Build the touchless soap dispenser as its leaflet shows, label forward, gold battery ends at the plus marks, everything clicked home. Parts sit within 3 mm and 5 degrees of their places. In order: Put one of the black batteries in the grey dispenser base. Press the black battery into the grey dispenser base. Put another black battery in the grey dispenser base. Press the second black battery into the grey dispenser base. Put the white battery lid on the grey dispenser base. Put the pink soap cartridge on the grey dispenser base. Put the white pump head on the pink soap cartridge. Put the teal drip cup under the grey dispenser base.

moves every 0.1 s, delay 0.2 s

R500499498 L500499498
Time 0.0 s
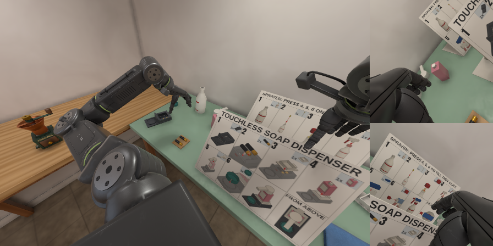C541 R579553299500600500585500552081t513490603i518589604m503590605r489590602l476588586e574495212 L497577364500600500415500448081t513510603i518411604m503410605r489410602l476412586e418567323

hold
Li501500500r500509501l500502501
Lm501500500r500536496l502520506
Li502500500m502500500r502554473l505545497
Lr502545457l506552474
L499499499r502522461l504535460
Lr501504479
Ll500501487
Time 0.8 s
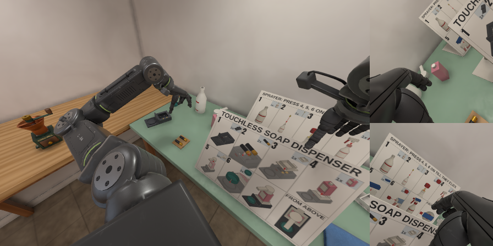C541 R580553299500600500585500552081t513490603i518589604m503590605r489590602l476588586e574495212 L497577364500600500415500448081t513510603i519411604m505410605r491463579l480456584e418567323

Li500501500r500500496l500499495
L498507497500499500500t500494501i500509501m500506500
L496519496500496500500t500489501i500514501m500512500
L494535495500493500500t500489501i500514501m500512500e492517483
L492551494500490500500t500488500i500512500m500512500e490525476
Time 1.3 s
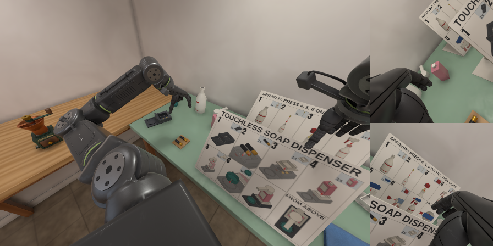C541 R580553299500600500585500552081t513490603i518589604m503590605r489590602l476588586e574495212 L497578364500600500415500447080t513508604i520417605m505413605r492467556l482467550e417568322

L492561494501489500500t500488500i500511500m500512500e492533472
L493567494501488500500t500487500i500511500m500512500e494533471
L495568495500488499500t500487500i500511500m500512500e499537472
L497569496500487499500t500489500i500505500m500510500e502536474
L498562496500488500500t500497500i500504500m500505500e506538476
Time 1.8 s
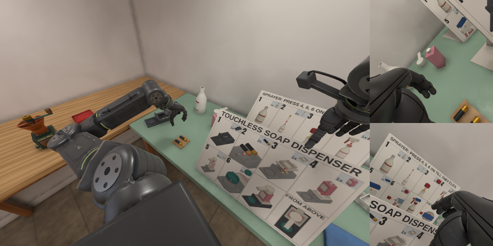C541 R580553299500600500585500552081t513490603i518589604m503590605r489590602l476588586e574495212 L494598363500600500423500437046t513491605i520434606m505431605r492467556l482467550e414577313

L499551497501491500500t500497500m500504500e507532480
L500535497501494500500t500497499i500504499m500502499r500500499
Lt501484496i499509498m500508497r500500498l501500498
Lt500497500i500502500m500502500r500499500l501500500
Lt501490498i500504499m500505499r500499499l500500499
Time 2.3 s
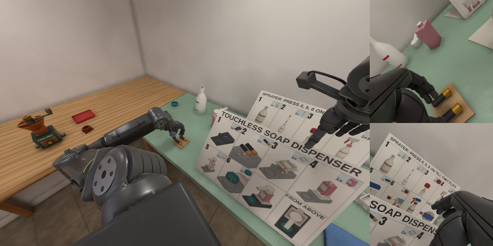C541 R580553299500600500585500552081t513490603i518589604m503590605r489590602l476588586e574495213 L493622362500600500433500426027t513481604i520442605m505441605r492467556l482467550e415591304

Lt499507502i501495501m500496502r500500501l500500501
hold
Lm500496501
hold
hold
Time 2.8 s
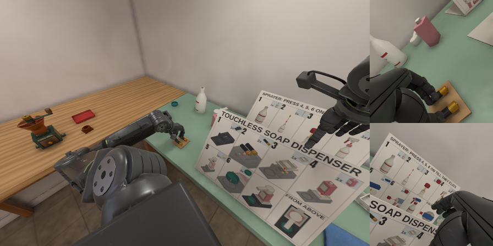C541 R580553299500600500585500552081t513490603i518589604m503590605r489590602l476588586e574495213 L493624362500600500434500425021t513477604i520443605m505443605r492466555l482467550e416591304

L499498498
hold
hold
hold
L500504499
L500510499500499500500
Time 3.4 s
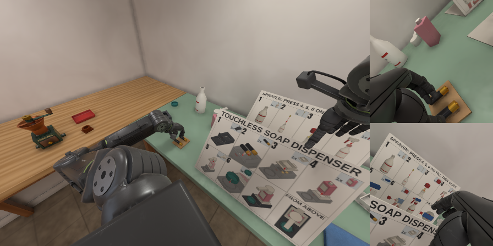C541 R580553299500600500585500552081t513490603i518589604m503590605r489590602l476588586e574495213 L493624362500600500434500425025t512480605i520442605m505442605r492467556l482467550e416591303

L500515499
L500518498
L500516498
L500512499
L499507499
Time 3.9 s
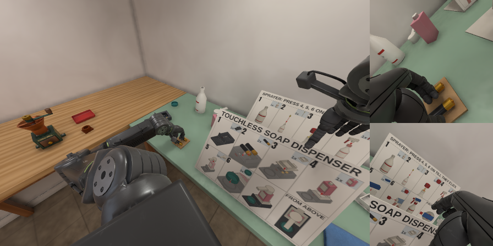C541 R580553299500600500585500552081t513490603i518589604m503590605r489590602l476588586e574495213 L493629362500600500434500425025t512480605i520442605m505442605r492467556l482467550e416593302

hold
hold
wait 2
Lt500494500i500505500m500505500
hold
Lt500494500i500505500m500505500
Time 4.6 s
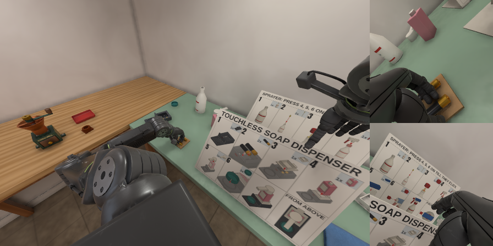C541 R580553299500600500585500552081t513490603i518589604m503590605r489590602l476588586e574495213 L493632362500600500434500425025t512480605i520442605m505442605r492467556l482467550e416594301

Lt500495500i500505500m500505500
Lt500495500i500505500m500505500
Lt500495500i500506500m500505500
Lt501497499i499503499m500502499
Lt501489496i498506498m500505497r500499498l500500499
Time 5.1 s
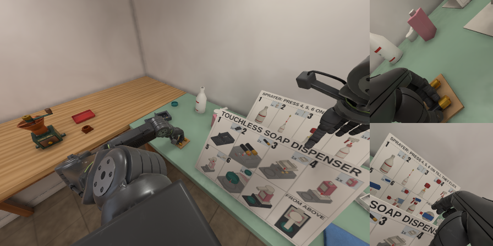C541 R580553299500600500585500552081t513490603i518589604m503590605r489590602l476588586e574495213 L493632362500600500434500425011t512472605i521449606m505448606r492467556l482467550e416594302

Lt502481492i498509496m499509495r500500497l500500498
Lt502479491i498510496m499510495l501500498
L500493499i498511496r500500498l501500498
L500482499500501500500m500510496r500500498l501499498
L495472507500503500500r500500498
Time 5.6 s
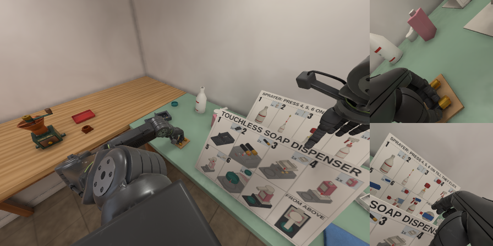C541 R579553299500600500585500552081t513490603i518589604m503590605r489590602l476588586e574495213 L493632362500600500434500425008t512470604i520449605m505449605r492466553l482467548e416594301

L487467521500505500500i499512496r500500498l500500498
L479468535500507500500
R499500499 L474473545500508500500r500500498l500500498
L470479550500509500500
L469484552501509500500
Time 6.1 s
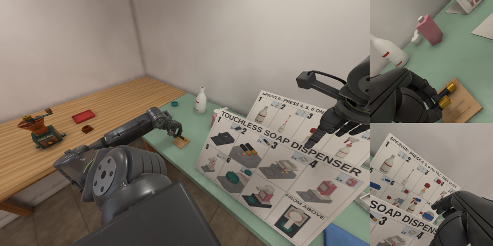C541 R580553299500600500585500552081t513490603i518589604m503590605r489590602l476588586e574495213 L489621370500600500430500429008t512470604i521450606m506449605r492466551l482467545e415588307

L468487553501509500500t503480492i497510496m499511495r500499498l500499499
L468490553501509500500
L468493553501509500500
L467496554501509500500e517483533
L467500554501509500500e520479536
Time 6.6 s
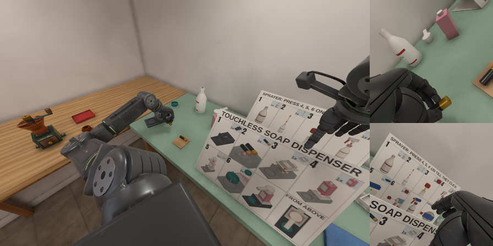C541 R579553299500600500585500552081t513490603i518589604m503590605r489590602l476588586e574495212 L476616392500600499421500439008t512470604i520450605m506450605r492466548l482466544e419583318

L468505554501508500500
L471510547501508501500t504480492r500499499l500499499
L477514536502506501500
L484513523502504501500
L491511511
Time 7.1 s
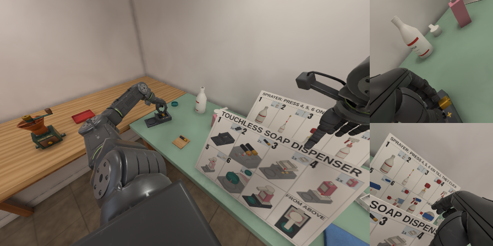C541 R580553299500600500585500552081t513490603i518589604m503590605r489590602l476588586e574495212 L465617412501600498414500448008t512470604i520450605m506450605r492465548l482465543e427576330

hold
L498503499
hold
hold
hold
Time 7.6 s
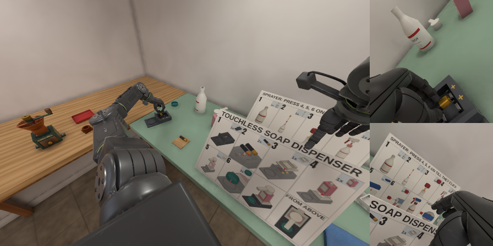C541 R579553299500600500585500552081t513490603i518589604m503590605r489590602l476588586e574495212 L461621418501600500413500452008t513470604i520450606m506450605r492465547l482465543e432574335

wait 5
L502503497499500499500
L503508497498501499500
L503512497497501499500
L501513498
L501512498
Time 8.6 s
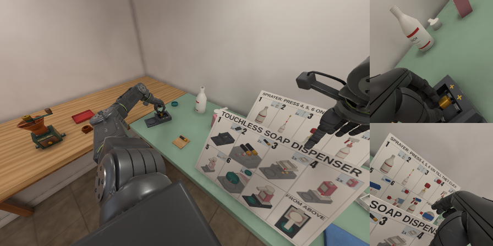C541 R579553299500600500585500552081t513490603i518589604m503590605r489590602l476588586e574495212 L462623418501600499412500452008t513470604i520450606m506450605r492465547l482465543e434574336

L500509498
L500505498
hold
hold
L500499497
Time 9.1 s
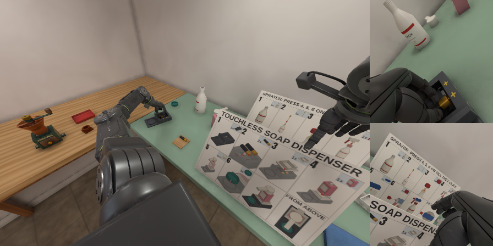C541 R579553299500600500585500552081t513490603i518589604m503590605r489590602l476588586e574495212 L462628418501600497412500452008t513470604i520450606m506450605r492465547l482465543e435575337

hold
hold
hold
Lt501490497i499505498m499505498
Lt501500500i500501500m500501500
Lt500501500i500499500m500499500
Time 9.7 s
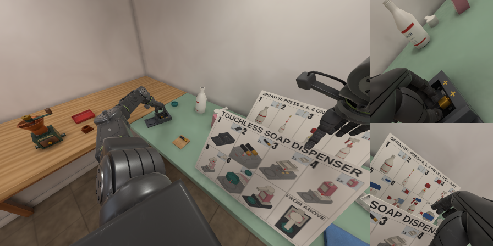C541 R580553299500600500585500552081t513490603i518589604m503590605r489590602l476588586e574495212 L462628417501600497412500452008t512470604i520450605m506450605r492465547l482465543e435575336

Lt500501500i500498500m500498500
Lt500502500i500498500m500498500
Li500498500m500498500
Lt501502500
Lt501503500
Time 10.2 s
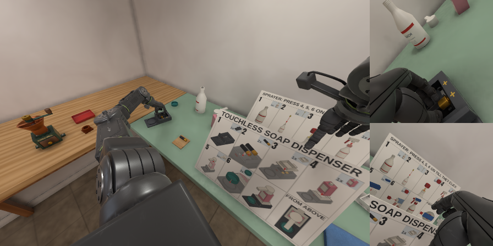C541 R579553299500600500585500552081t513490603i518589604m503590605r489590602l476588586e574495212 L462628417501600497412500452012t512472604i520447606m506447606r492465547l482465543e435576336

L500495498
L501489498
L503487500501500500500t501503501
L508488501503500501500t500501501r500501502l500501501
L509493502r500501505l500502504
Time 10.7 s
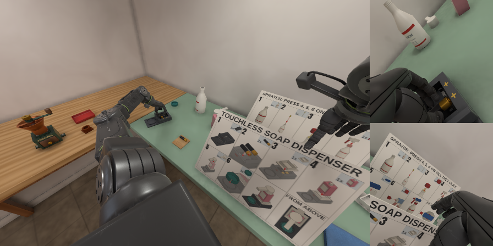C541 R579553299500600500585500552081t513490603i518589604m503590605r489590602l476588586e574495212 L462626418501600497412500452015t512475604i520447606m506446606r492465547l482465543e434575336

L507498501t500499500r500501504l500501503
L503502500501500501500l501502503
L501506499m499501500r500500502l501501503
L500508498l501501503
L499509498l500500503
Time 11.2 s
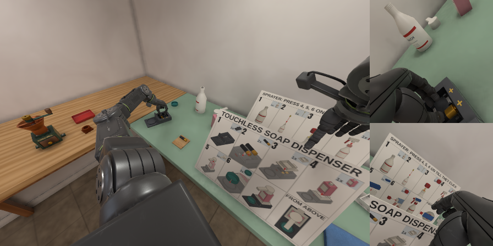C541 R579553299500600500585500552081t513490603i518589604m503590605r489590602l476588586e574495212 L465626419500600500412499452015t513474605i520447606m506446606r492466551l482467547e435575337

L499509498r500500502e502500501
L499508498
L500507499
Lr500500501
Lt500497500
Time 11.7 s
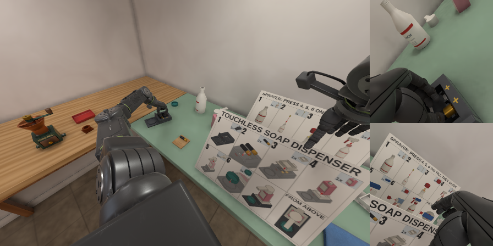C541 R580553299500600500585500552081t513490603i518589604m503590605r489590602l476588586e574495213 L465628419499600500412499452017t513476605i520447606m505447606r492466554l482467550e435575338

hold
Lt500496500
Lt500495499
hold
L500502498t500497499i500498500m500497500
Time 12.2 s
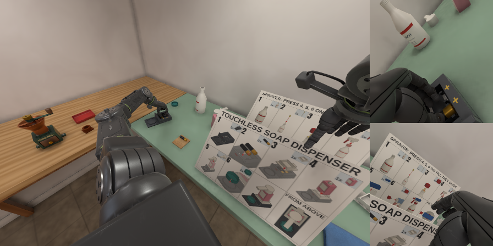C541 R579553299500600500585500552081t513490603i518589604m503590605r489590602l476588586e574495213 L465628419499600500412499452017t512477605i520447606m505447606r492466555l482467550e436574338

L500492498t501501499i500495500m500494500
L503480495500499499500
L513473481500496499500t501502499
L524471464500493499500t500503500
L531475450501491500500
L535481443501489500500
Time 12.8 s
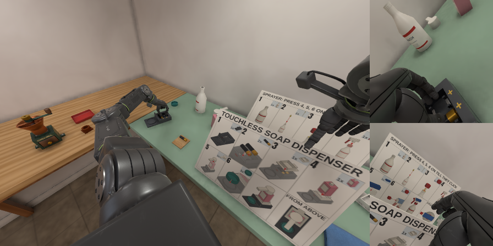C541 R579553299500600500585500552081t513490603i518589604m503590605r489590602l476588586e574495212 L466624417500600499413500451023t513477604i520442606m505442606r492466555l482467550e432574335

L538488442500489500500e480521467
L540493442500489499500e486519472
L542497442500489499500
L542500440499489499500
L541505440499489499500
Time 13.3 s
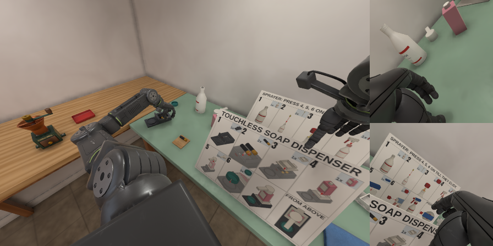C541 R580553299500600500585500552081t513490603i518589604m503590605r489590602l476588586e574495213 L480617396499600501421500439025t513480604i520442606m505441606r492466555l482467550e421582321

L539509442499490499500
L532515453499491499500
L524517466500493499500
L514513480
hold
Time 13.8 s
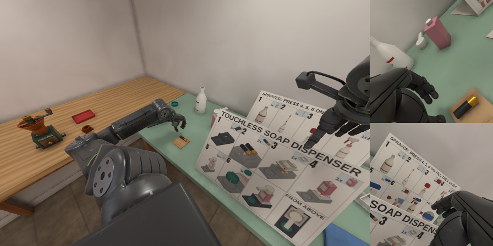C541 R579553299500600500585500552081t513490603i518589604m503590605r489590602l476588586e574495213 L496620374499600500431500427025t513480604i520442606m505441606r492466555l482467550e419587315

L502502495
hold
hold
hold
hold
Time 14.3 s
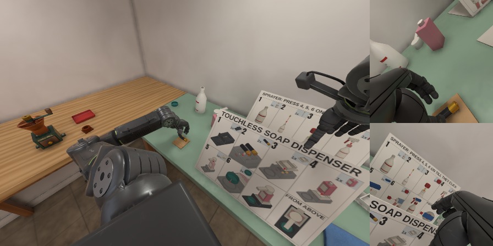C541 R579553299500600500585500552081t513490603i518589604m503590605r489590602l476588586e574495213 L500624369500600500434500425025t513480604i520442606m505441606r492466555l482467550e419588314

hold
L499500500
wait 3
L500504498
L500510498
L500516499e500501499
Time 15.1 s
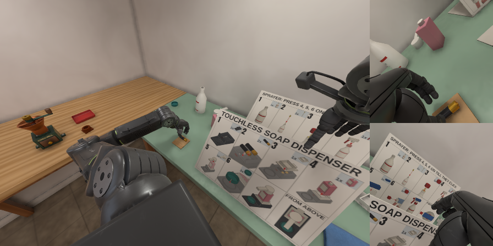C541 R579553299500600500585500552081t513490603i518589604m503590605r489590602l476588586e574495213 L499624369500600500434500425025t513480604i520442606m505441606r492466555l482467550e419589314

L500518499499499499500
L500517499
L499513499
L500507498500500500500
hold
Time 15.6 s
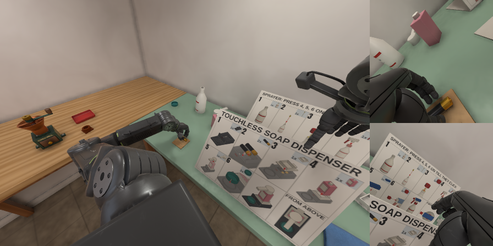C541 R579553299500600500585500552081t513490603i518589604m503590605r489590602l476588586e574495213 L500630369500600499434500425025t513480604i520442606m505441606r492466555l482467550e420589313

hold
hold
L499499499t500498501i500504500m500504500
Lt500496501i500507500m500506500
hold
Lt500494500i500507500m500506500
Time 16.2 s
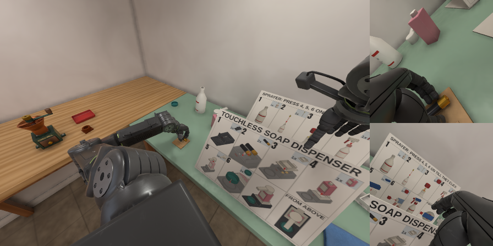C541 R579553299500600500585500552081t513490603i518589604m503590605r489590602l476588586e574495213 L500632369500600499434500425025t513479604i520442606m505442606r492466555l482467550e420590313

Lt500494499i500502499m500506499
Lt500494499i500501499m500501499
Lt500495500
Lt500496499i499505499m500503499
Lt501490496i499509498m500509497r499500499l500500499
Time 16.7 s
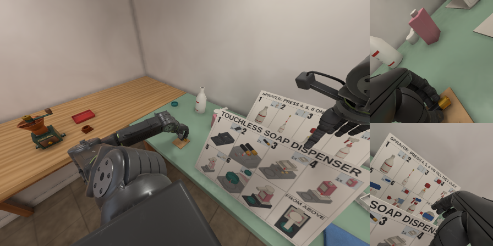C541 R579553299500600500585500552081t513490603i518589604m503590605r489590602l476588586e574495213 L499632369500600499434500425012t513472605i520448605m505448606r492466555l482467550e419590313

Lt502483492i498513496m499512495r500500497l501500498
L500498499t502481492m499512495
L499487499501501500500l501500498
L497475503501502500500m500510496r500500498l500500498
L489466516500505500500t502480492m500509496r500500498l500500498
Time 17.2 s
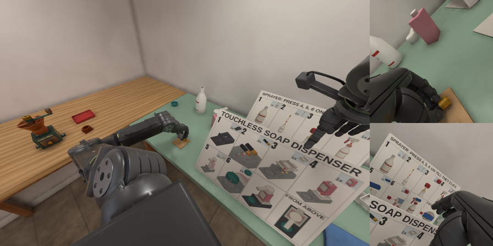C541 R579553299500600500585500552081t513490603i518589604m503590605r489590602l476588586e574495213 L499632369500600499434500425009t513471604i520450605m505450605r492466553l483467548e419590313

L480464531500507500500r499500498l500500498
L471470545500509500500
L466476553500510500500r500500498l500499498
L463482556500511500500
L462486557501511500500
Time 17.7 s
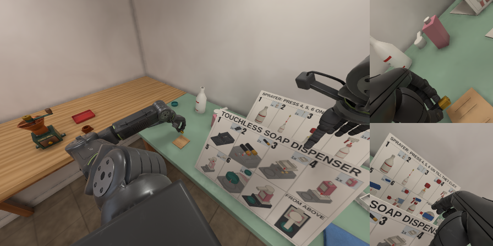C541 R579553299500600500585500552081t513490603i518589604m503590605r489590602l476588586e574495213 L493620380500600499428499431008t513472604i520451605m505450605r491466550l482467545e419584317

L462491557501510500500r500499499l500499499
L462495558501510500500e518480531
L462501558501510500500
L463505556501510500500
L469511546501509500500r499499499l500499499
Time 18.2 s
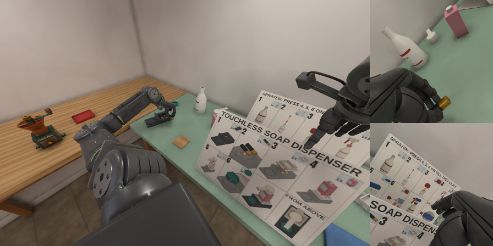C541 R579553299500600500585500552081t513490603i518589604m503590605r489590602l476588586e574495212 L479616402500600498419499441008t513471604i520451605m505450605r492465548l482466544e424580326

L477514533502506501500
L485512518
L491509507502501502500
hold
hold
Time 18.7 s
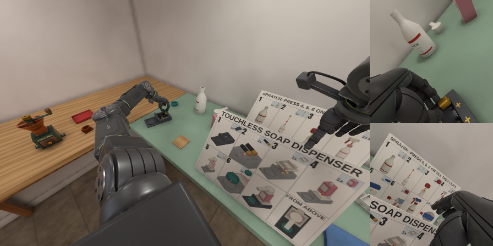C541 R579553299500600500585500552081t513490603i518589604m503590605r489590602l476588586e574495212 L468620419501600498413500451008t513471604i520451605m505450605r491464547l482464543e435572338

hold
hold
hold
hold
hold
hold
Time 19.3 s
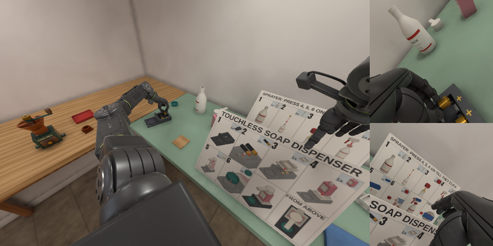C541 R579553299500600500585500552081t513490603i518589604m503590605r489590602l476588586e574495212 L467622420500600500413499452008t513471604i520451605m505451605r491464547l482464543e436571338

L500498497
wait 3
L500503498499500499500
L500508498499499499500
L500512499499498499500
L500513498499498499500
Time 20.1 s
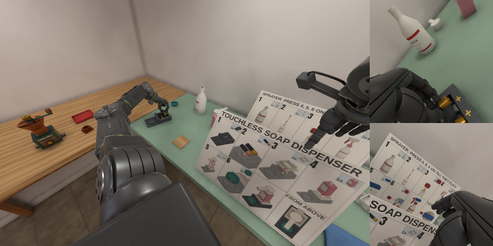C541 R579553299500600500585500552081t513490603i518589604m503590605r489590602l476588586e574495212 L467622420500600499413500452008t513471604i520451605m505451605r491464547l482464543e436572338

L500512498
L500509498
L500505498
hold
hold
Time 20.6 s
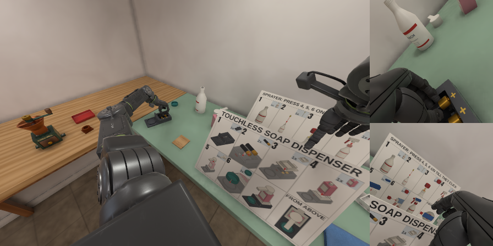C541 R579553299500600500585500552081t513490603i518589604m503590605r489590602l476588586e574495212 L468628420501600498413500450008t513471604i520451605m505451605r491464547l482464543e437573339

hold
Lt501485495i498508497m500507497
Lt500495498i499503499m500502499
Lt500501500i500499500m500499500
Lt500501500m500498500
Lt500501500i500498500m500497500
Li500498500
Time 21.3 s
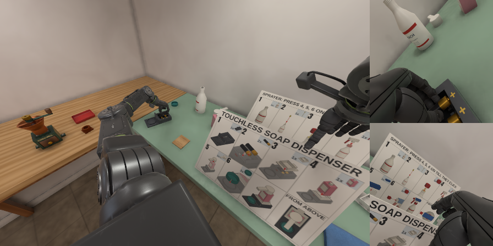C541 R579553299500600500585500552081t513490603i518589604m503590605r489590602l476588586e574495212 L468628420501600498414500450010t513473604i520450605m505450605r491464547l482464543e438573339

L500498498
L499493497
L497488496500501500500m500497501e496493499
L493488493501502501500i500499500r500500501l500500501
L489491491502503501500r500500503l500501502
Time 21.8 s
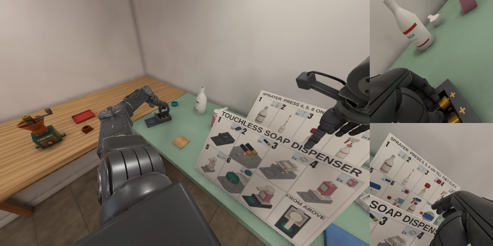C541 R579553299500600500585500552081t513490603i518589604m503590605r489590602l476588586e574495212 L468628420501600498414500450013t513474604i520448605m505448605r491464547l482464543e437573339

L490496492502502501500r500501503l501502505
L493500494r500501505l500501503
L497504497r500500503l501501504
L500508498r500500503l501501503
L500509498
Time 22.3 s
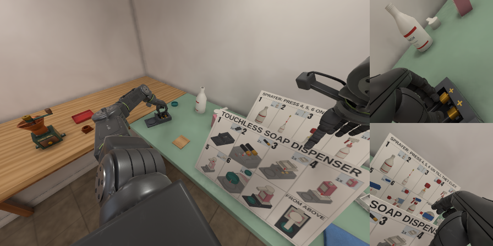C541 R579553299500600500585500552081t513490603i518589604m503590605r489590602l476588586e574495212 L464625419500600500412500452015t513474604i520447605m505447605r491465551l482466546e434573337

L500509498r500500502l500500501
L499509498l500500501
Li501496501m501498501r500500501
Lm501497501r500501501
Li501494502m501496502
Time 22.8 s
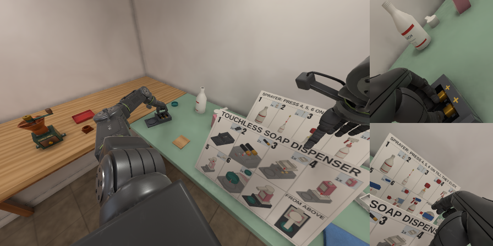C541 R579553299500600500585500552081t513490603i518589604m503590605r489590602l476588586e574495213 L464628419500600500412500452011t513474604i519450604m505449604r491465554l482467550e435574337

hold
Li501493502m500495502
Lt499501501i501492502
Lm500494503
R502500493 L500497499t499508501i501485502m501488503
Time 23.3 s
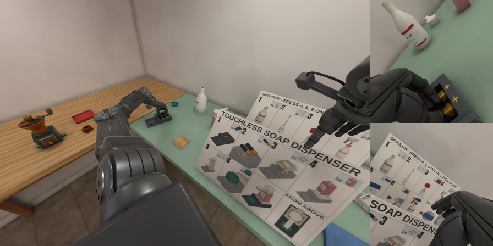C541 R580553299500600500585500552081t513490603i518589604m503590605r489590602l476588586e574495213 L464628419500600500412500452011t513474604i519450605m505449604r491466555l482467550e435574338

R507501483 L500487499t499515500i501477501m501480502
R514502469 L510477498t500523499i501469499m501472500
R520504454 L525470497500498500500t501519499i500471497m500471497
R524504442e516499446 L542471494501496500500t501513500i499489499m499488499
R526505436e515502441 L555479493501494500500i500500501m499499500e502486505
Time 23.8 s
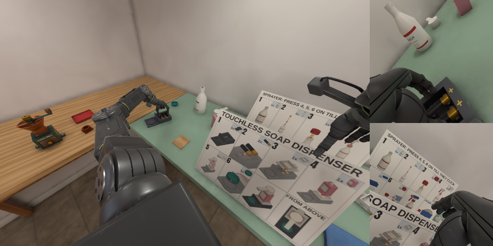C541 R582554293500600500585500552081t513490603i518589604m503590605r489590602l476588586e576495208 L466624418500600499412500452051t512490605i520425605m506427606r491466555l482467550e434573336

R526506435e514506439 L563487493500493500500t500502500i500506501m500505501
R526507436e514511438 L567493494500493499500
R526508437e512515437 L569494493500493499500i500502500m500502500
R526508437e509520436 L569492492500493499500
R526508436e508527435 L567487490500493499500
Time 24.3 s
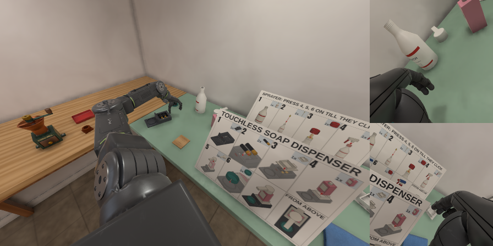C541 R594556266500600501585500552081t513490603i518589604m503590605r489590602l476588586e583497178 L492617417499600500417499444064t513499604i520422605m506422605r491466555l482467550e437565341

R526508435e511540434 L566482488501492499500
R526508436 L562475486501491499500
R527509436 L558468483501491499500
R527510437 L553459481500491499500
R526511437 L546452479500491499500
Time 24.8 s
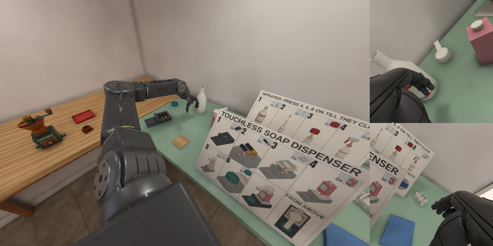C541 R604560240500600501585500552081t513490603i518589604m503590605r489590602l476588586e586513151 L518610412500600500424500435064t513499604i520422605m505422605r491466555l482467550e447551347

R526512437 L541448478500491500500
R526514437e488571455 L538445477500491500500
R523517443 L537445477500491500500
R519519453 L537445477500491500500
R513516468 L533451479500492500500
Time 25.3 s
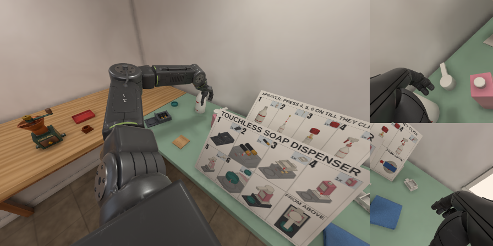C541 R615565216500600501585500553081t513490603i518589604m503590605r489590602l476588586e582540130 L536589404500600500433500425064t513499604i520422605m505422605r491466555l482467550e456538349

L525461483500494500500
R502504492 L516474489500496500500
L508486494
hold
hold
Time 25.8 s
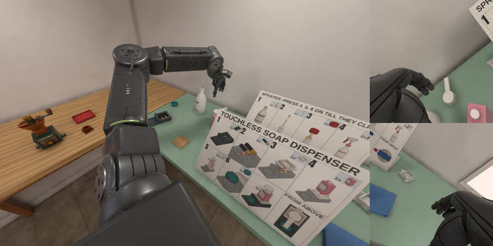C541 R618569208500600500585500552081t513490603i518589604m503590605r489590602l476588586e578549126 L546575398499600500440500420064t513499604i520422605m505422605r491466555l482467550e462528348

hold
hold
hold
hold
L498500501
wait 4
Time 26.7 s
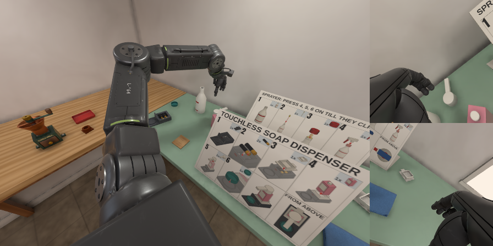C541 R618569208500600500585500552081t513490603i518589604m503590605r489590602l476588586e578549126 L546574398500600500440500420064t513499604i520422605m505422605r491466555l482467550e463527347

L498490496501492499500
L496480490500484499500
L491471477500473500500
L486467463500464500500e500468485
L482469452501458500500e503454476
L479473448501457501500e509444467
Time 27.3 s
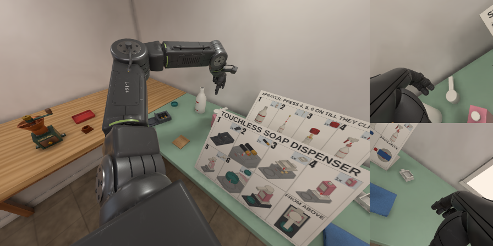C541 R618569208500600500585500552081t513490603i518589604m503590605r489590602l476588586e578549126 L545570395500600499452500412064t513499604i520422605m505422605r491466555l482467550e463524346

L480480454501463501500e512447465
L484487465500471501500e513457469
L489493479500482501500e510473479
R499499501 Le507486489
hold
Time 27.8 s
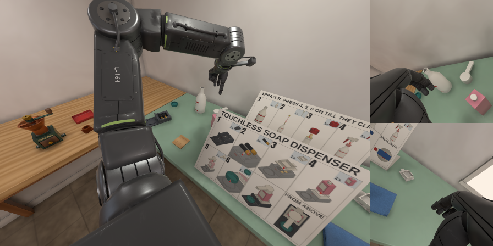C541 R618569208500600500585500552081t513490603i518589604m503590605r489590602l476588586e578549126 L538559377501600501507501400064t513499604i520422605m505422605r491466555l482467550e466503334

hold
hold
hold
B501498499
B505494496
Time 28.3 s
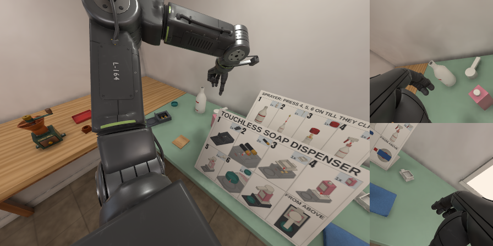C541 R618569208500600500585500552081t513490603i518589604m503590605r489590602l476588586e579549126 L537559375500600501511501401064t513499604i520422605m505422605r491466555l482467550e466502332

B512487492
B518480487
B523473483
B528467479
B532462476
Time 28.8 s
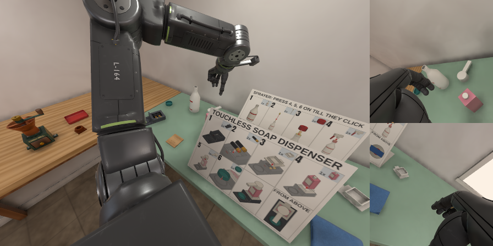C541 R619568208500600500585500552081t513490603i518589604m503590605r489590602l476588586e579549127 L538559375500600501511501401064t513499604i520422605m505422605r491466555l482467550e465502332

B536458473
B539454470
B541450468
B543448467
L500498497500500500500 B544447466
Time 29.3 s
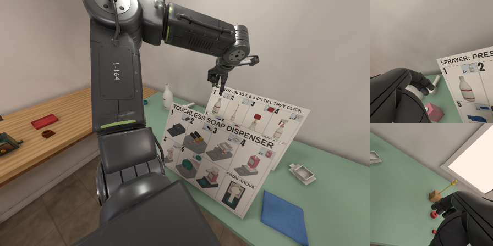C541 R618569208500600500585500552081t513490603i518589604m503590605r489590602l476588586e577549128 L537559375500600501511501401064t513499604i520422605m505422605r491466555l482467550e462502333

B544447466
B543448467
B542450468
B540452470
B537456472
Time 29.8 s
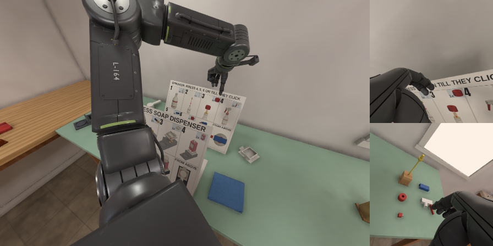C541 R618569208500600500585500552081t513490603i518589604m503590605r489590602l476588586e576549128 L537559375500600501511501401064t513499604i520422605m505422605r491466555l482467550e461502333

B533461475
B529466478
B525471482
L496500501 B519478486
B513485490
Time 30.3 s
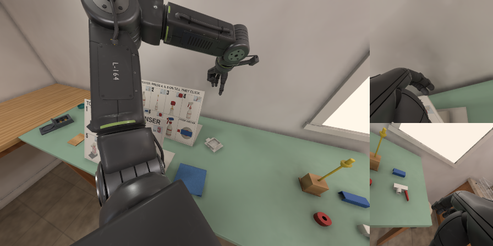C541 R618569208500600500585500552081t513490603i518589604m503590605r489590602l476588586e576549127 L537559375500600501511501401064t513499604i520422605m505422605r491466555l482467550e462502333

B507491494
hold
hold
hold
hold
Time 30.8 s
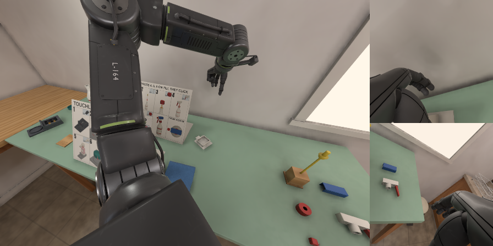C541 R618569208500600500585500552081t513490603i518589604m503590605r489590602l476588586e578549126 L536559375500600501511501401064t513499604i520422605m505422605r491466555l482467550e465502332

hold
hold
hold
hold
hold
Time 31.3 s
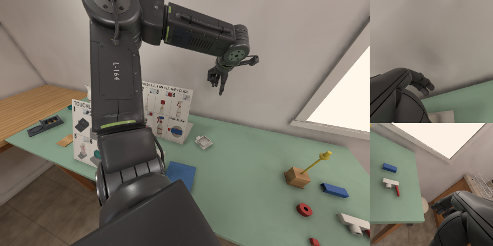C541 R618569208500600500585500552081t513490603i518589604m503590605r489590602l476588586e578549126 L537559375500600501511501401064t513499604i520422605m505422605r491466555l482467550e466502332

hold
hold
L496510495500497500500e503496497
L492522491500494500500e506492494
L489538487500490500500e510494496
L487550485500488500500e514499501
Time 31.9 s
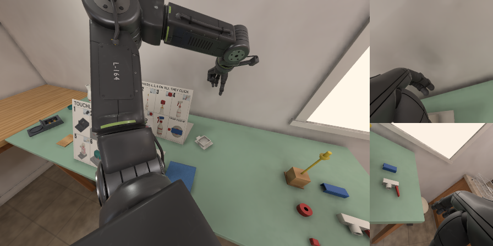C541 R618569208500600500585500552081t513490603i518589604m503590605r489590602l476588586e579549126 L537560375500600500512500401064t513499604i520422605m505422605r491466555l482467550e466502332

L487558485500486500500
L487562486500485500500
L489564488500485500500e524519518
L490565489499484500500
L491565491499484500500
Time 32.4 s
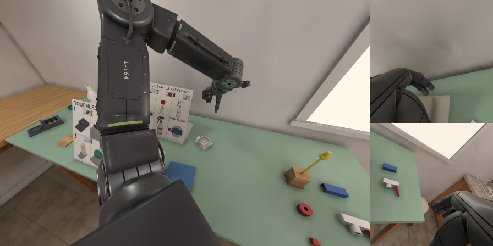C541 R618569208500600500585500552081t513490603i518589604m503590605r489590602l476588586e579549126 L532580369500600501529501404064t513499604i520422605m505422605r491466555l482467550e472502333

L492565492500485499500
L494565494500485499500
L495563495500485500500
L497555497500487500500
L498543498500490500500
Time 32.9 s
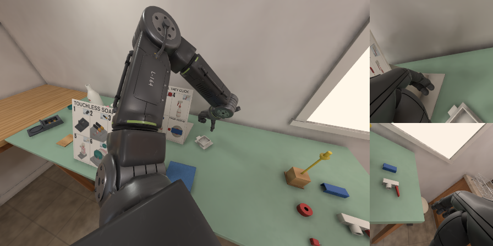C541 R618569208500600500585500552081t513490603i518589604m503590605r489590602l476588586e579549126 L529607366500600500549500413064t513499604i520422605m505422605r491466555l482467550e485512341

L498526499500494499500e511521508
L498512499
L498504499
hold
hold
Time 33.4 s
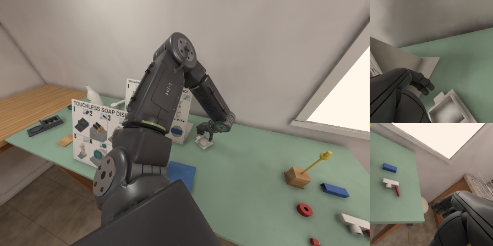C541 R618569208500600500585500552081t513490603i518589604m503590605r489590602l476588586e578549126 L529623365500600500560500420064t513499604i520422605m505422605r491466555l482467550e494522345

hold
L499504498
L499510497500499500500
L499516496
L499519497
L499517498
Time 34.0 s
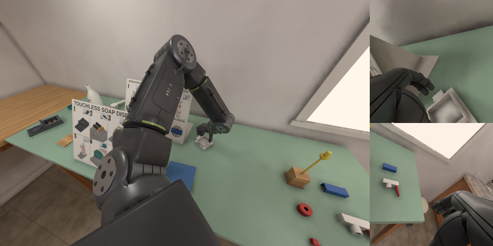C541 R618569208500600500585500552081t513490603i518589604m503590605r489590602l476588586e579549126 L529625365500600500561500420064t513499604i520422605m505422605r491466555l482467550e494524345

L499513499
hold
L499503499
hold
hold
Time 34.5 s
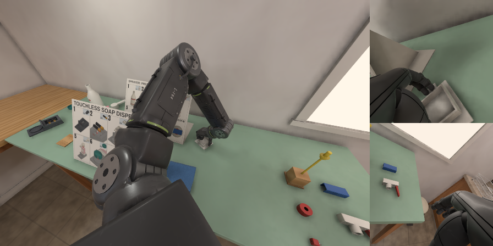C541 R618569208500600500585500552081t513490603i518589604m503590605r489590602l476588586e578549126 L529631364500600500561500421064t513499604i520422605m505422605r491466555l482467550e498528346

hold
Lt500497500i500504500m500503500
Lt500495500i500506500m500505500
Lt500495500i500506500m500505500
Lt500495500i500506500m500505500
Lt500495500i500506500m500505500
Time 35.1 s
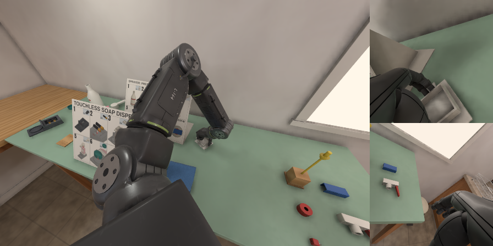C541 R618569208500600500585500552081t513490603i518589604m503590605r489590602l476588586e578549126 L529631364500600500561500421056t513495604i520427605m505426605r491466555l482467550e498528346

Lt500495500i500505500m500505500
Lt500499500i500501500m500505500
Lm500501500
Lt500487499i499506500m500505499r500500499l500500499
Lt501473496i499513499m500510498r500500497l500500498
L499498500t502465491i499517497m500515495l501500498
L499489500500501500500t503467492m499516496l501500498
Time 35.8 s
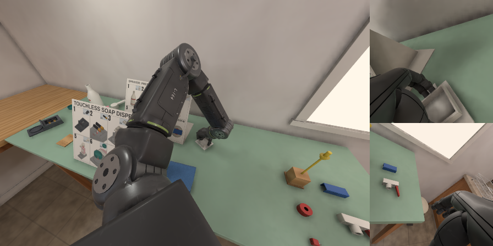C541 R618569208500600500585500552081t513490603i518589604m503590605r489590602l476588586e578549126 L529631364500600500561500421047t513492604i520432605m505431605r491466555l482467550e498528346

L499478500500505500500t503466491i498519496m499518495r500500498l501499498
L499464500500517500500r500500498
L498455500500530500500r500500498l500500498e457472496
L496449500500539500500e439475496
L495447500500543500500r500500498l500500498
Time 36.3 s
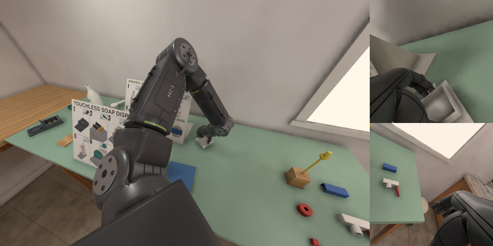C541 R618569208500600500585500552081t513490603i518589604m503590605r489590602l476588586e578549126 L528626364500600500556500417045t512490605i520433605m505432605r491466551l482466547e494524345

L493447500500544500500
L492448500500545500500e428481480
L490448500500545500500r500499498l500499498e430481473
L487448501500545500500e436479465
L484449501500545501500e444476458
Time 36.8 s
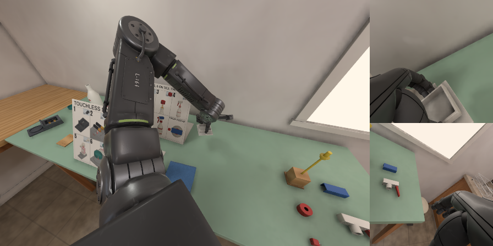C541 R618569208500600500585500552081t513490603i518589604m503590605r489590602l476588586e579549126 L527602364500600499494499400045t512490605i520433605m505432605r492466549l482466544e461512339

L480450502500545500500e450478455
L475451504501545500500e446496461
L473453506501543499500i499518497m500516496r500499499l500499500e442517472
L475463505501537499500e450530484
L479475503500528499500
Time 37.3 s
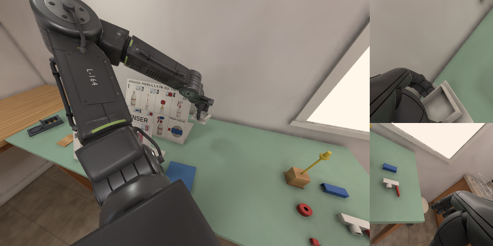C541 R618569208500600500585500552081t513490603i518589604m503590605r489590602l476588586e579549126 L519582365499600499435498424045t512490605i520433605m505432605r492465547l482465543e437508323

L487487501500517500500
L494494500500509500500
hold
hold
hold
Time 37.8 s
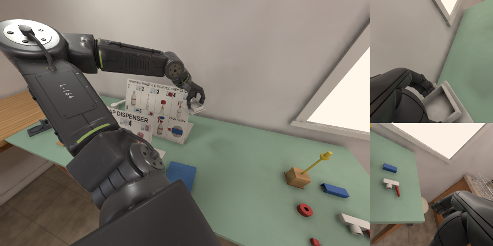C541 R618569208500600500585500552081t513490603i518589604m503590605r489590602l476588586e579549126 L513574367500600500415500447045t512490605i520433605m505432605r492465547l481465543e428516321

Lt504466490r500499500
B499501500
B498505502
B495511504
B492517506
L496500502 B489522508
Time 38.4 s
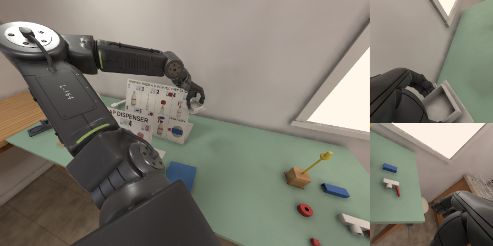C541 R618569208500600500585500552081t513490603i518589604m503590605r489590602l476588586e578549127 L513574367500600500415500448045t513490604i520432605m505432605r492464547l481465543e426516322

B486527510
B484533511
B481538513
B479542515
B477546516
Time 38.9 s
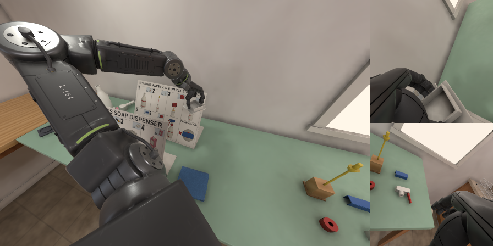C541 R618569208500600500585500552081t513490603i518589604m503590605r489590602l476588586e577549128 L513574367500600500415500448045t513490604i520432605m505432605r492464547l481465543e424516323

B475550517
B473553519
B471556520
B470559521
B469562522
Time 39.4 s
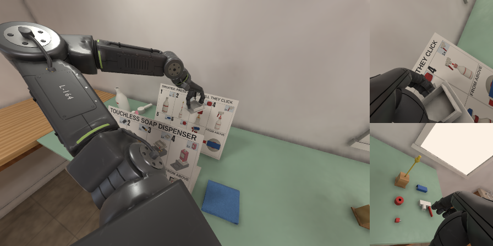C541 R618569208500600500585500552081t513490603i518589604m503590605r489590602l476588586e576549129 L513574367500600500415500448045t513490604i520432605m505432605r492464547l481465543e423516323

B468563523
B467564523
B467565523
B467565523
B468564523
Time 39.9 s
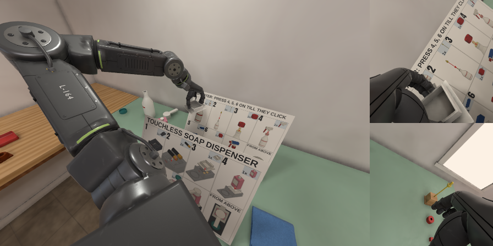C541 R618569208500600500585500552081t513490603i518589604m503590605r489590602l476588586e579549126 L513574367500600500415500448045t513490604i520432605m505432605r492464547l481465543e427516321

B468563522
B468562522
B469561521
B471559521
B472556520
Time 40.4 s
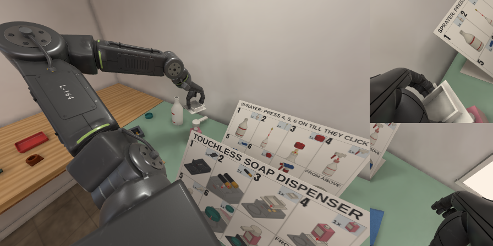C541 R618569208500600500585500552081t513490603i518589604m503590605r489590602l476588586e577549129 L513574367500600500415500448045t513490604i520432605m505432605r492464547l481465543e424516323

B473552519
B475548517
B478545516
B480541514
B482536512
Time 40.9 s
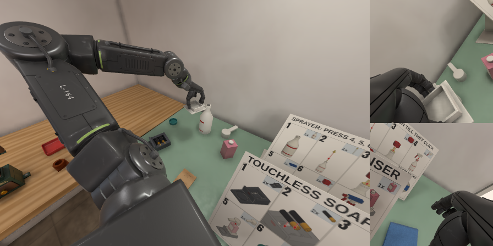C541 R618569208500600500585500552081t513490603i518589604m503590605r489590602l476588586e579549126 L513574367500600500415500448045t513490604i520432605m505432605r492464547l481465543e428516321

B485531511
B487526509
B490520507
B493515505
B496509504
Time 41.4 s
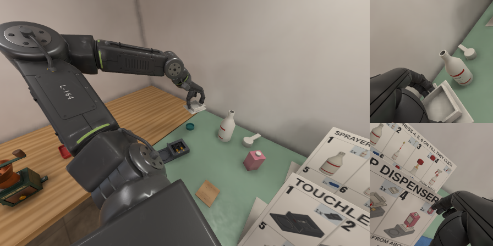C541 R618569208500600500585500552081t513490603i518589604m503590605r489590602l476588586e579549126 L513574367500600500415500448045t513490604i520432605m505432605r492464547l481465543e427516321

hold
hold
hold
hold
hold
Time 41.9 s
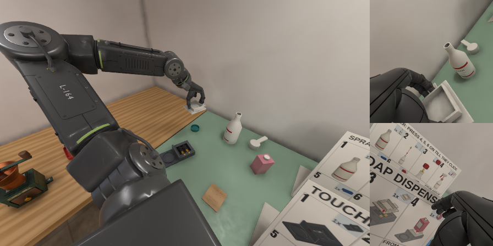C541 R618569208500600500585500552081t513490603i518589604m503590605r489590602l476588586e579549126 L513574367500600500415500448045t513490604i520432605m505432605r492464547l481465543e428516321

hold
L493506492
L488514484
L482526475500501500500
L478536470
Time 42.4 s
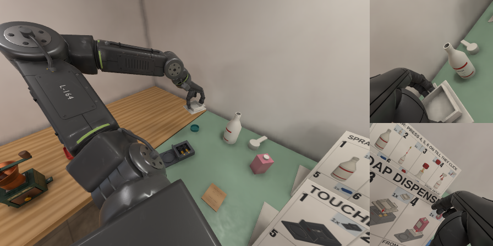C541 R618569208500600500585500552081t513490603i518589604m503590605r489590602l476588586e579549126 L512575366500600500415500448045t513490604i520432605m505432605r492464547l481465543e427516320

L477545469
L478551472500501500500
L481555475500502500500
L484557478499502500500
L488559482499502500500
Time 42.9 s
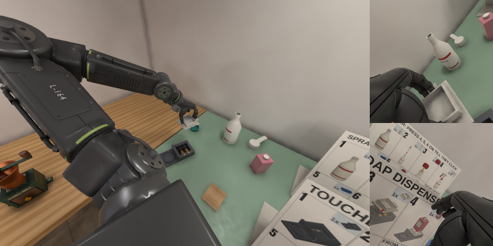C541 R618569208500600500585500552081t513490603i518589604m503590605r489590602l476588586e579549126 L505590356500600501414500448045t513490604i520432605m505432605r492464547l481465543e424513315

L491558487499502500500
L495551492
L498541495
L500525497
L500512498501501501500
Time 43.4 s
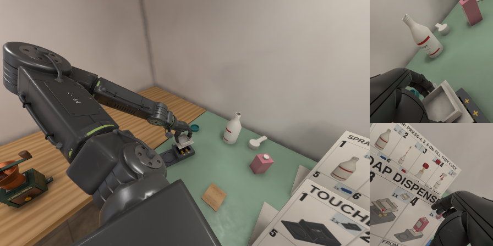C541 R618569208500600500585500552081t513490603i518589604m503590605r489590602l476588586e579549126 L500615349501600499413500451045t513490604i520432605m505432605r492464547l481465543e421529322

hold
hold
hold
hold
L499502500
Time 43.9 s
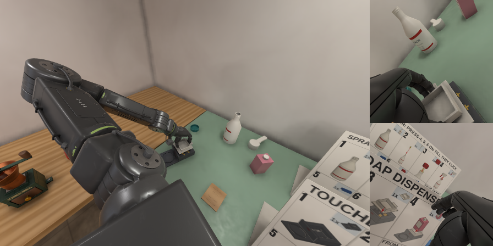C541 R618569208500600500585500552081t513490603i518589604m503590605r489590602l476588586e579549126 L499620349500600500413500451045t513490604i520432605m505432605r492464547l481465543e420532324

L500504500500501500500
L500506500500502499500
L500506500
L499506500
L499506499500501500500
L499507499
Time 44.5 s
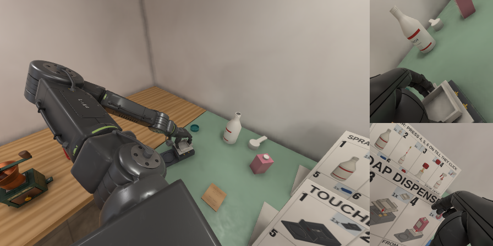C541 R618569208500600500585500552081t513490603i518589604m503590605r489590602l476588586e579549126 L500622349501600500412500453045t513490604i520432605m505432605r492464547l481465543e421533324

L499507499
L499507499
L499507499
L499507500
L499508500
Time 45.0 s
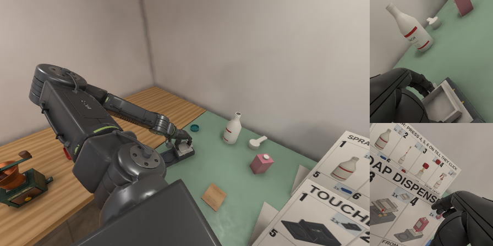C541 R618569208500600500585500552081t513490603i518589604m503590605r489590602l476588586e579549126 L500625349501600500411500454045t513490604i520432605m505432605r492464547l481465543e421536326

L499510500
L499511500
L499500501
hold
hold
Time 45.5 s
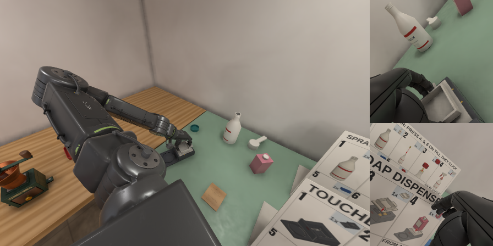C541 R618569208500600500585500552081t513490603i518589604m503590605r489590602l476588586e579549127 L500626350501600500411501453045t513490604i520432605m505432605r492464547l481465543e421537327

L499501500
hold
hold
L499500500
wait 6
Lt502466491
Lt501471493i498515497m499514496
Lt500487499i499506500m500506499
Lt500501500i500499500m500499500
L499500500
Lt500501500i500498500m500498500
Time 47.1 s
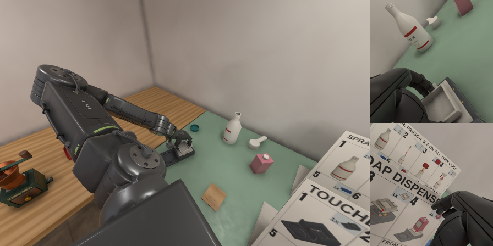C541 R618569208500600500585500552081t513490603i518589604m503590605r489590602l476588586e579549126 L500625349500600500411500454046t513491604i520432605m505432605r492464547l481465543e421536326

Lt500502500i500498500m500498500
Lt500504500i500496500m500496500
Lt500508500i500492500m500491500r500500501l500500502
Lt500506500i500494500m500494500r500502505l501502504
Lt499506500i500497500m500497500r500501504l501502505
Lr500502506l500501503
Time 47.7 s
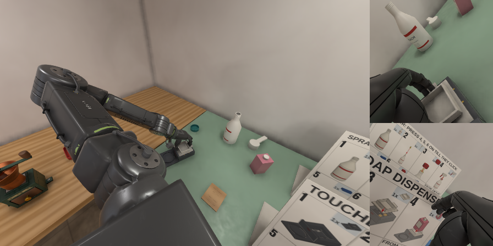C541 R618569208500600500585500552081t513490603i518589604m503590605r489590602l476588586e579549126 L500625349500600500411500454058t513495605i520425606m506424605r492464547l481465544e421536326

Lt499506500
Lr500501504l500500501
Lt499507499r500500502
L499499499l501501502
L498491499t499508499
L498481498500501500500t499508499
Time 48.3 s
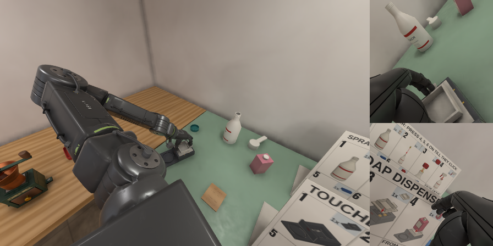C541 R618569208500600500585500552081t513490603i518589604m503590605r489590602l476588586e579549126 L500625349500600500411500453060t513495605i520423606m506423605r492466555l482466548e421536326

L505471496500508500500l500500501
L516465493500517500500t500502499e529450504
L525465491499524500500t501497500e549438510
L529473492499523500500t501496500e553445512
L530481493500520499500e533475511
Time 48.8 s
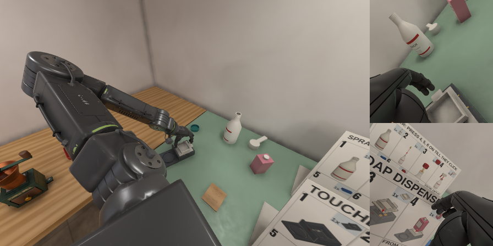C541 R618569208500600500585500552081t513490603i518589604m503590605r489590602l476588586e579549126 L502616348500600500407500463067t512502604i520423606m506423605r492466555l482467550e428521326

L528487494501517498500e507505510
L525489493501516498500t500499500e493525511
L525489492500517499500
L536487489500523499500
L549485485500530500500
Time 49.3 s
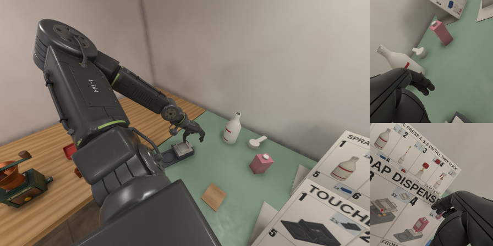C541 R618569208500600500585500552081t513490603i518589604m503590605r489590602l476588586e579549126 L512609345500600500401499488063t513499604i520423606m506423605r492466555l482467550e434517329

L559484481500535500500
L562485481500537500500
L562487482499537499500e555629537
L562489483499537499500e578622526
L565491480500539499500e596588517
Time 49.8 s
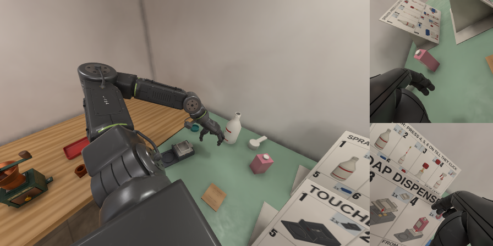C541 R618569208500600500585500552081t513490603i518589604m503590605r489590602l476588586e579549126 L532604339499600500405499530063t513498604i520423606m506423605r492466555l482467550e439543343

L568493477501541500500e603545512
L570494475501541500500e600506509
L569496475501541500500e595474506
L567500477501540499500e592458499
L564504479501539499500e589448490
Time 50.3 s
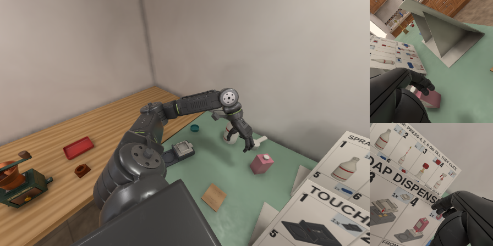C541 R618569208500600500585500552081t513490603i518589604m503590605r489590602l476588586e579549126 L559601331499600499434501575063t513498604i520423606m506423605r492466555l482467550e474576350

L552508485501533499500e574451484
L537511491502524499500e558464482
L521509497502514498500e535478487
hold
hold
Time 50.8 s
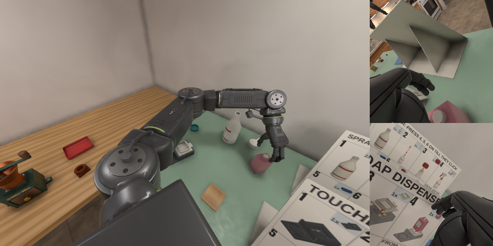C541 R618569208500600500585500552081t513490603i518589604m503590605r489590602l476588586e578549126 L583602323498600499481501598063t513498604i520423606m506423605r492466555l482467550e508559347

hold
L499500500
L499500500500500500500
hold
hold
L498507500e503501499
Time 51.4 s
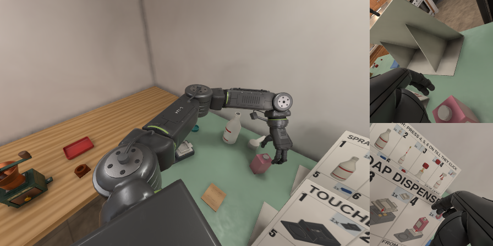C541 R618569208500600500585500552081t513490603i518589604m503590605r489590602l476588586e578549126 L586604323500600500487500599063t513498604i520423606m506423605r492466555l482467550e512556345

L498516500e503499499
L498524500e505500498
L499528501e504502498
L499525501e504504497
L498520501e504505498
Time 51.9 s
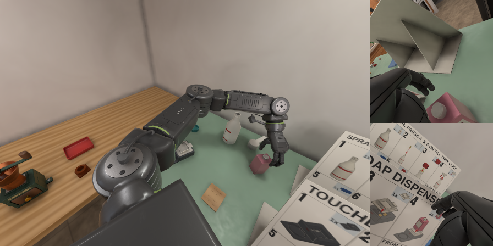C541 R618569208500600500585500552081t513490603i518589604m503590605r489590602l476588586e578549126 L585611323499600500487500599063t513498604i520423606m506423605r492466555l482467550e513557345

L498511500
hold
hold
hold
hold
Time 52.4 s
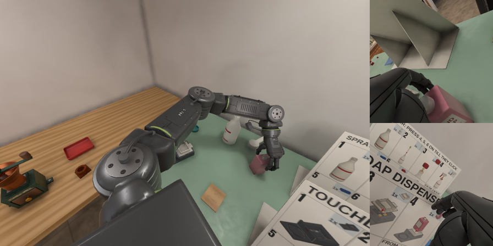C541 R618570208500600500585500552081t513490603i518589604m503590605r489590602l476588586e578549126 L585617323500600500487500599063t513498604i520423606m506423605r492466555l482467550e513558344

Lt500493500i500504500m500505500
L499499500
Lt500493500i500504500m500505500
Lt500494500i500504500m500505500
Lt500495500i500504500m500505500
Lt500495500i500504500m500505500
Lt500496500i500505500m500505500
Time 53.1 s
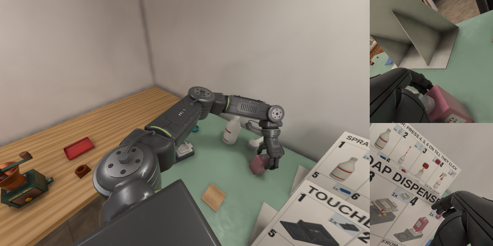C541 R618570208500600500585500552081t513490603i518589604m503590605r489590602l476588586e578549126 L585617323500600500487500599048t513490604i520429606m506430605r492466555l482467550e513558344

Lt500501500i500505500m500505500
Li500505500m500501500
Li500502500
Lt500488499i499504499m500505499r500500499l500500499
Lt501476495i499509498m499511497r500500497l500500498
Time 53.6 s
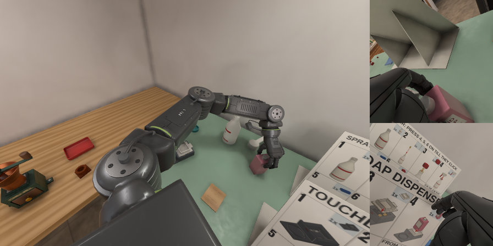C541 R618570208500600500585500552081t513490603i518589604m503590605r489590602l476588586e578549126 L585617323500600500487500599043t513490604i520435606m506434606r492466555l482467550e513558345

Lt502468491i499514497m499515495
Lt503470492l501500498
L499493500t503470491i499515497m500516495r500500498l501499498
L498483500500498500500r500500498
L490472503500491500500r500500498l500500498
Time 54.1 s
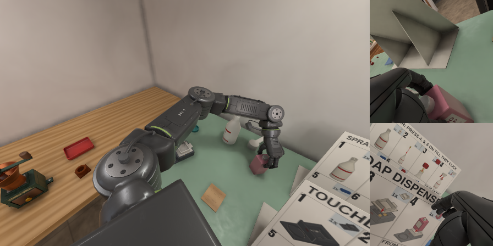C541 R618570208500600500585500552081t513490603i518589604m503590605r489590602l476588586e578549126 L585617323499600500487500599038t513486604i520435605m505435605r492466552l482467547e513558344

L474465507500480500500r500500498l500500498
L457464512500470500500
L444468515500464499500r500500498l500500498e416481522
L437475517499461499500e408486515
L435481517499460500500e407490506
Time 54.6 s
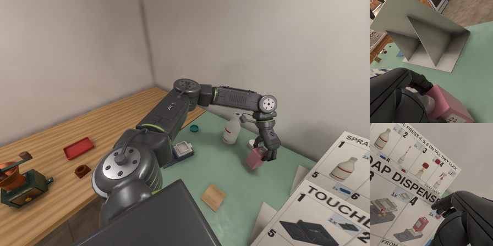C541 R618570208500600500585500552081t513490603i518589604m503590605r489590602l476588586e578549126 L575605327500600501459499591038t513486604i520435605m506435605r492466549l482466545e494552352

L434485516498460500500r499499499l500499499
L435488516498461500500
L434490516499461500500
L434492516499461500500
L433493517499460500500r500499499l500499499
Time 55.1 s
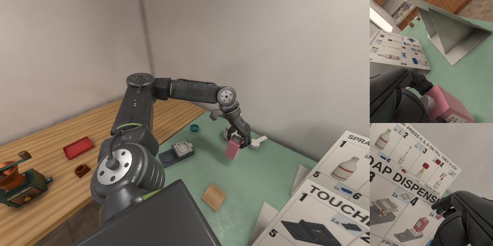C541 R618569208500600500585500552081t513490603i518589604m503590605r489590602l476588586e578549126 L551598334500600500420500560038t513486604i520435605m506435605r491465548l482466543e464549352

L433495517499460500500
L433497518500460501500
L433499518500460501500e440527446
L434502518500460501500e446525442
L434506518500460501500e451522438
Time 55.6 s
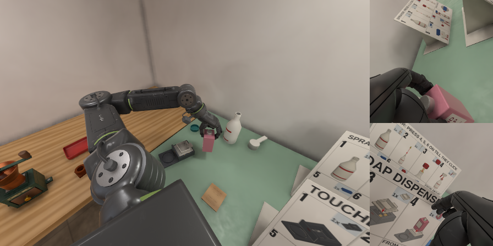C541 R618569208500600500585500552081t513490603i518589604m503590605r489590602l476588586e579549126 L522596342501600500400501502038t513486604i520435605m506435605r491465547l482465542e426561333

L442510515500464501500e463517444
L455513511500472501500e475512456
L472513507500481501500
L485511504
hold
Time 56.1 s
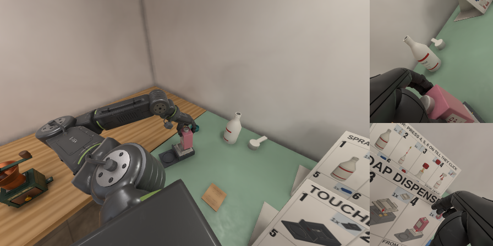C541 R618569208500600500585500552081t513490603i518589604m503590605r489590602l476588586e579549126 L501600348501600500409501458038t513486604i520435605m506435605r491465547l482465542e411568313

L498503500
hold
hold
hold
hold
L500501500500499501500
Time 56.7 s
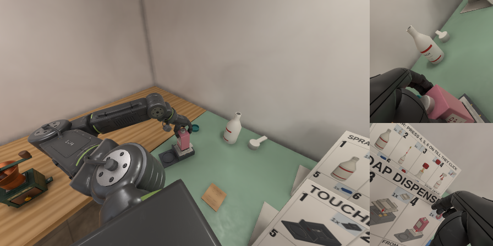C541 R618569208500600500585500552081t513490603i518589604m503590605r489590602l476588586e579549126 L500602349500600500411500454038t513486604i520435605m506435605r491465547l482465542e410568311

L500503500
L500505500
L500505500
L500505500
L500505499
L499505499
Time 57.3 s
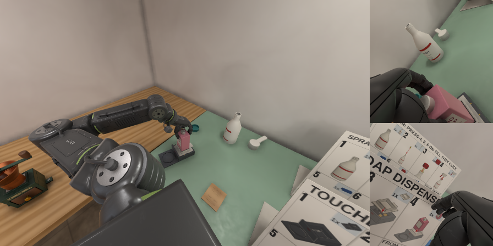C541 R618569208500600500585500552081t513490603i518589604m503590605r489590602l476588586e579549126 L500604349499600500412499453038t513486604i520435605m506435605r491465547l482465542e410568312

L499505499
L499505500
L500505500
L500505499
L500505499
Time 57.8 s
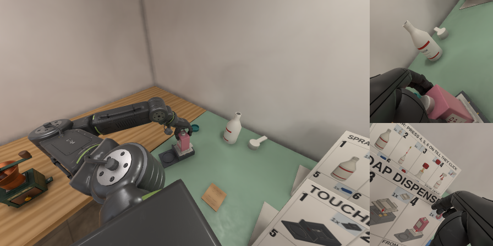C541 R618569208500600500585500552081t513490603i518589604m503590605r489590602l476588586e579549126 L500607349499600500412499453038t513486604i520435605m506435605r491465547l482465542e410568312

L499505499
L499506499
L499499500
hold
hold
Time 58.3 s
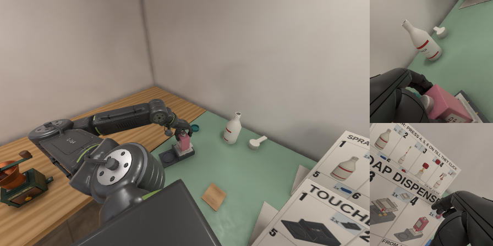C541 R618569208500600500585500552081t513490603i518589604m503590605r489590602l476588586e579549127 L500608349499600500412500453038t513486604i520435605m506435605r491465547l482465542e410568312

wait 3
Lt502481496i499509499m499510498
Lt500497500i500502500m500502500
Lt500501500i500499500m500499500
Lt500501500i500499500m500499500
Lt500501500i500498500m500498500
Lt500502500i500498500m500498500
Lt500508500i500493500m500492500r500500501l500501502
Lt500512500i500488500m500488500r500501503l500501503
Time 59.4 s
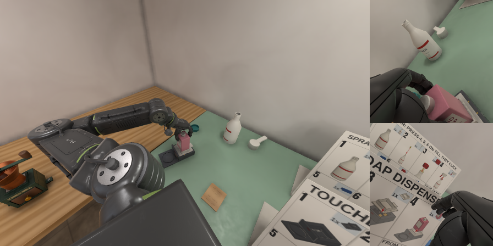C541 R618569208500600500585500552081t513490603i518589604m503590605r489590602l476588586e579549126 L500608349499600500412499453044t513489604i521432605m506432605r491465547l482465542e410567312

Li499490500m500490500l501502505
Lt500506500i499495500m500495500r500501506l500501503
hold
Ll500500501
Lt500499500r500500502l500500501
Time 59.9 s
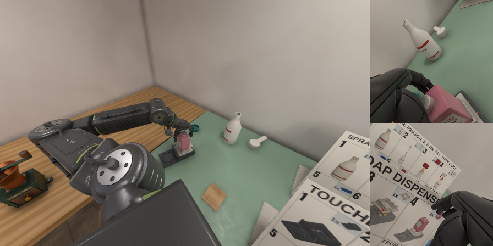C541 R618569208500600500585500552081t513490603i518589604m503590605r489590602l476588586e579549126 L500608349499600500412499453066t513500605i520422605m506421606r492466552l482466547e410567312

hold
Lr500500501l500500501
Lr500500501l501500501
L500495499l501501502
L500484499
L502472499
L509461498500499500500e509498516
L521461497500498500500
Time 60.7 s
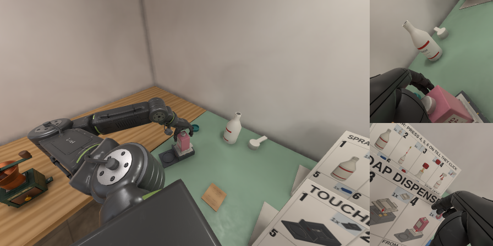C541 R618569208500600500585500552081t513490603i518589604m503590605r489590602l476588586e579549126 L500606349499600500412499453066t513500605i520422606m506421606r492466555l482467550e410567312

L539477495500497500500
L554495494500495500500
L563507493500495500500
L566511492500495499500
L567512491500495499500
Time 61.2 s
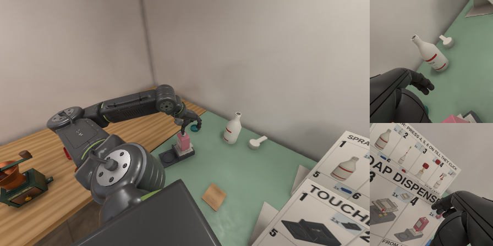C541 R618569208500600500585500552081t513490603i518589604m503590605r489590602l476588586e579549126 L513595347499600500414499450065t513500605i520422606m506421606r492466555l482467550e422561330

L567512490500494499500
L567513490501494499500
L567513490501494499500
L567513491501494498500e579486525
L567513492500492498500e582487517
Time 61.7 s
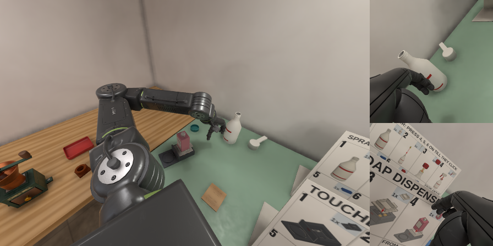C541 R618569208500600500585500552081t513490603i518589604m503590605r489590602l476588586e579549126 L540600344498600500418498443065t513500605i520422606m506421606r492466555l482467550e451553349

L567514494500489499500
L566515498501483499500
L565516503501475499500e586492495
L559517508501467499500e587487486
L550516514501460499500e581480479
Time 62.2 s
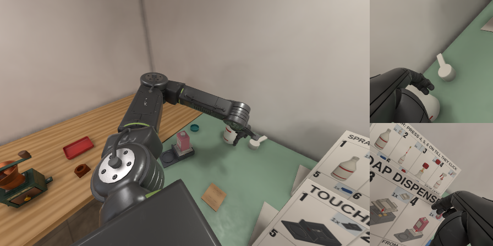C541 R618568208500600500585500552081t513490603i518589604m503590605r489590602l476588586e579549126 L565605342499600499426498433065t513500605i520422606m506421606r492466555l482467550e478549354

L540514518501457499500e574479473
L532512521502455499500e568480468
L528512523502454499500e565485463
L527514525502454500500e565496458
L524516525502459499500e556509461
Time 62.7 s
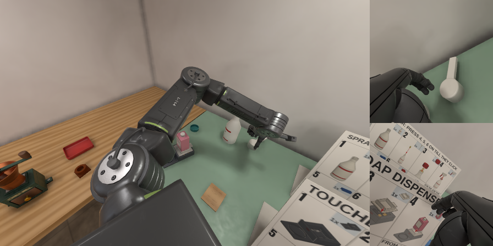C541 R618569208500600500585500552081t513490603i518589604m503590605r489590602l476588586e578549126 L586612347499600498470498405065t513500605i520422606m506421606r492466556l482467550e509543345

L516518521502472499500e539517472
L507517516502484499500
L500512510
hold
hold
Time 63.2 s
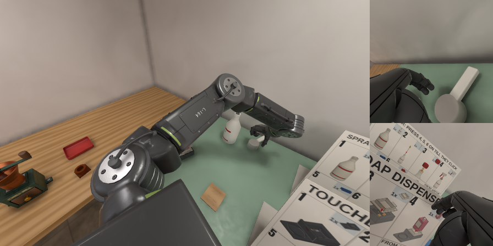C541 R618569208500600500585500552081t513490603i518589604m503590605r489590602l476588586e578549126 L595620356499600500521500402065t513500605i520422606m506421606r492466555l482467550e529546332

hold
L499500501
hold
hold
L498504501
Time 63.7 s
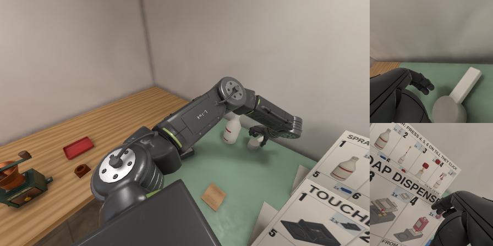C541 R618569208500600500585500552081t513490603i518589604m503590605r489590602l476588586e578549126 L595621357500600500522500402065t513500605i520422606m506421606r492466555l482467550e530546332

L498511501499501500500
L499518501
L499522500
L499521500
L498517500
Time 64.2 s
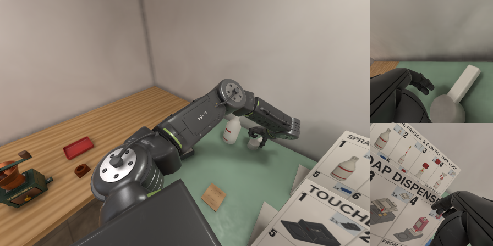C541 R618569208500600500585500552081t513490603i518589604m503590605r489590602l476588586e578549126 L595625357500600499521500402065t513500605i520422606m506421606r492466555l482467550e530549332

L499510500
hold
hold
hold
hold
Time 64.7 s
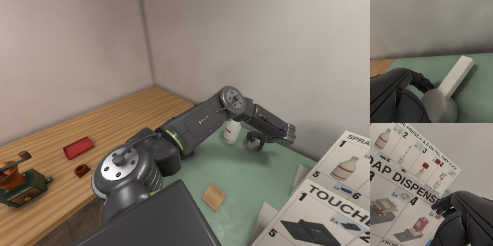C541 R618569208500600500585500552081t513490603i518589604m503590605r489590602l476588586e578549126 L595630357500600499521499402065t513500605i520422606m506421606r492466555l482467550e531552331

hold
hold
L498499501
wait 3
Lt500498500i500501500m499501500
Lt500495500i500504500m499505500
hold
Lt499495500i500504500m500505500
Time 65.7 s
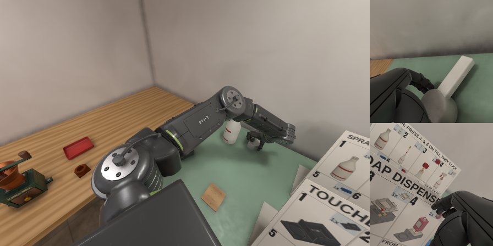C541 R618569208500600500585500552081t513490603i518589604m503590605r489590602l476588586e578549126 L595630357500600499521499402064t513499605i520422606m505422606r492466555l482467550e531553331

Lt499495500i500504500m500505500
Li500504500m500505500
Lt500496500i500504500m500505500
Lt500496500i500504500m500505500
Lt500496500i500505500m500505500
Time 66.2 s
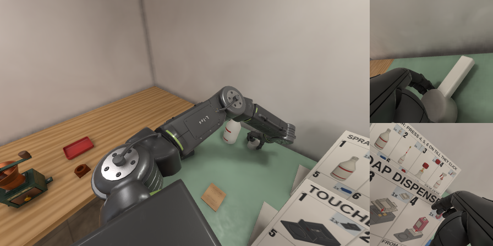C541 R618569208500600500585500552081t513490603i518589604m503590605r489590602l476588586e578549126 L595630357500600499521499402050t512492605i520429606m505430606r492466555l482467550e531553331

Lt500501500i500505500m500500499
Lt500498500i500501500m500502499
Lt501484498i500506499m500508498r500500498l500500499
Lt502471494i499511498m500514497l500500498
Lt503465491i499515497m500516496r500500497l501500498
L498499500t503467491l501499498
L498491500500502500500t503466491i498517497m500518495r500500498l501499498
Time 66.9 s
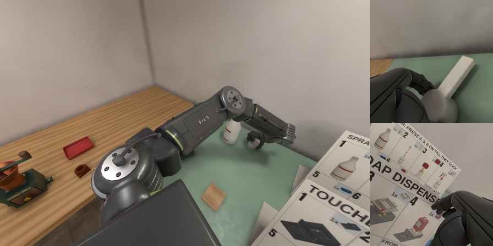C541 R618569208500600500585500552081t513490603i518589604m503590605r489590602l476588586e578549126 L595630357500600499521499402044t512489604i520433605m505433605r492466554l482467548e531553331

L498479500500504500500r500500498
L493465496500515500500r500500498l500500498e482467512
L486455490500529500500
L476452483500540500500t503466490r500500498l500500498
L467454476500545500500
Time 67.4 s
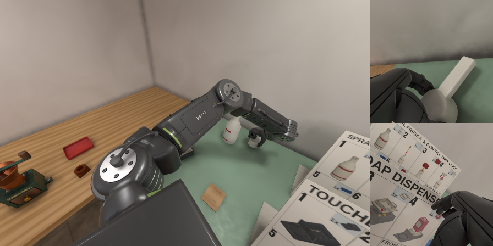C541 R618569208500600500585500552081t513490603i518589604m503590605r489590602l476588586e578549126 L593621356500600500506500400043t513489605i520434605m505433605r492466551l482467546e526544335

L460460472499547500500e429472531
L456465470499548500500r500499498l500499499e421491532
L453469470499548500500e416507530
L450472472499548500500e414516524
L447474475500548500500
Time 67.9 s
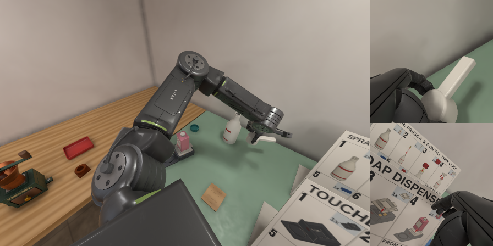C541 R618569208500600500585500552081t513490603i518589604m503590605r489590602l476588586e578549126 L580607347500600500450500413043t513489605i520433605m505433605r492466549l482466544e504533345

L445477478500548500500e412525508
L443479481500548500500e413530500
L441481485499548501500r500499499l500499499
L440483490499548500500
L440484493499548500500
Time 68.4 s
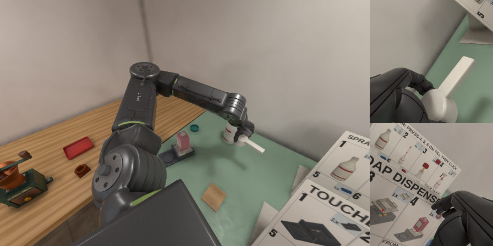C541 R618569208500600500585500552081t513490603i518589604m503590605r489590602l476588586e579549126 L556596337499600501405499470043t513489605i520433605m505433605r492465548l482465543e462544351

L439486498499548500500
L439488501499549500500
L439490506499549500500
L440491509499549500500
L450493510499541499500
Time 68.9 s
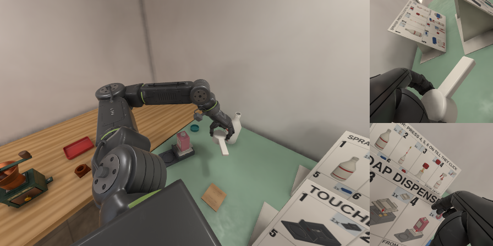C541 R618569208500600500585500552081t513490603i518589604m503590605r489590602l476588586e579549126 L532591337499600501407499537043t513489605i520433605m505433605r492464547l482465543e438557343

L463495508498530500500
L474497507499521501500e496496498
L479499507499516501500e495486498
Re500499500 L480499506500515501500e495477497
Re500500500 L480499506500514501500e494471496
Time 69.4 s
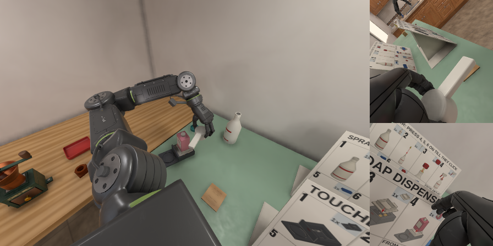C541 R618569208500600500585500552081t513490603i518589604m503590605r489590602l476588586e579549126 L517589340500600500431500572043t513489605i520433605m505433605r492464547l482465543e433559339

Re500502500 L481499506500515501500e496466497
L481500507500516501500e499460496
L481501508500517500500e503456496
L480501509500518500500e507454496
L480501509501518500500e510452495
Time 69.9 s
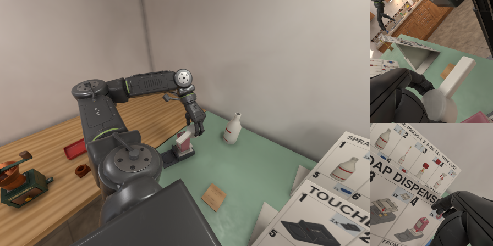C541 R618569208500600500585500552081t513490603i518589604m503590605r489590602l476588586e579549126 L509590344500600500448500585043t513489605i520433605m505433605r492464547l482465543e431545337

L480501509501518501500e514452495
L481504508500519501500e518457497
L483508508500519501500e521463499
L488509506500514500500e519473500
L493508503500508500500e514482500
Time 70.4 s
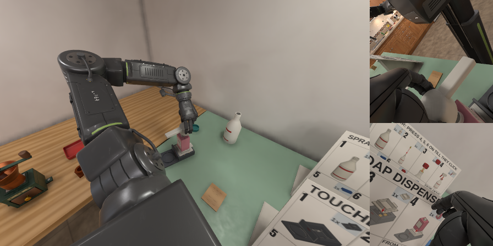C541 R618569208500600500585500552081t513490603i518589604m503590605r489590602l476588586e579549126 L501591348500600500472500596043t513489605i520433605m505433605r492464547l482465543e436527336

L496505501e507490500
hold
hold
hold
hold
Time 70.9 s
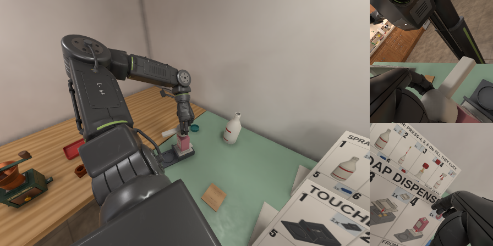C541 R618569208500600500585500552081t513490603i518589604m503590605r489590602l476588586e579549126 L499593349500600500479500598043t513489605i520433605m505433605r492464547l482465543e440522336

hold
hold
L500499498
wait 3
L499500499
L499501499
L500502499500499501500
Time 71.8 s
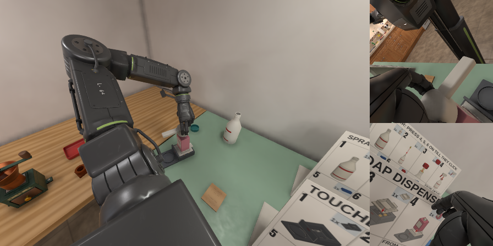C541 R618569208500600500585500552081t513490603i518589604m503590605r489590602l476588586e579549126 L499594349500600500479500598043t513489605i520433605m505433605r492464547l482465543e440522336

L500502499
L501503500499499501500
L500503500
L500505499500499500500
L499505499
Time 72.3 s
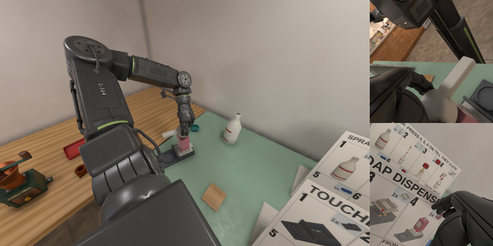C541 R618569208500600500585500552081t513490603i518589604m503590605r489590602l476588586e579549126 L499595349499600500478500598043t513489605i520433605m505433605r492464547l482465543e440523336

L499506499
L499506499
L500507499
L500508499
L499509499
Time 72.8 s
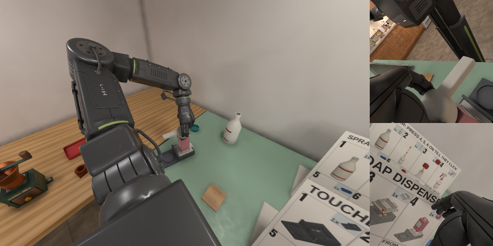C541 R618569208500600500585500552081t513490603i518589604m503590605r489590602l476588586e579549126 L500597349499600500477500597043t513489604i520434605m505433605r492464547l482465543e440524337

L499510499
L499511499
L499511500
L499511499
L499499500
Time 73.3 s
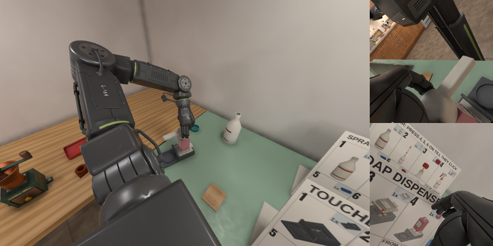C541 R618569208500600500585500552081t513490603i518589604m503590605r489590602l476588586e579549127 L500599349499600500477500597043t513490604i520434605m505434605r492464547l482465543e440526338

hold
hold
hold
hold
hold
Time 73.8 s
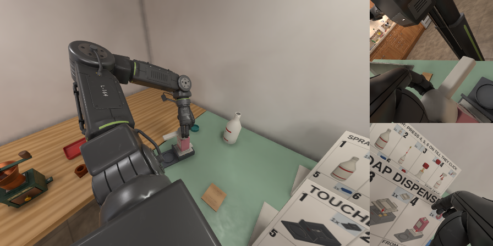C541 R618569208500600500585500552081t513490603i518589604m503590605r489590602l476588586e579549126 L500598349499600500477500597043t513490604i520434605m505434605r492464547l482465543e440525338

Lt501477496i499511499m500512498
L499501499t500494500i500503500m500503500
Lt500501500i500499500m500499500
Lt500501500i500499500m500499500
Lt500501500i500498500m500498500
Lt500502500i500497500m500498500
Lt500506500i500493500m500493500r500500501l500500501
Lt500510500i500488500m500488500r500503503l501503503
Lm500489500r500501505l500501503
Lt500505500m500494500r500501503l500502505
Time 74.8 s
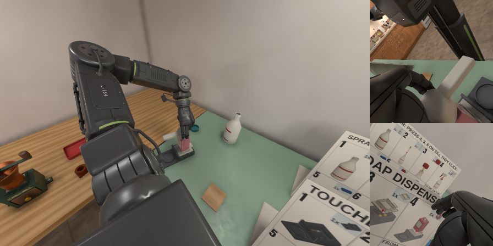C541 R618569208500600500585500552081t513490603i518589604m503590605r489590602l476588586e579549126 L499599349499600500477500597055t513496604i520428606m505428605r492465548l482465543e440526338

Lt500501500r500500502
Lr500499503l500501503
hold
Lr500500503l501500501
Ll501500501
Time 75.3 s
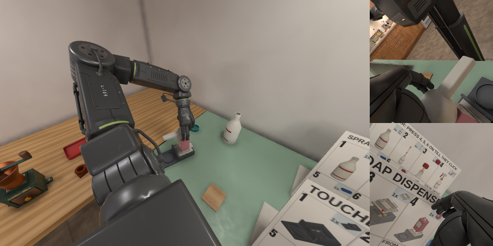C541 R618569208500600500585500552081t513490603i518589604m503590605r489590602l476588586e579549126 L499599349499600500477500597070t512503604i520420606m505420605r492466553l482467549e440526338

hold
L500496500l500500501
L500484500
L501474503500498500500
L505473514500491500500e503492498
L510480527500484500500e507499504
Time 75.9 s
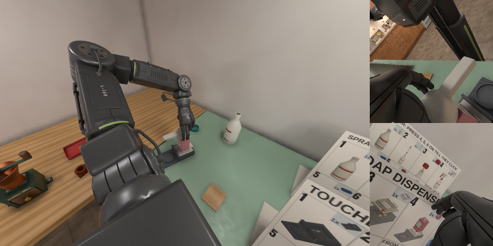C541 R618569208500600500585500552081t513490603i518589604m503590605r489590602l476588586e579549126 L500596349499600500477500597070t512503604i520420606m505420605r492466555l482467550e439524337

L514493538500478500500e510508510
L517505544500476499500e512517515
L517514546500475499500e512522516
L516519545500475499500e513525517
L516523544501474500500e513526516
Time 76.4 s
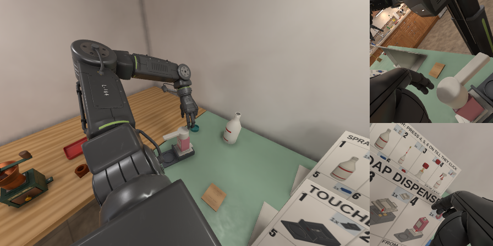C541 R618569208500600500585500552081t513490603i518589604m503590605r489590602l476588586e579549126 L505591362499600499454500589070t512503604i520420606m505420605r492466555l482467550e443528341

L516526542501474500500e514526515
L515530541502474500500e515523513
L514533539502474499500
L513537536502474499500e514524511
L512540532502474499500e513524510
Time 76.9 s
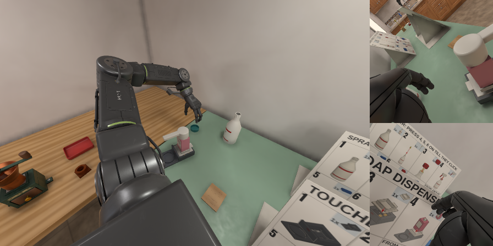C541 R618569208500600500585500552081t513490603i518589604m503590605r489590602l476588586e579549126 L512602379499600498425500567070t512503604i520420606m505420605r492466555l482467550e450538347

L509544526501474499500e507525506
L507545520501475499500e505524505
L503540513501478499500e502518503
L501531507502483499500
L500519502
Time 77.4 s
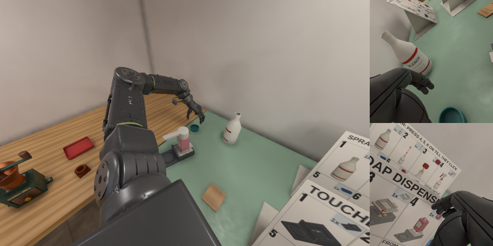C541 R618569208500600500585500552081t513490603i518589604m503590605r489590602l476588586e579549126 L517619391500600499407500536070t512503604i520420606m505420605r492466555l482467550e454547350

hold
hold
hold
hold
L500505499500500501500
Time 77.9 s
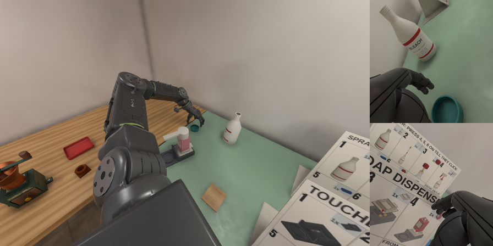C541 R618569208500600500585500552081t513490603i518589604m503590605r489590602l476588586e579549126 L517625392501600500403501525070t512503604i520420606m505420605r492466555l482467550e453548350

L500510499
L500515499
L500518499
L500516499
L500512499
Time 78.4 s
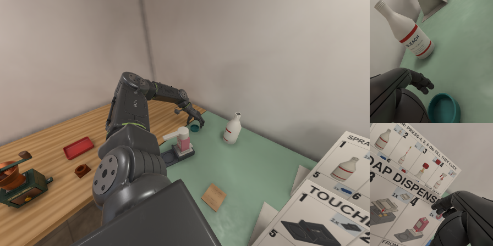C541 R618569208500600500585500552081t513490603i518589604m503590605r489590602l476588586e579549126 L517629392500600500403500525070t512503604i520420606m505420605r492466555l482467550e455549350

L500507499
hold
hold
hold
hold
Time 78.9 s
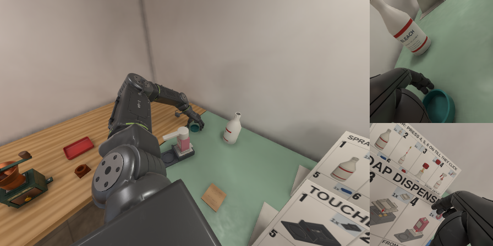C541 R618569208500600500585500552081t513490603i518589604m503590605r489590602l476588586e579549126 L517633392500600500403500525070t512503604i520420606m505420605r492466555l482467550e458550351

Lt500495500i500504500m500505500
hold
Lt500495500i500504500m500505500
Lt500495500i500504500m500505500
Lt500495500i500504500m500505500
Lt500495500i500504500m500505500
Lt500495500i500504500m500505500
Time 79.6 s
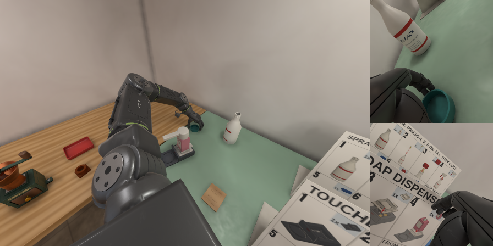C541 R618569208500600500585500552081t513490603i518589604m503590605r489590602l476588586e579549126 L517633392500600500403500525058t513496604i520425606m505426605r492466555l482467550e458550351

Lt500501500i500504500m501500500
Lt500501500i500504500
Lt500499500i500499500m500501500
Lt500492500i499501500m499504499l500500499
Lt501485499i499504500m499507499r500500498l500500498
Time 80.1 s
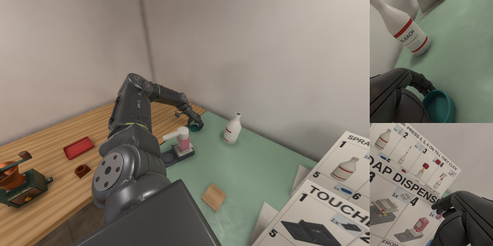C541 R618569208500600500585500552081t513490603i518589604m503590605r489590602l476588586e579549126 L517633392500600500403500525053t513495604i520430606m506428605r492466555l482467550e458550351

Lt501483499i499508500m500508499l501500498
Lr500500497l501500498
L499492499t500484498i500509499m500509498l501499498
L499480499500501500500r500500498
L496463499500504500500r499500498l500500498
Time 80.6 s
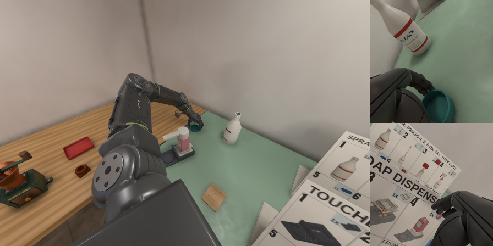C541 R618569208500600500585500552081t513490603i518589604m503590605r489590602l476588586e579549126 L517633392500600500403500525050t513492605i520430606m505429605r492466552l483467547e458550351

L491448500500508500500
L481439500500512500500i499507500m500508499r500500498l500500498
L470438501500514500500
L465449500500513500500r500499498l500500498
L470466499499510501500
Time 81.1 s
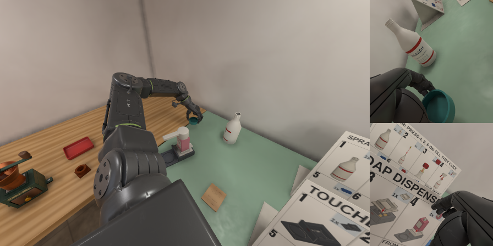C541 R618569208500600500585500552081t513490603i518589604m503590605r489590602l476588586e579549126 L512613393501600501407500536050t512492604i520430606m505430605r492466550l482467545e448549348

L479481497499507501500
L485488497499506502500e495516497
Re500501500 L484490497r500499499l500499499e496483497
L483490497500504501500e497470497
L479490498500503500500
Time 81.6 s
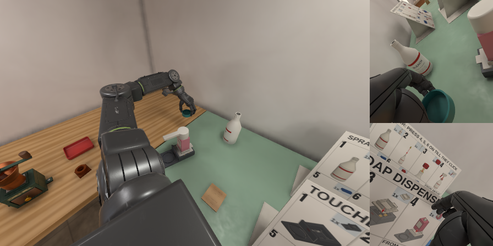C541 R618569208500600500585500552081t513490603i518589604m503590605r489590602l476588586e579549126 L504604393500600500411500546050t512492604i520430606m505430605r492465548l482467544e443555346

L479490497500502500500
L477491495500504500500
L464489489500508500500
L450489480500512500500
L443494469500514500500
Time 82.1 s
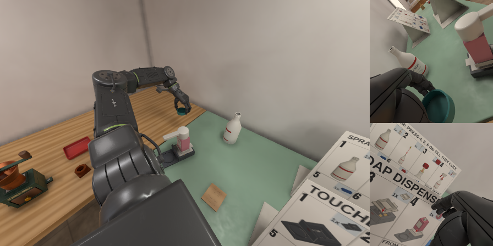C541 R618569208500600500585500552081t513490603i518589604m503590605r489590602l476588586e579549126 L497600392500600500414500551050t512492604i520430606m505430605r492465548l482466543e442544344

L443501458499514501500e479461473
L451510449499515501500e480466472
L460518443499515501500e482471473
L470526440499515500500e485478476
L478532440499515500500
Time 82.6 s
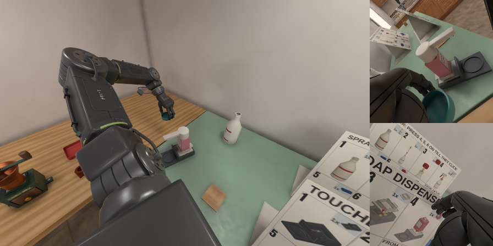C541 R618569208500600500585500552081t513490603i518589604m503590605r489590602l476588586e579549126 L476600378500600501425499566050t512492604i520430606m505430605r492465548l482466543e434529335

L485539442499516501500
L491544448499515501500
L497543459499513501500
L505539467499510500500
L516529467
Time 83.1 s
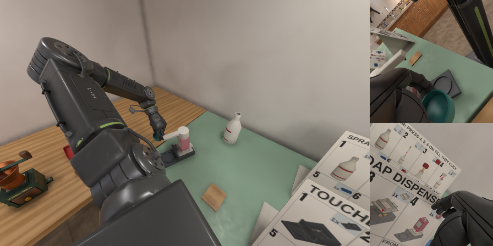C541 R618569208500600500585500552081t513490603i518589604m503590605r489590602l476588586e579549126 L468615356500600501440499580050t512492604i520430606m505430605r492465548l482466543e429523328

L525521463
L529513462
L526508467
L517504478
hold
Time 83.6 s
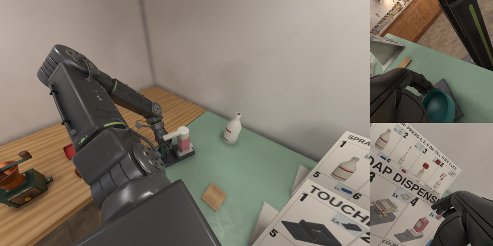C541 R618569208500600500585500552081t513490603i518589604m503590605r489590602l476588586e579549126 L477626340499600500446500584050t512492604i520430606m505430605r492465548l482466543e430527331

hold
hold
hold
L503502501
L507504503
L507505504
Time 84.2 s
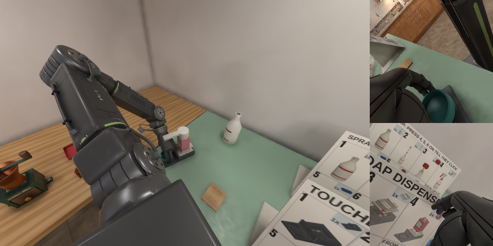C541 R618569208500600500585500552081t513490603i518589604m503590605r489590602l476588586e579549126 L479627338500600500446500584050t512492604i520430606m505430605r492465548l482466543e430527331

L504506502500501499500
L501506501
L500505500
L499505499500500500500
L499505499
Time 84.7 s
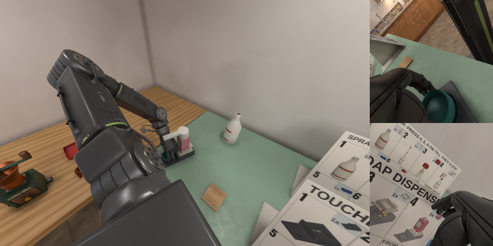C541 R618569208500600500585500552081t513490603i518589604m503590605r489590602l476588586e579549126 L481629339500600500446500584050t512492604i520430606m505430605r492465548l482466543e431530333

L499504499
hold
hold
L499499500
L498497499
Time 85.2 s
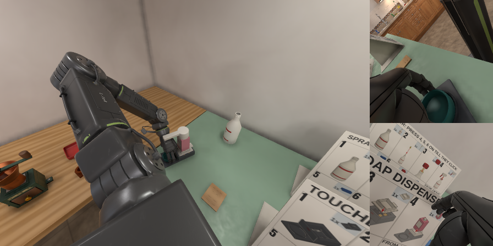C541 R618569208500600500585500552081t513490603i518589604m503590605r489590602l476588586e579549127 L481630339500600500446501584050t512493604i520431606m505430605r492465548l482466543e431531334

hold
hold
L499501499
L499503499t502484499r500499499l500499500
L499504500
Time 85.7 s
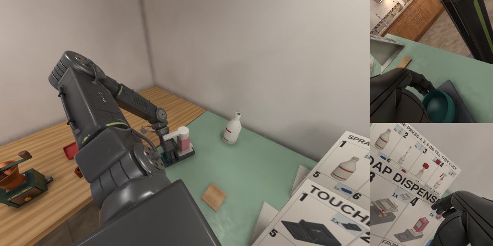C541 R618569208500600500585500552081t513490603i518589604m503590605r489590602l476588586e579549126 L480630339500600500446500584050t512492604i520430606m505430605r492465548l482466543e431530333

hold
hold
hold
L500499500
L500497501
hold
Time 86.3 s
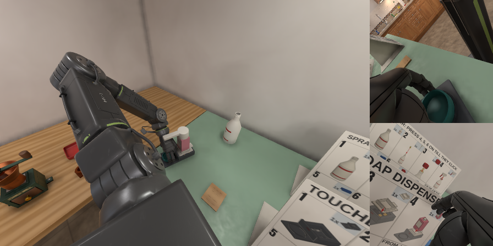C541 R618569208500600500585500552081t513490603i518589604m503590605r489590602l476588586e579549127 L480631339500600499447501585050t513493604i520430606m505430605r492464547l482465543e431531334

L500498500
L500501499
L500503499
hold
Lt500484498
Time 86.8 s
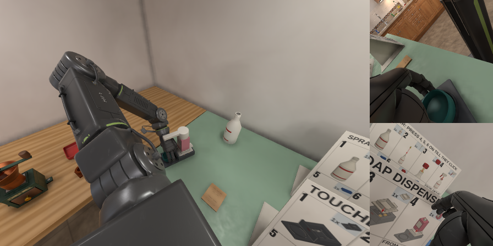C541 R618569208500600500585500552081t513490603i518589604m503590605r489590602l476588586e579549126 L481630339500600500446500584050t513493605i520430606m505430605r492464547l482465543e431531334

hold
hold
L499500500
hold
hold
hold
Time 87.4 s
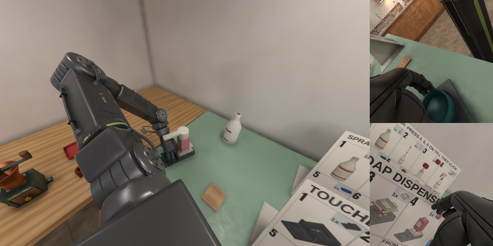C541 R618569208500600500585500552081t513490603i518589604m503590605r489590602l476588586e579549126 L481630339500600499446501584050t513493604i520430606m505430605r492464547l482465543e431531334

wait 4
Lt500489499i499505499m500505499
Lt500497500i500502500m500502500
Lt500501500i500499500m500499500
Lt500501500i500498500m500499500
Lt500501500i500498500m500498500
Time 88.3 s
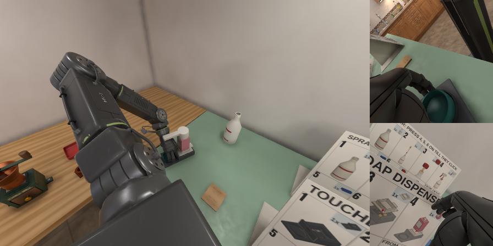C541 R618569208500600500585500552081t513490603i518589604m503590605r489590602l476588586e579549126 L481630339500600499446501584052t513494604i520430606m505429605r492464547l482465543e431531334

Lt500502500i500497500m500497500
Lt500506500i500494500m500493500r500500501l500500501
Lt500511500i500489500m500488500r500501504l500501503
L500499499t500511500m500488500r500503504
Li500492500r500502505l501502505
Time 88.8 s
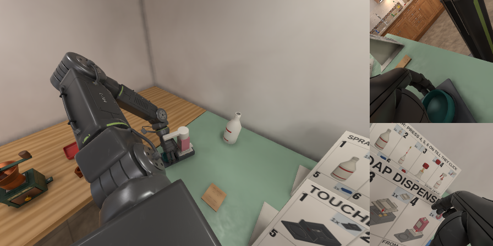C541 R618569208500600500585500552081t513490603i518589604m503590605r489590602l476588586e579549126 L481631339500600500446500584065t513500604i520422606m505422605r492464548l481465544e431531334

Lm500497500r500500503l500500503
Lr500500503
Ll500500501
Lr500501502l501501502
hold
hold
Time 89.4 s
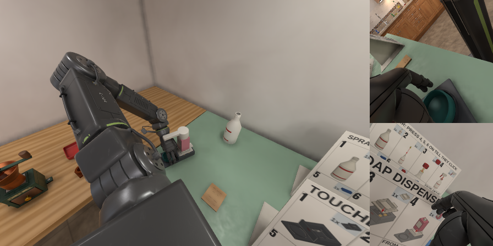C541 R618569208500600500585500552081t513490603i518589604m503590605r489590602l476588586e579549126 L481630339500600500446500584080t513507604i520414606m505414605r492466554l482467549e431531334

L497499498
L489498493
L479497486
L466493478
L459487476500498500500
L461476487500492500500e480475464
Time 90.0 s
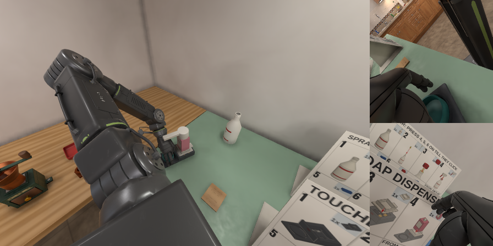C541 R618569208500600500585500552081t513490603i518589604m503590605r489590602l476588586e579549126 L475630336500600500446500584080t513507604i520414606m505414605r492467555l482467550e429528330

L467468504500485500500e476482459
L473469523500481500500e474495463
L476474536499479500500e475508472
L478480545499478500500e478519482
L479485550499478500500e482525491
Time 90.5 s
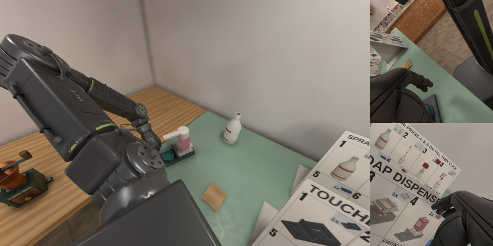C541 R618569208500600500585500552081t513490603i518589604m503590605r489590602l476588586e579549127 L463620337500600500434500575080t513507604i520414606m505414605r492467555l482467550e422521318

L481489552500478500500e487525497
L482491552500478500500
L483493553500478501500
L484494552501478501500e500520512
L487496545501481501500e500520511
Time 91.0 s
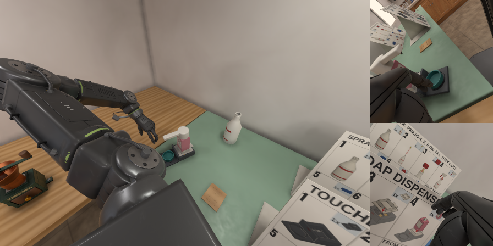C541 R618569208500600500585500552081t513490603i518589604m503590605r489590602l476588586e579549126 L455614357501600499414501551080t513507604i520414606m505414605r492467555l482467550e415530314

L491497534501486500500e501515509
L494499520501491500500
hold
L499499503
hold
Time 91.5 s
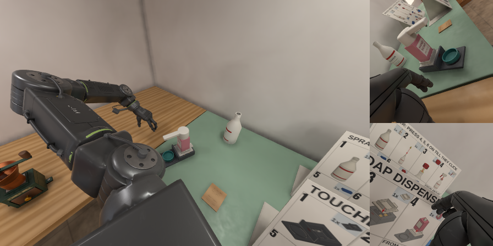C541 R618569208500600500585500552081t513490603i518589604m503590605r489590602l476588586e579549126 L451613373501600499405501530080t513507604i520414606m505414605r492467555l482467550e416536319

L500499500
hold
hold
hold
hold
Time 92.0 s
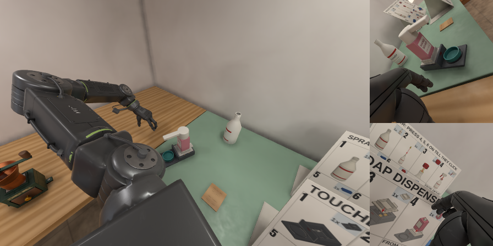C541 R618569208500600500585500552081t513490603i518589604m503590605r489590602l476588586e579549126 L451613373501600500405501530080t513507604i520414606m505414605r492467555l482467550e415536319

hold
hold
hold
hold
hold
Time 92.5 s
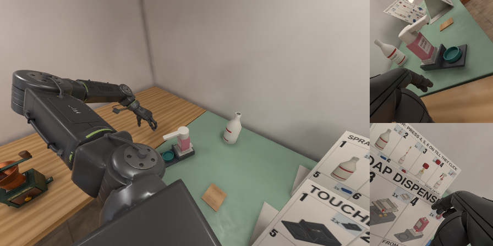C541 R618569208500600500585500552081t513490603i518589604m503590605r489590602l476588586e579549126 L451613373501600500405500530080t513507604i520414606m505414605r492467555l482467550e415536319

done
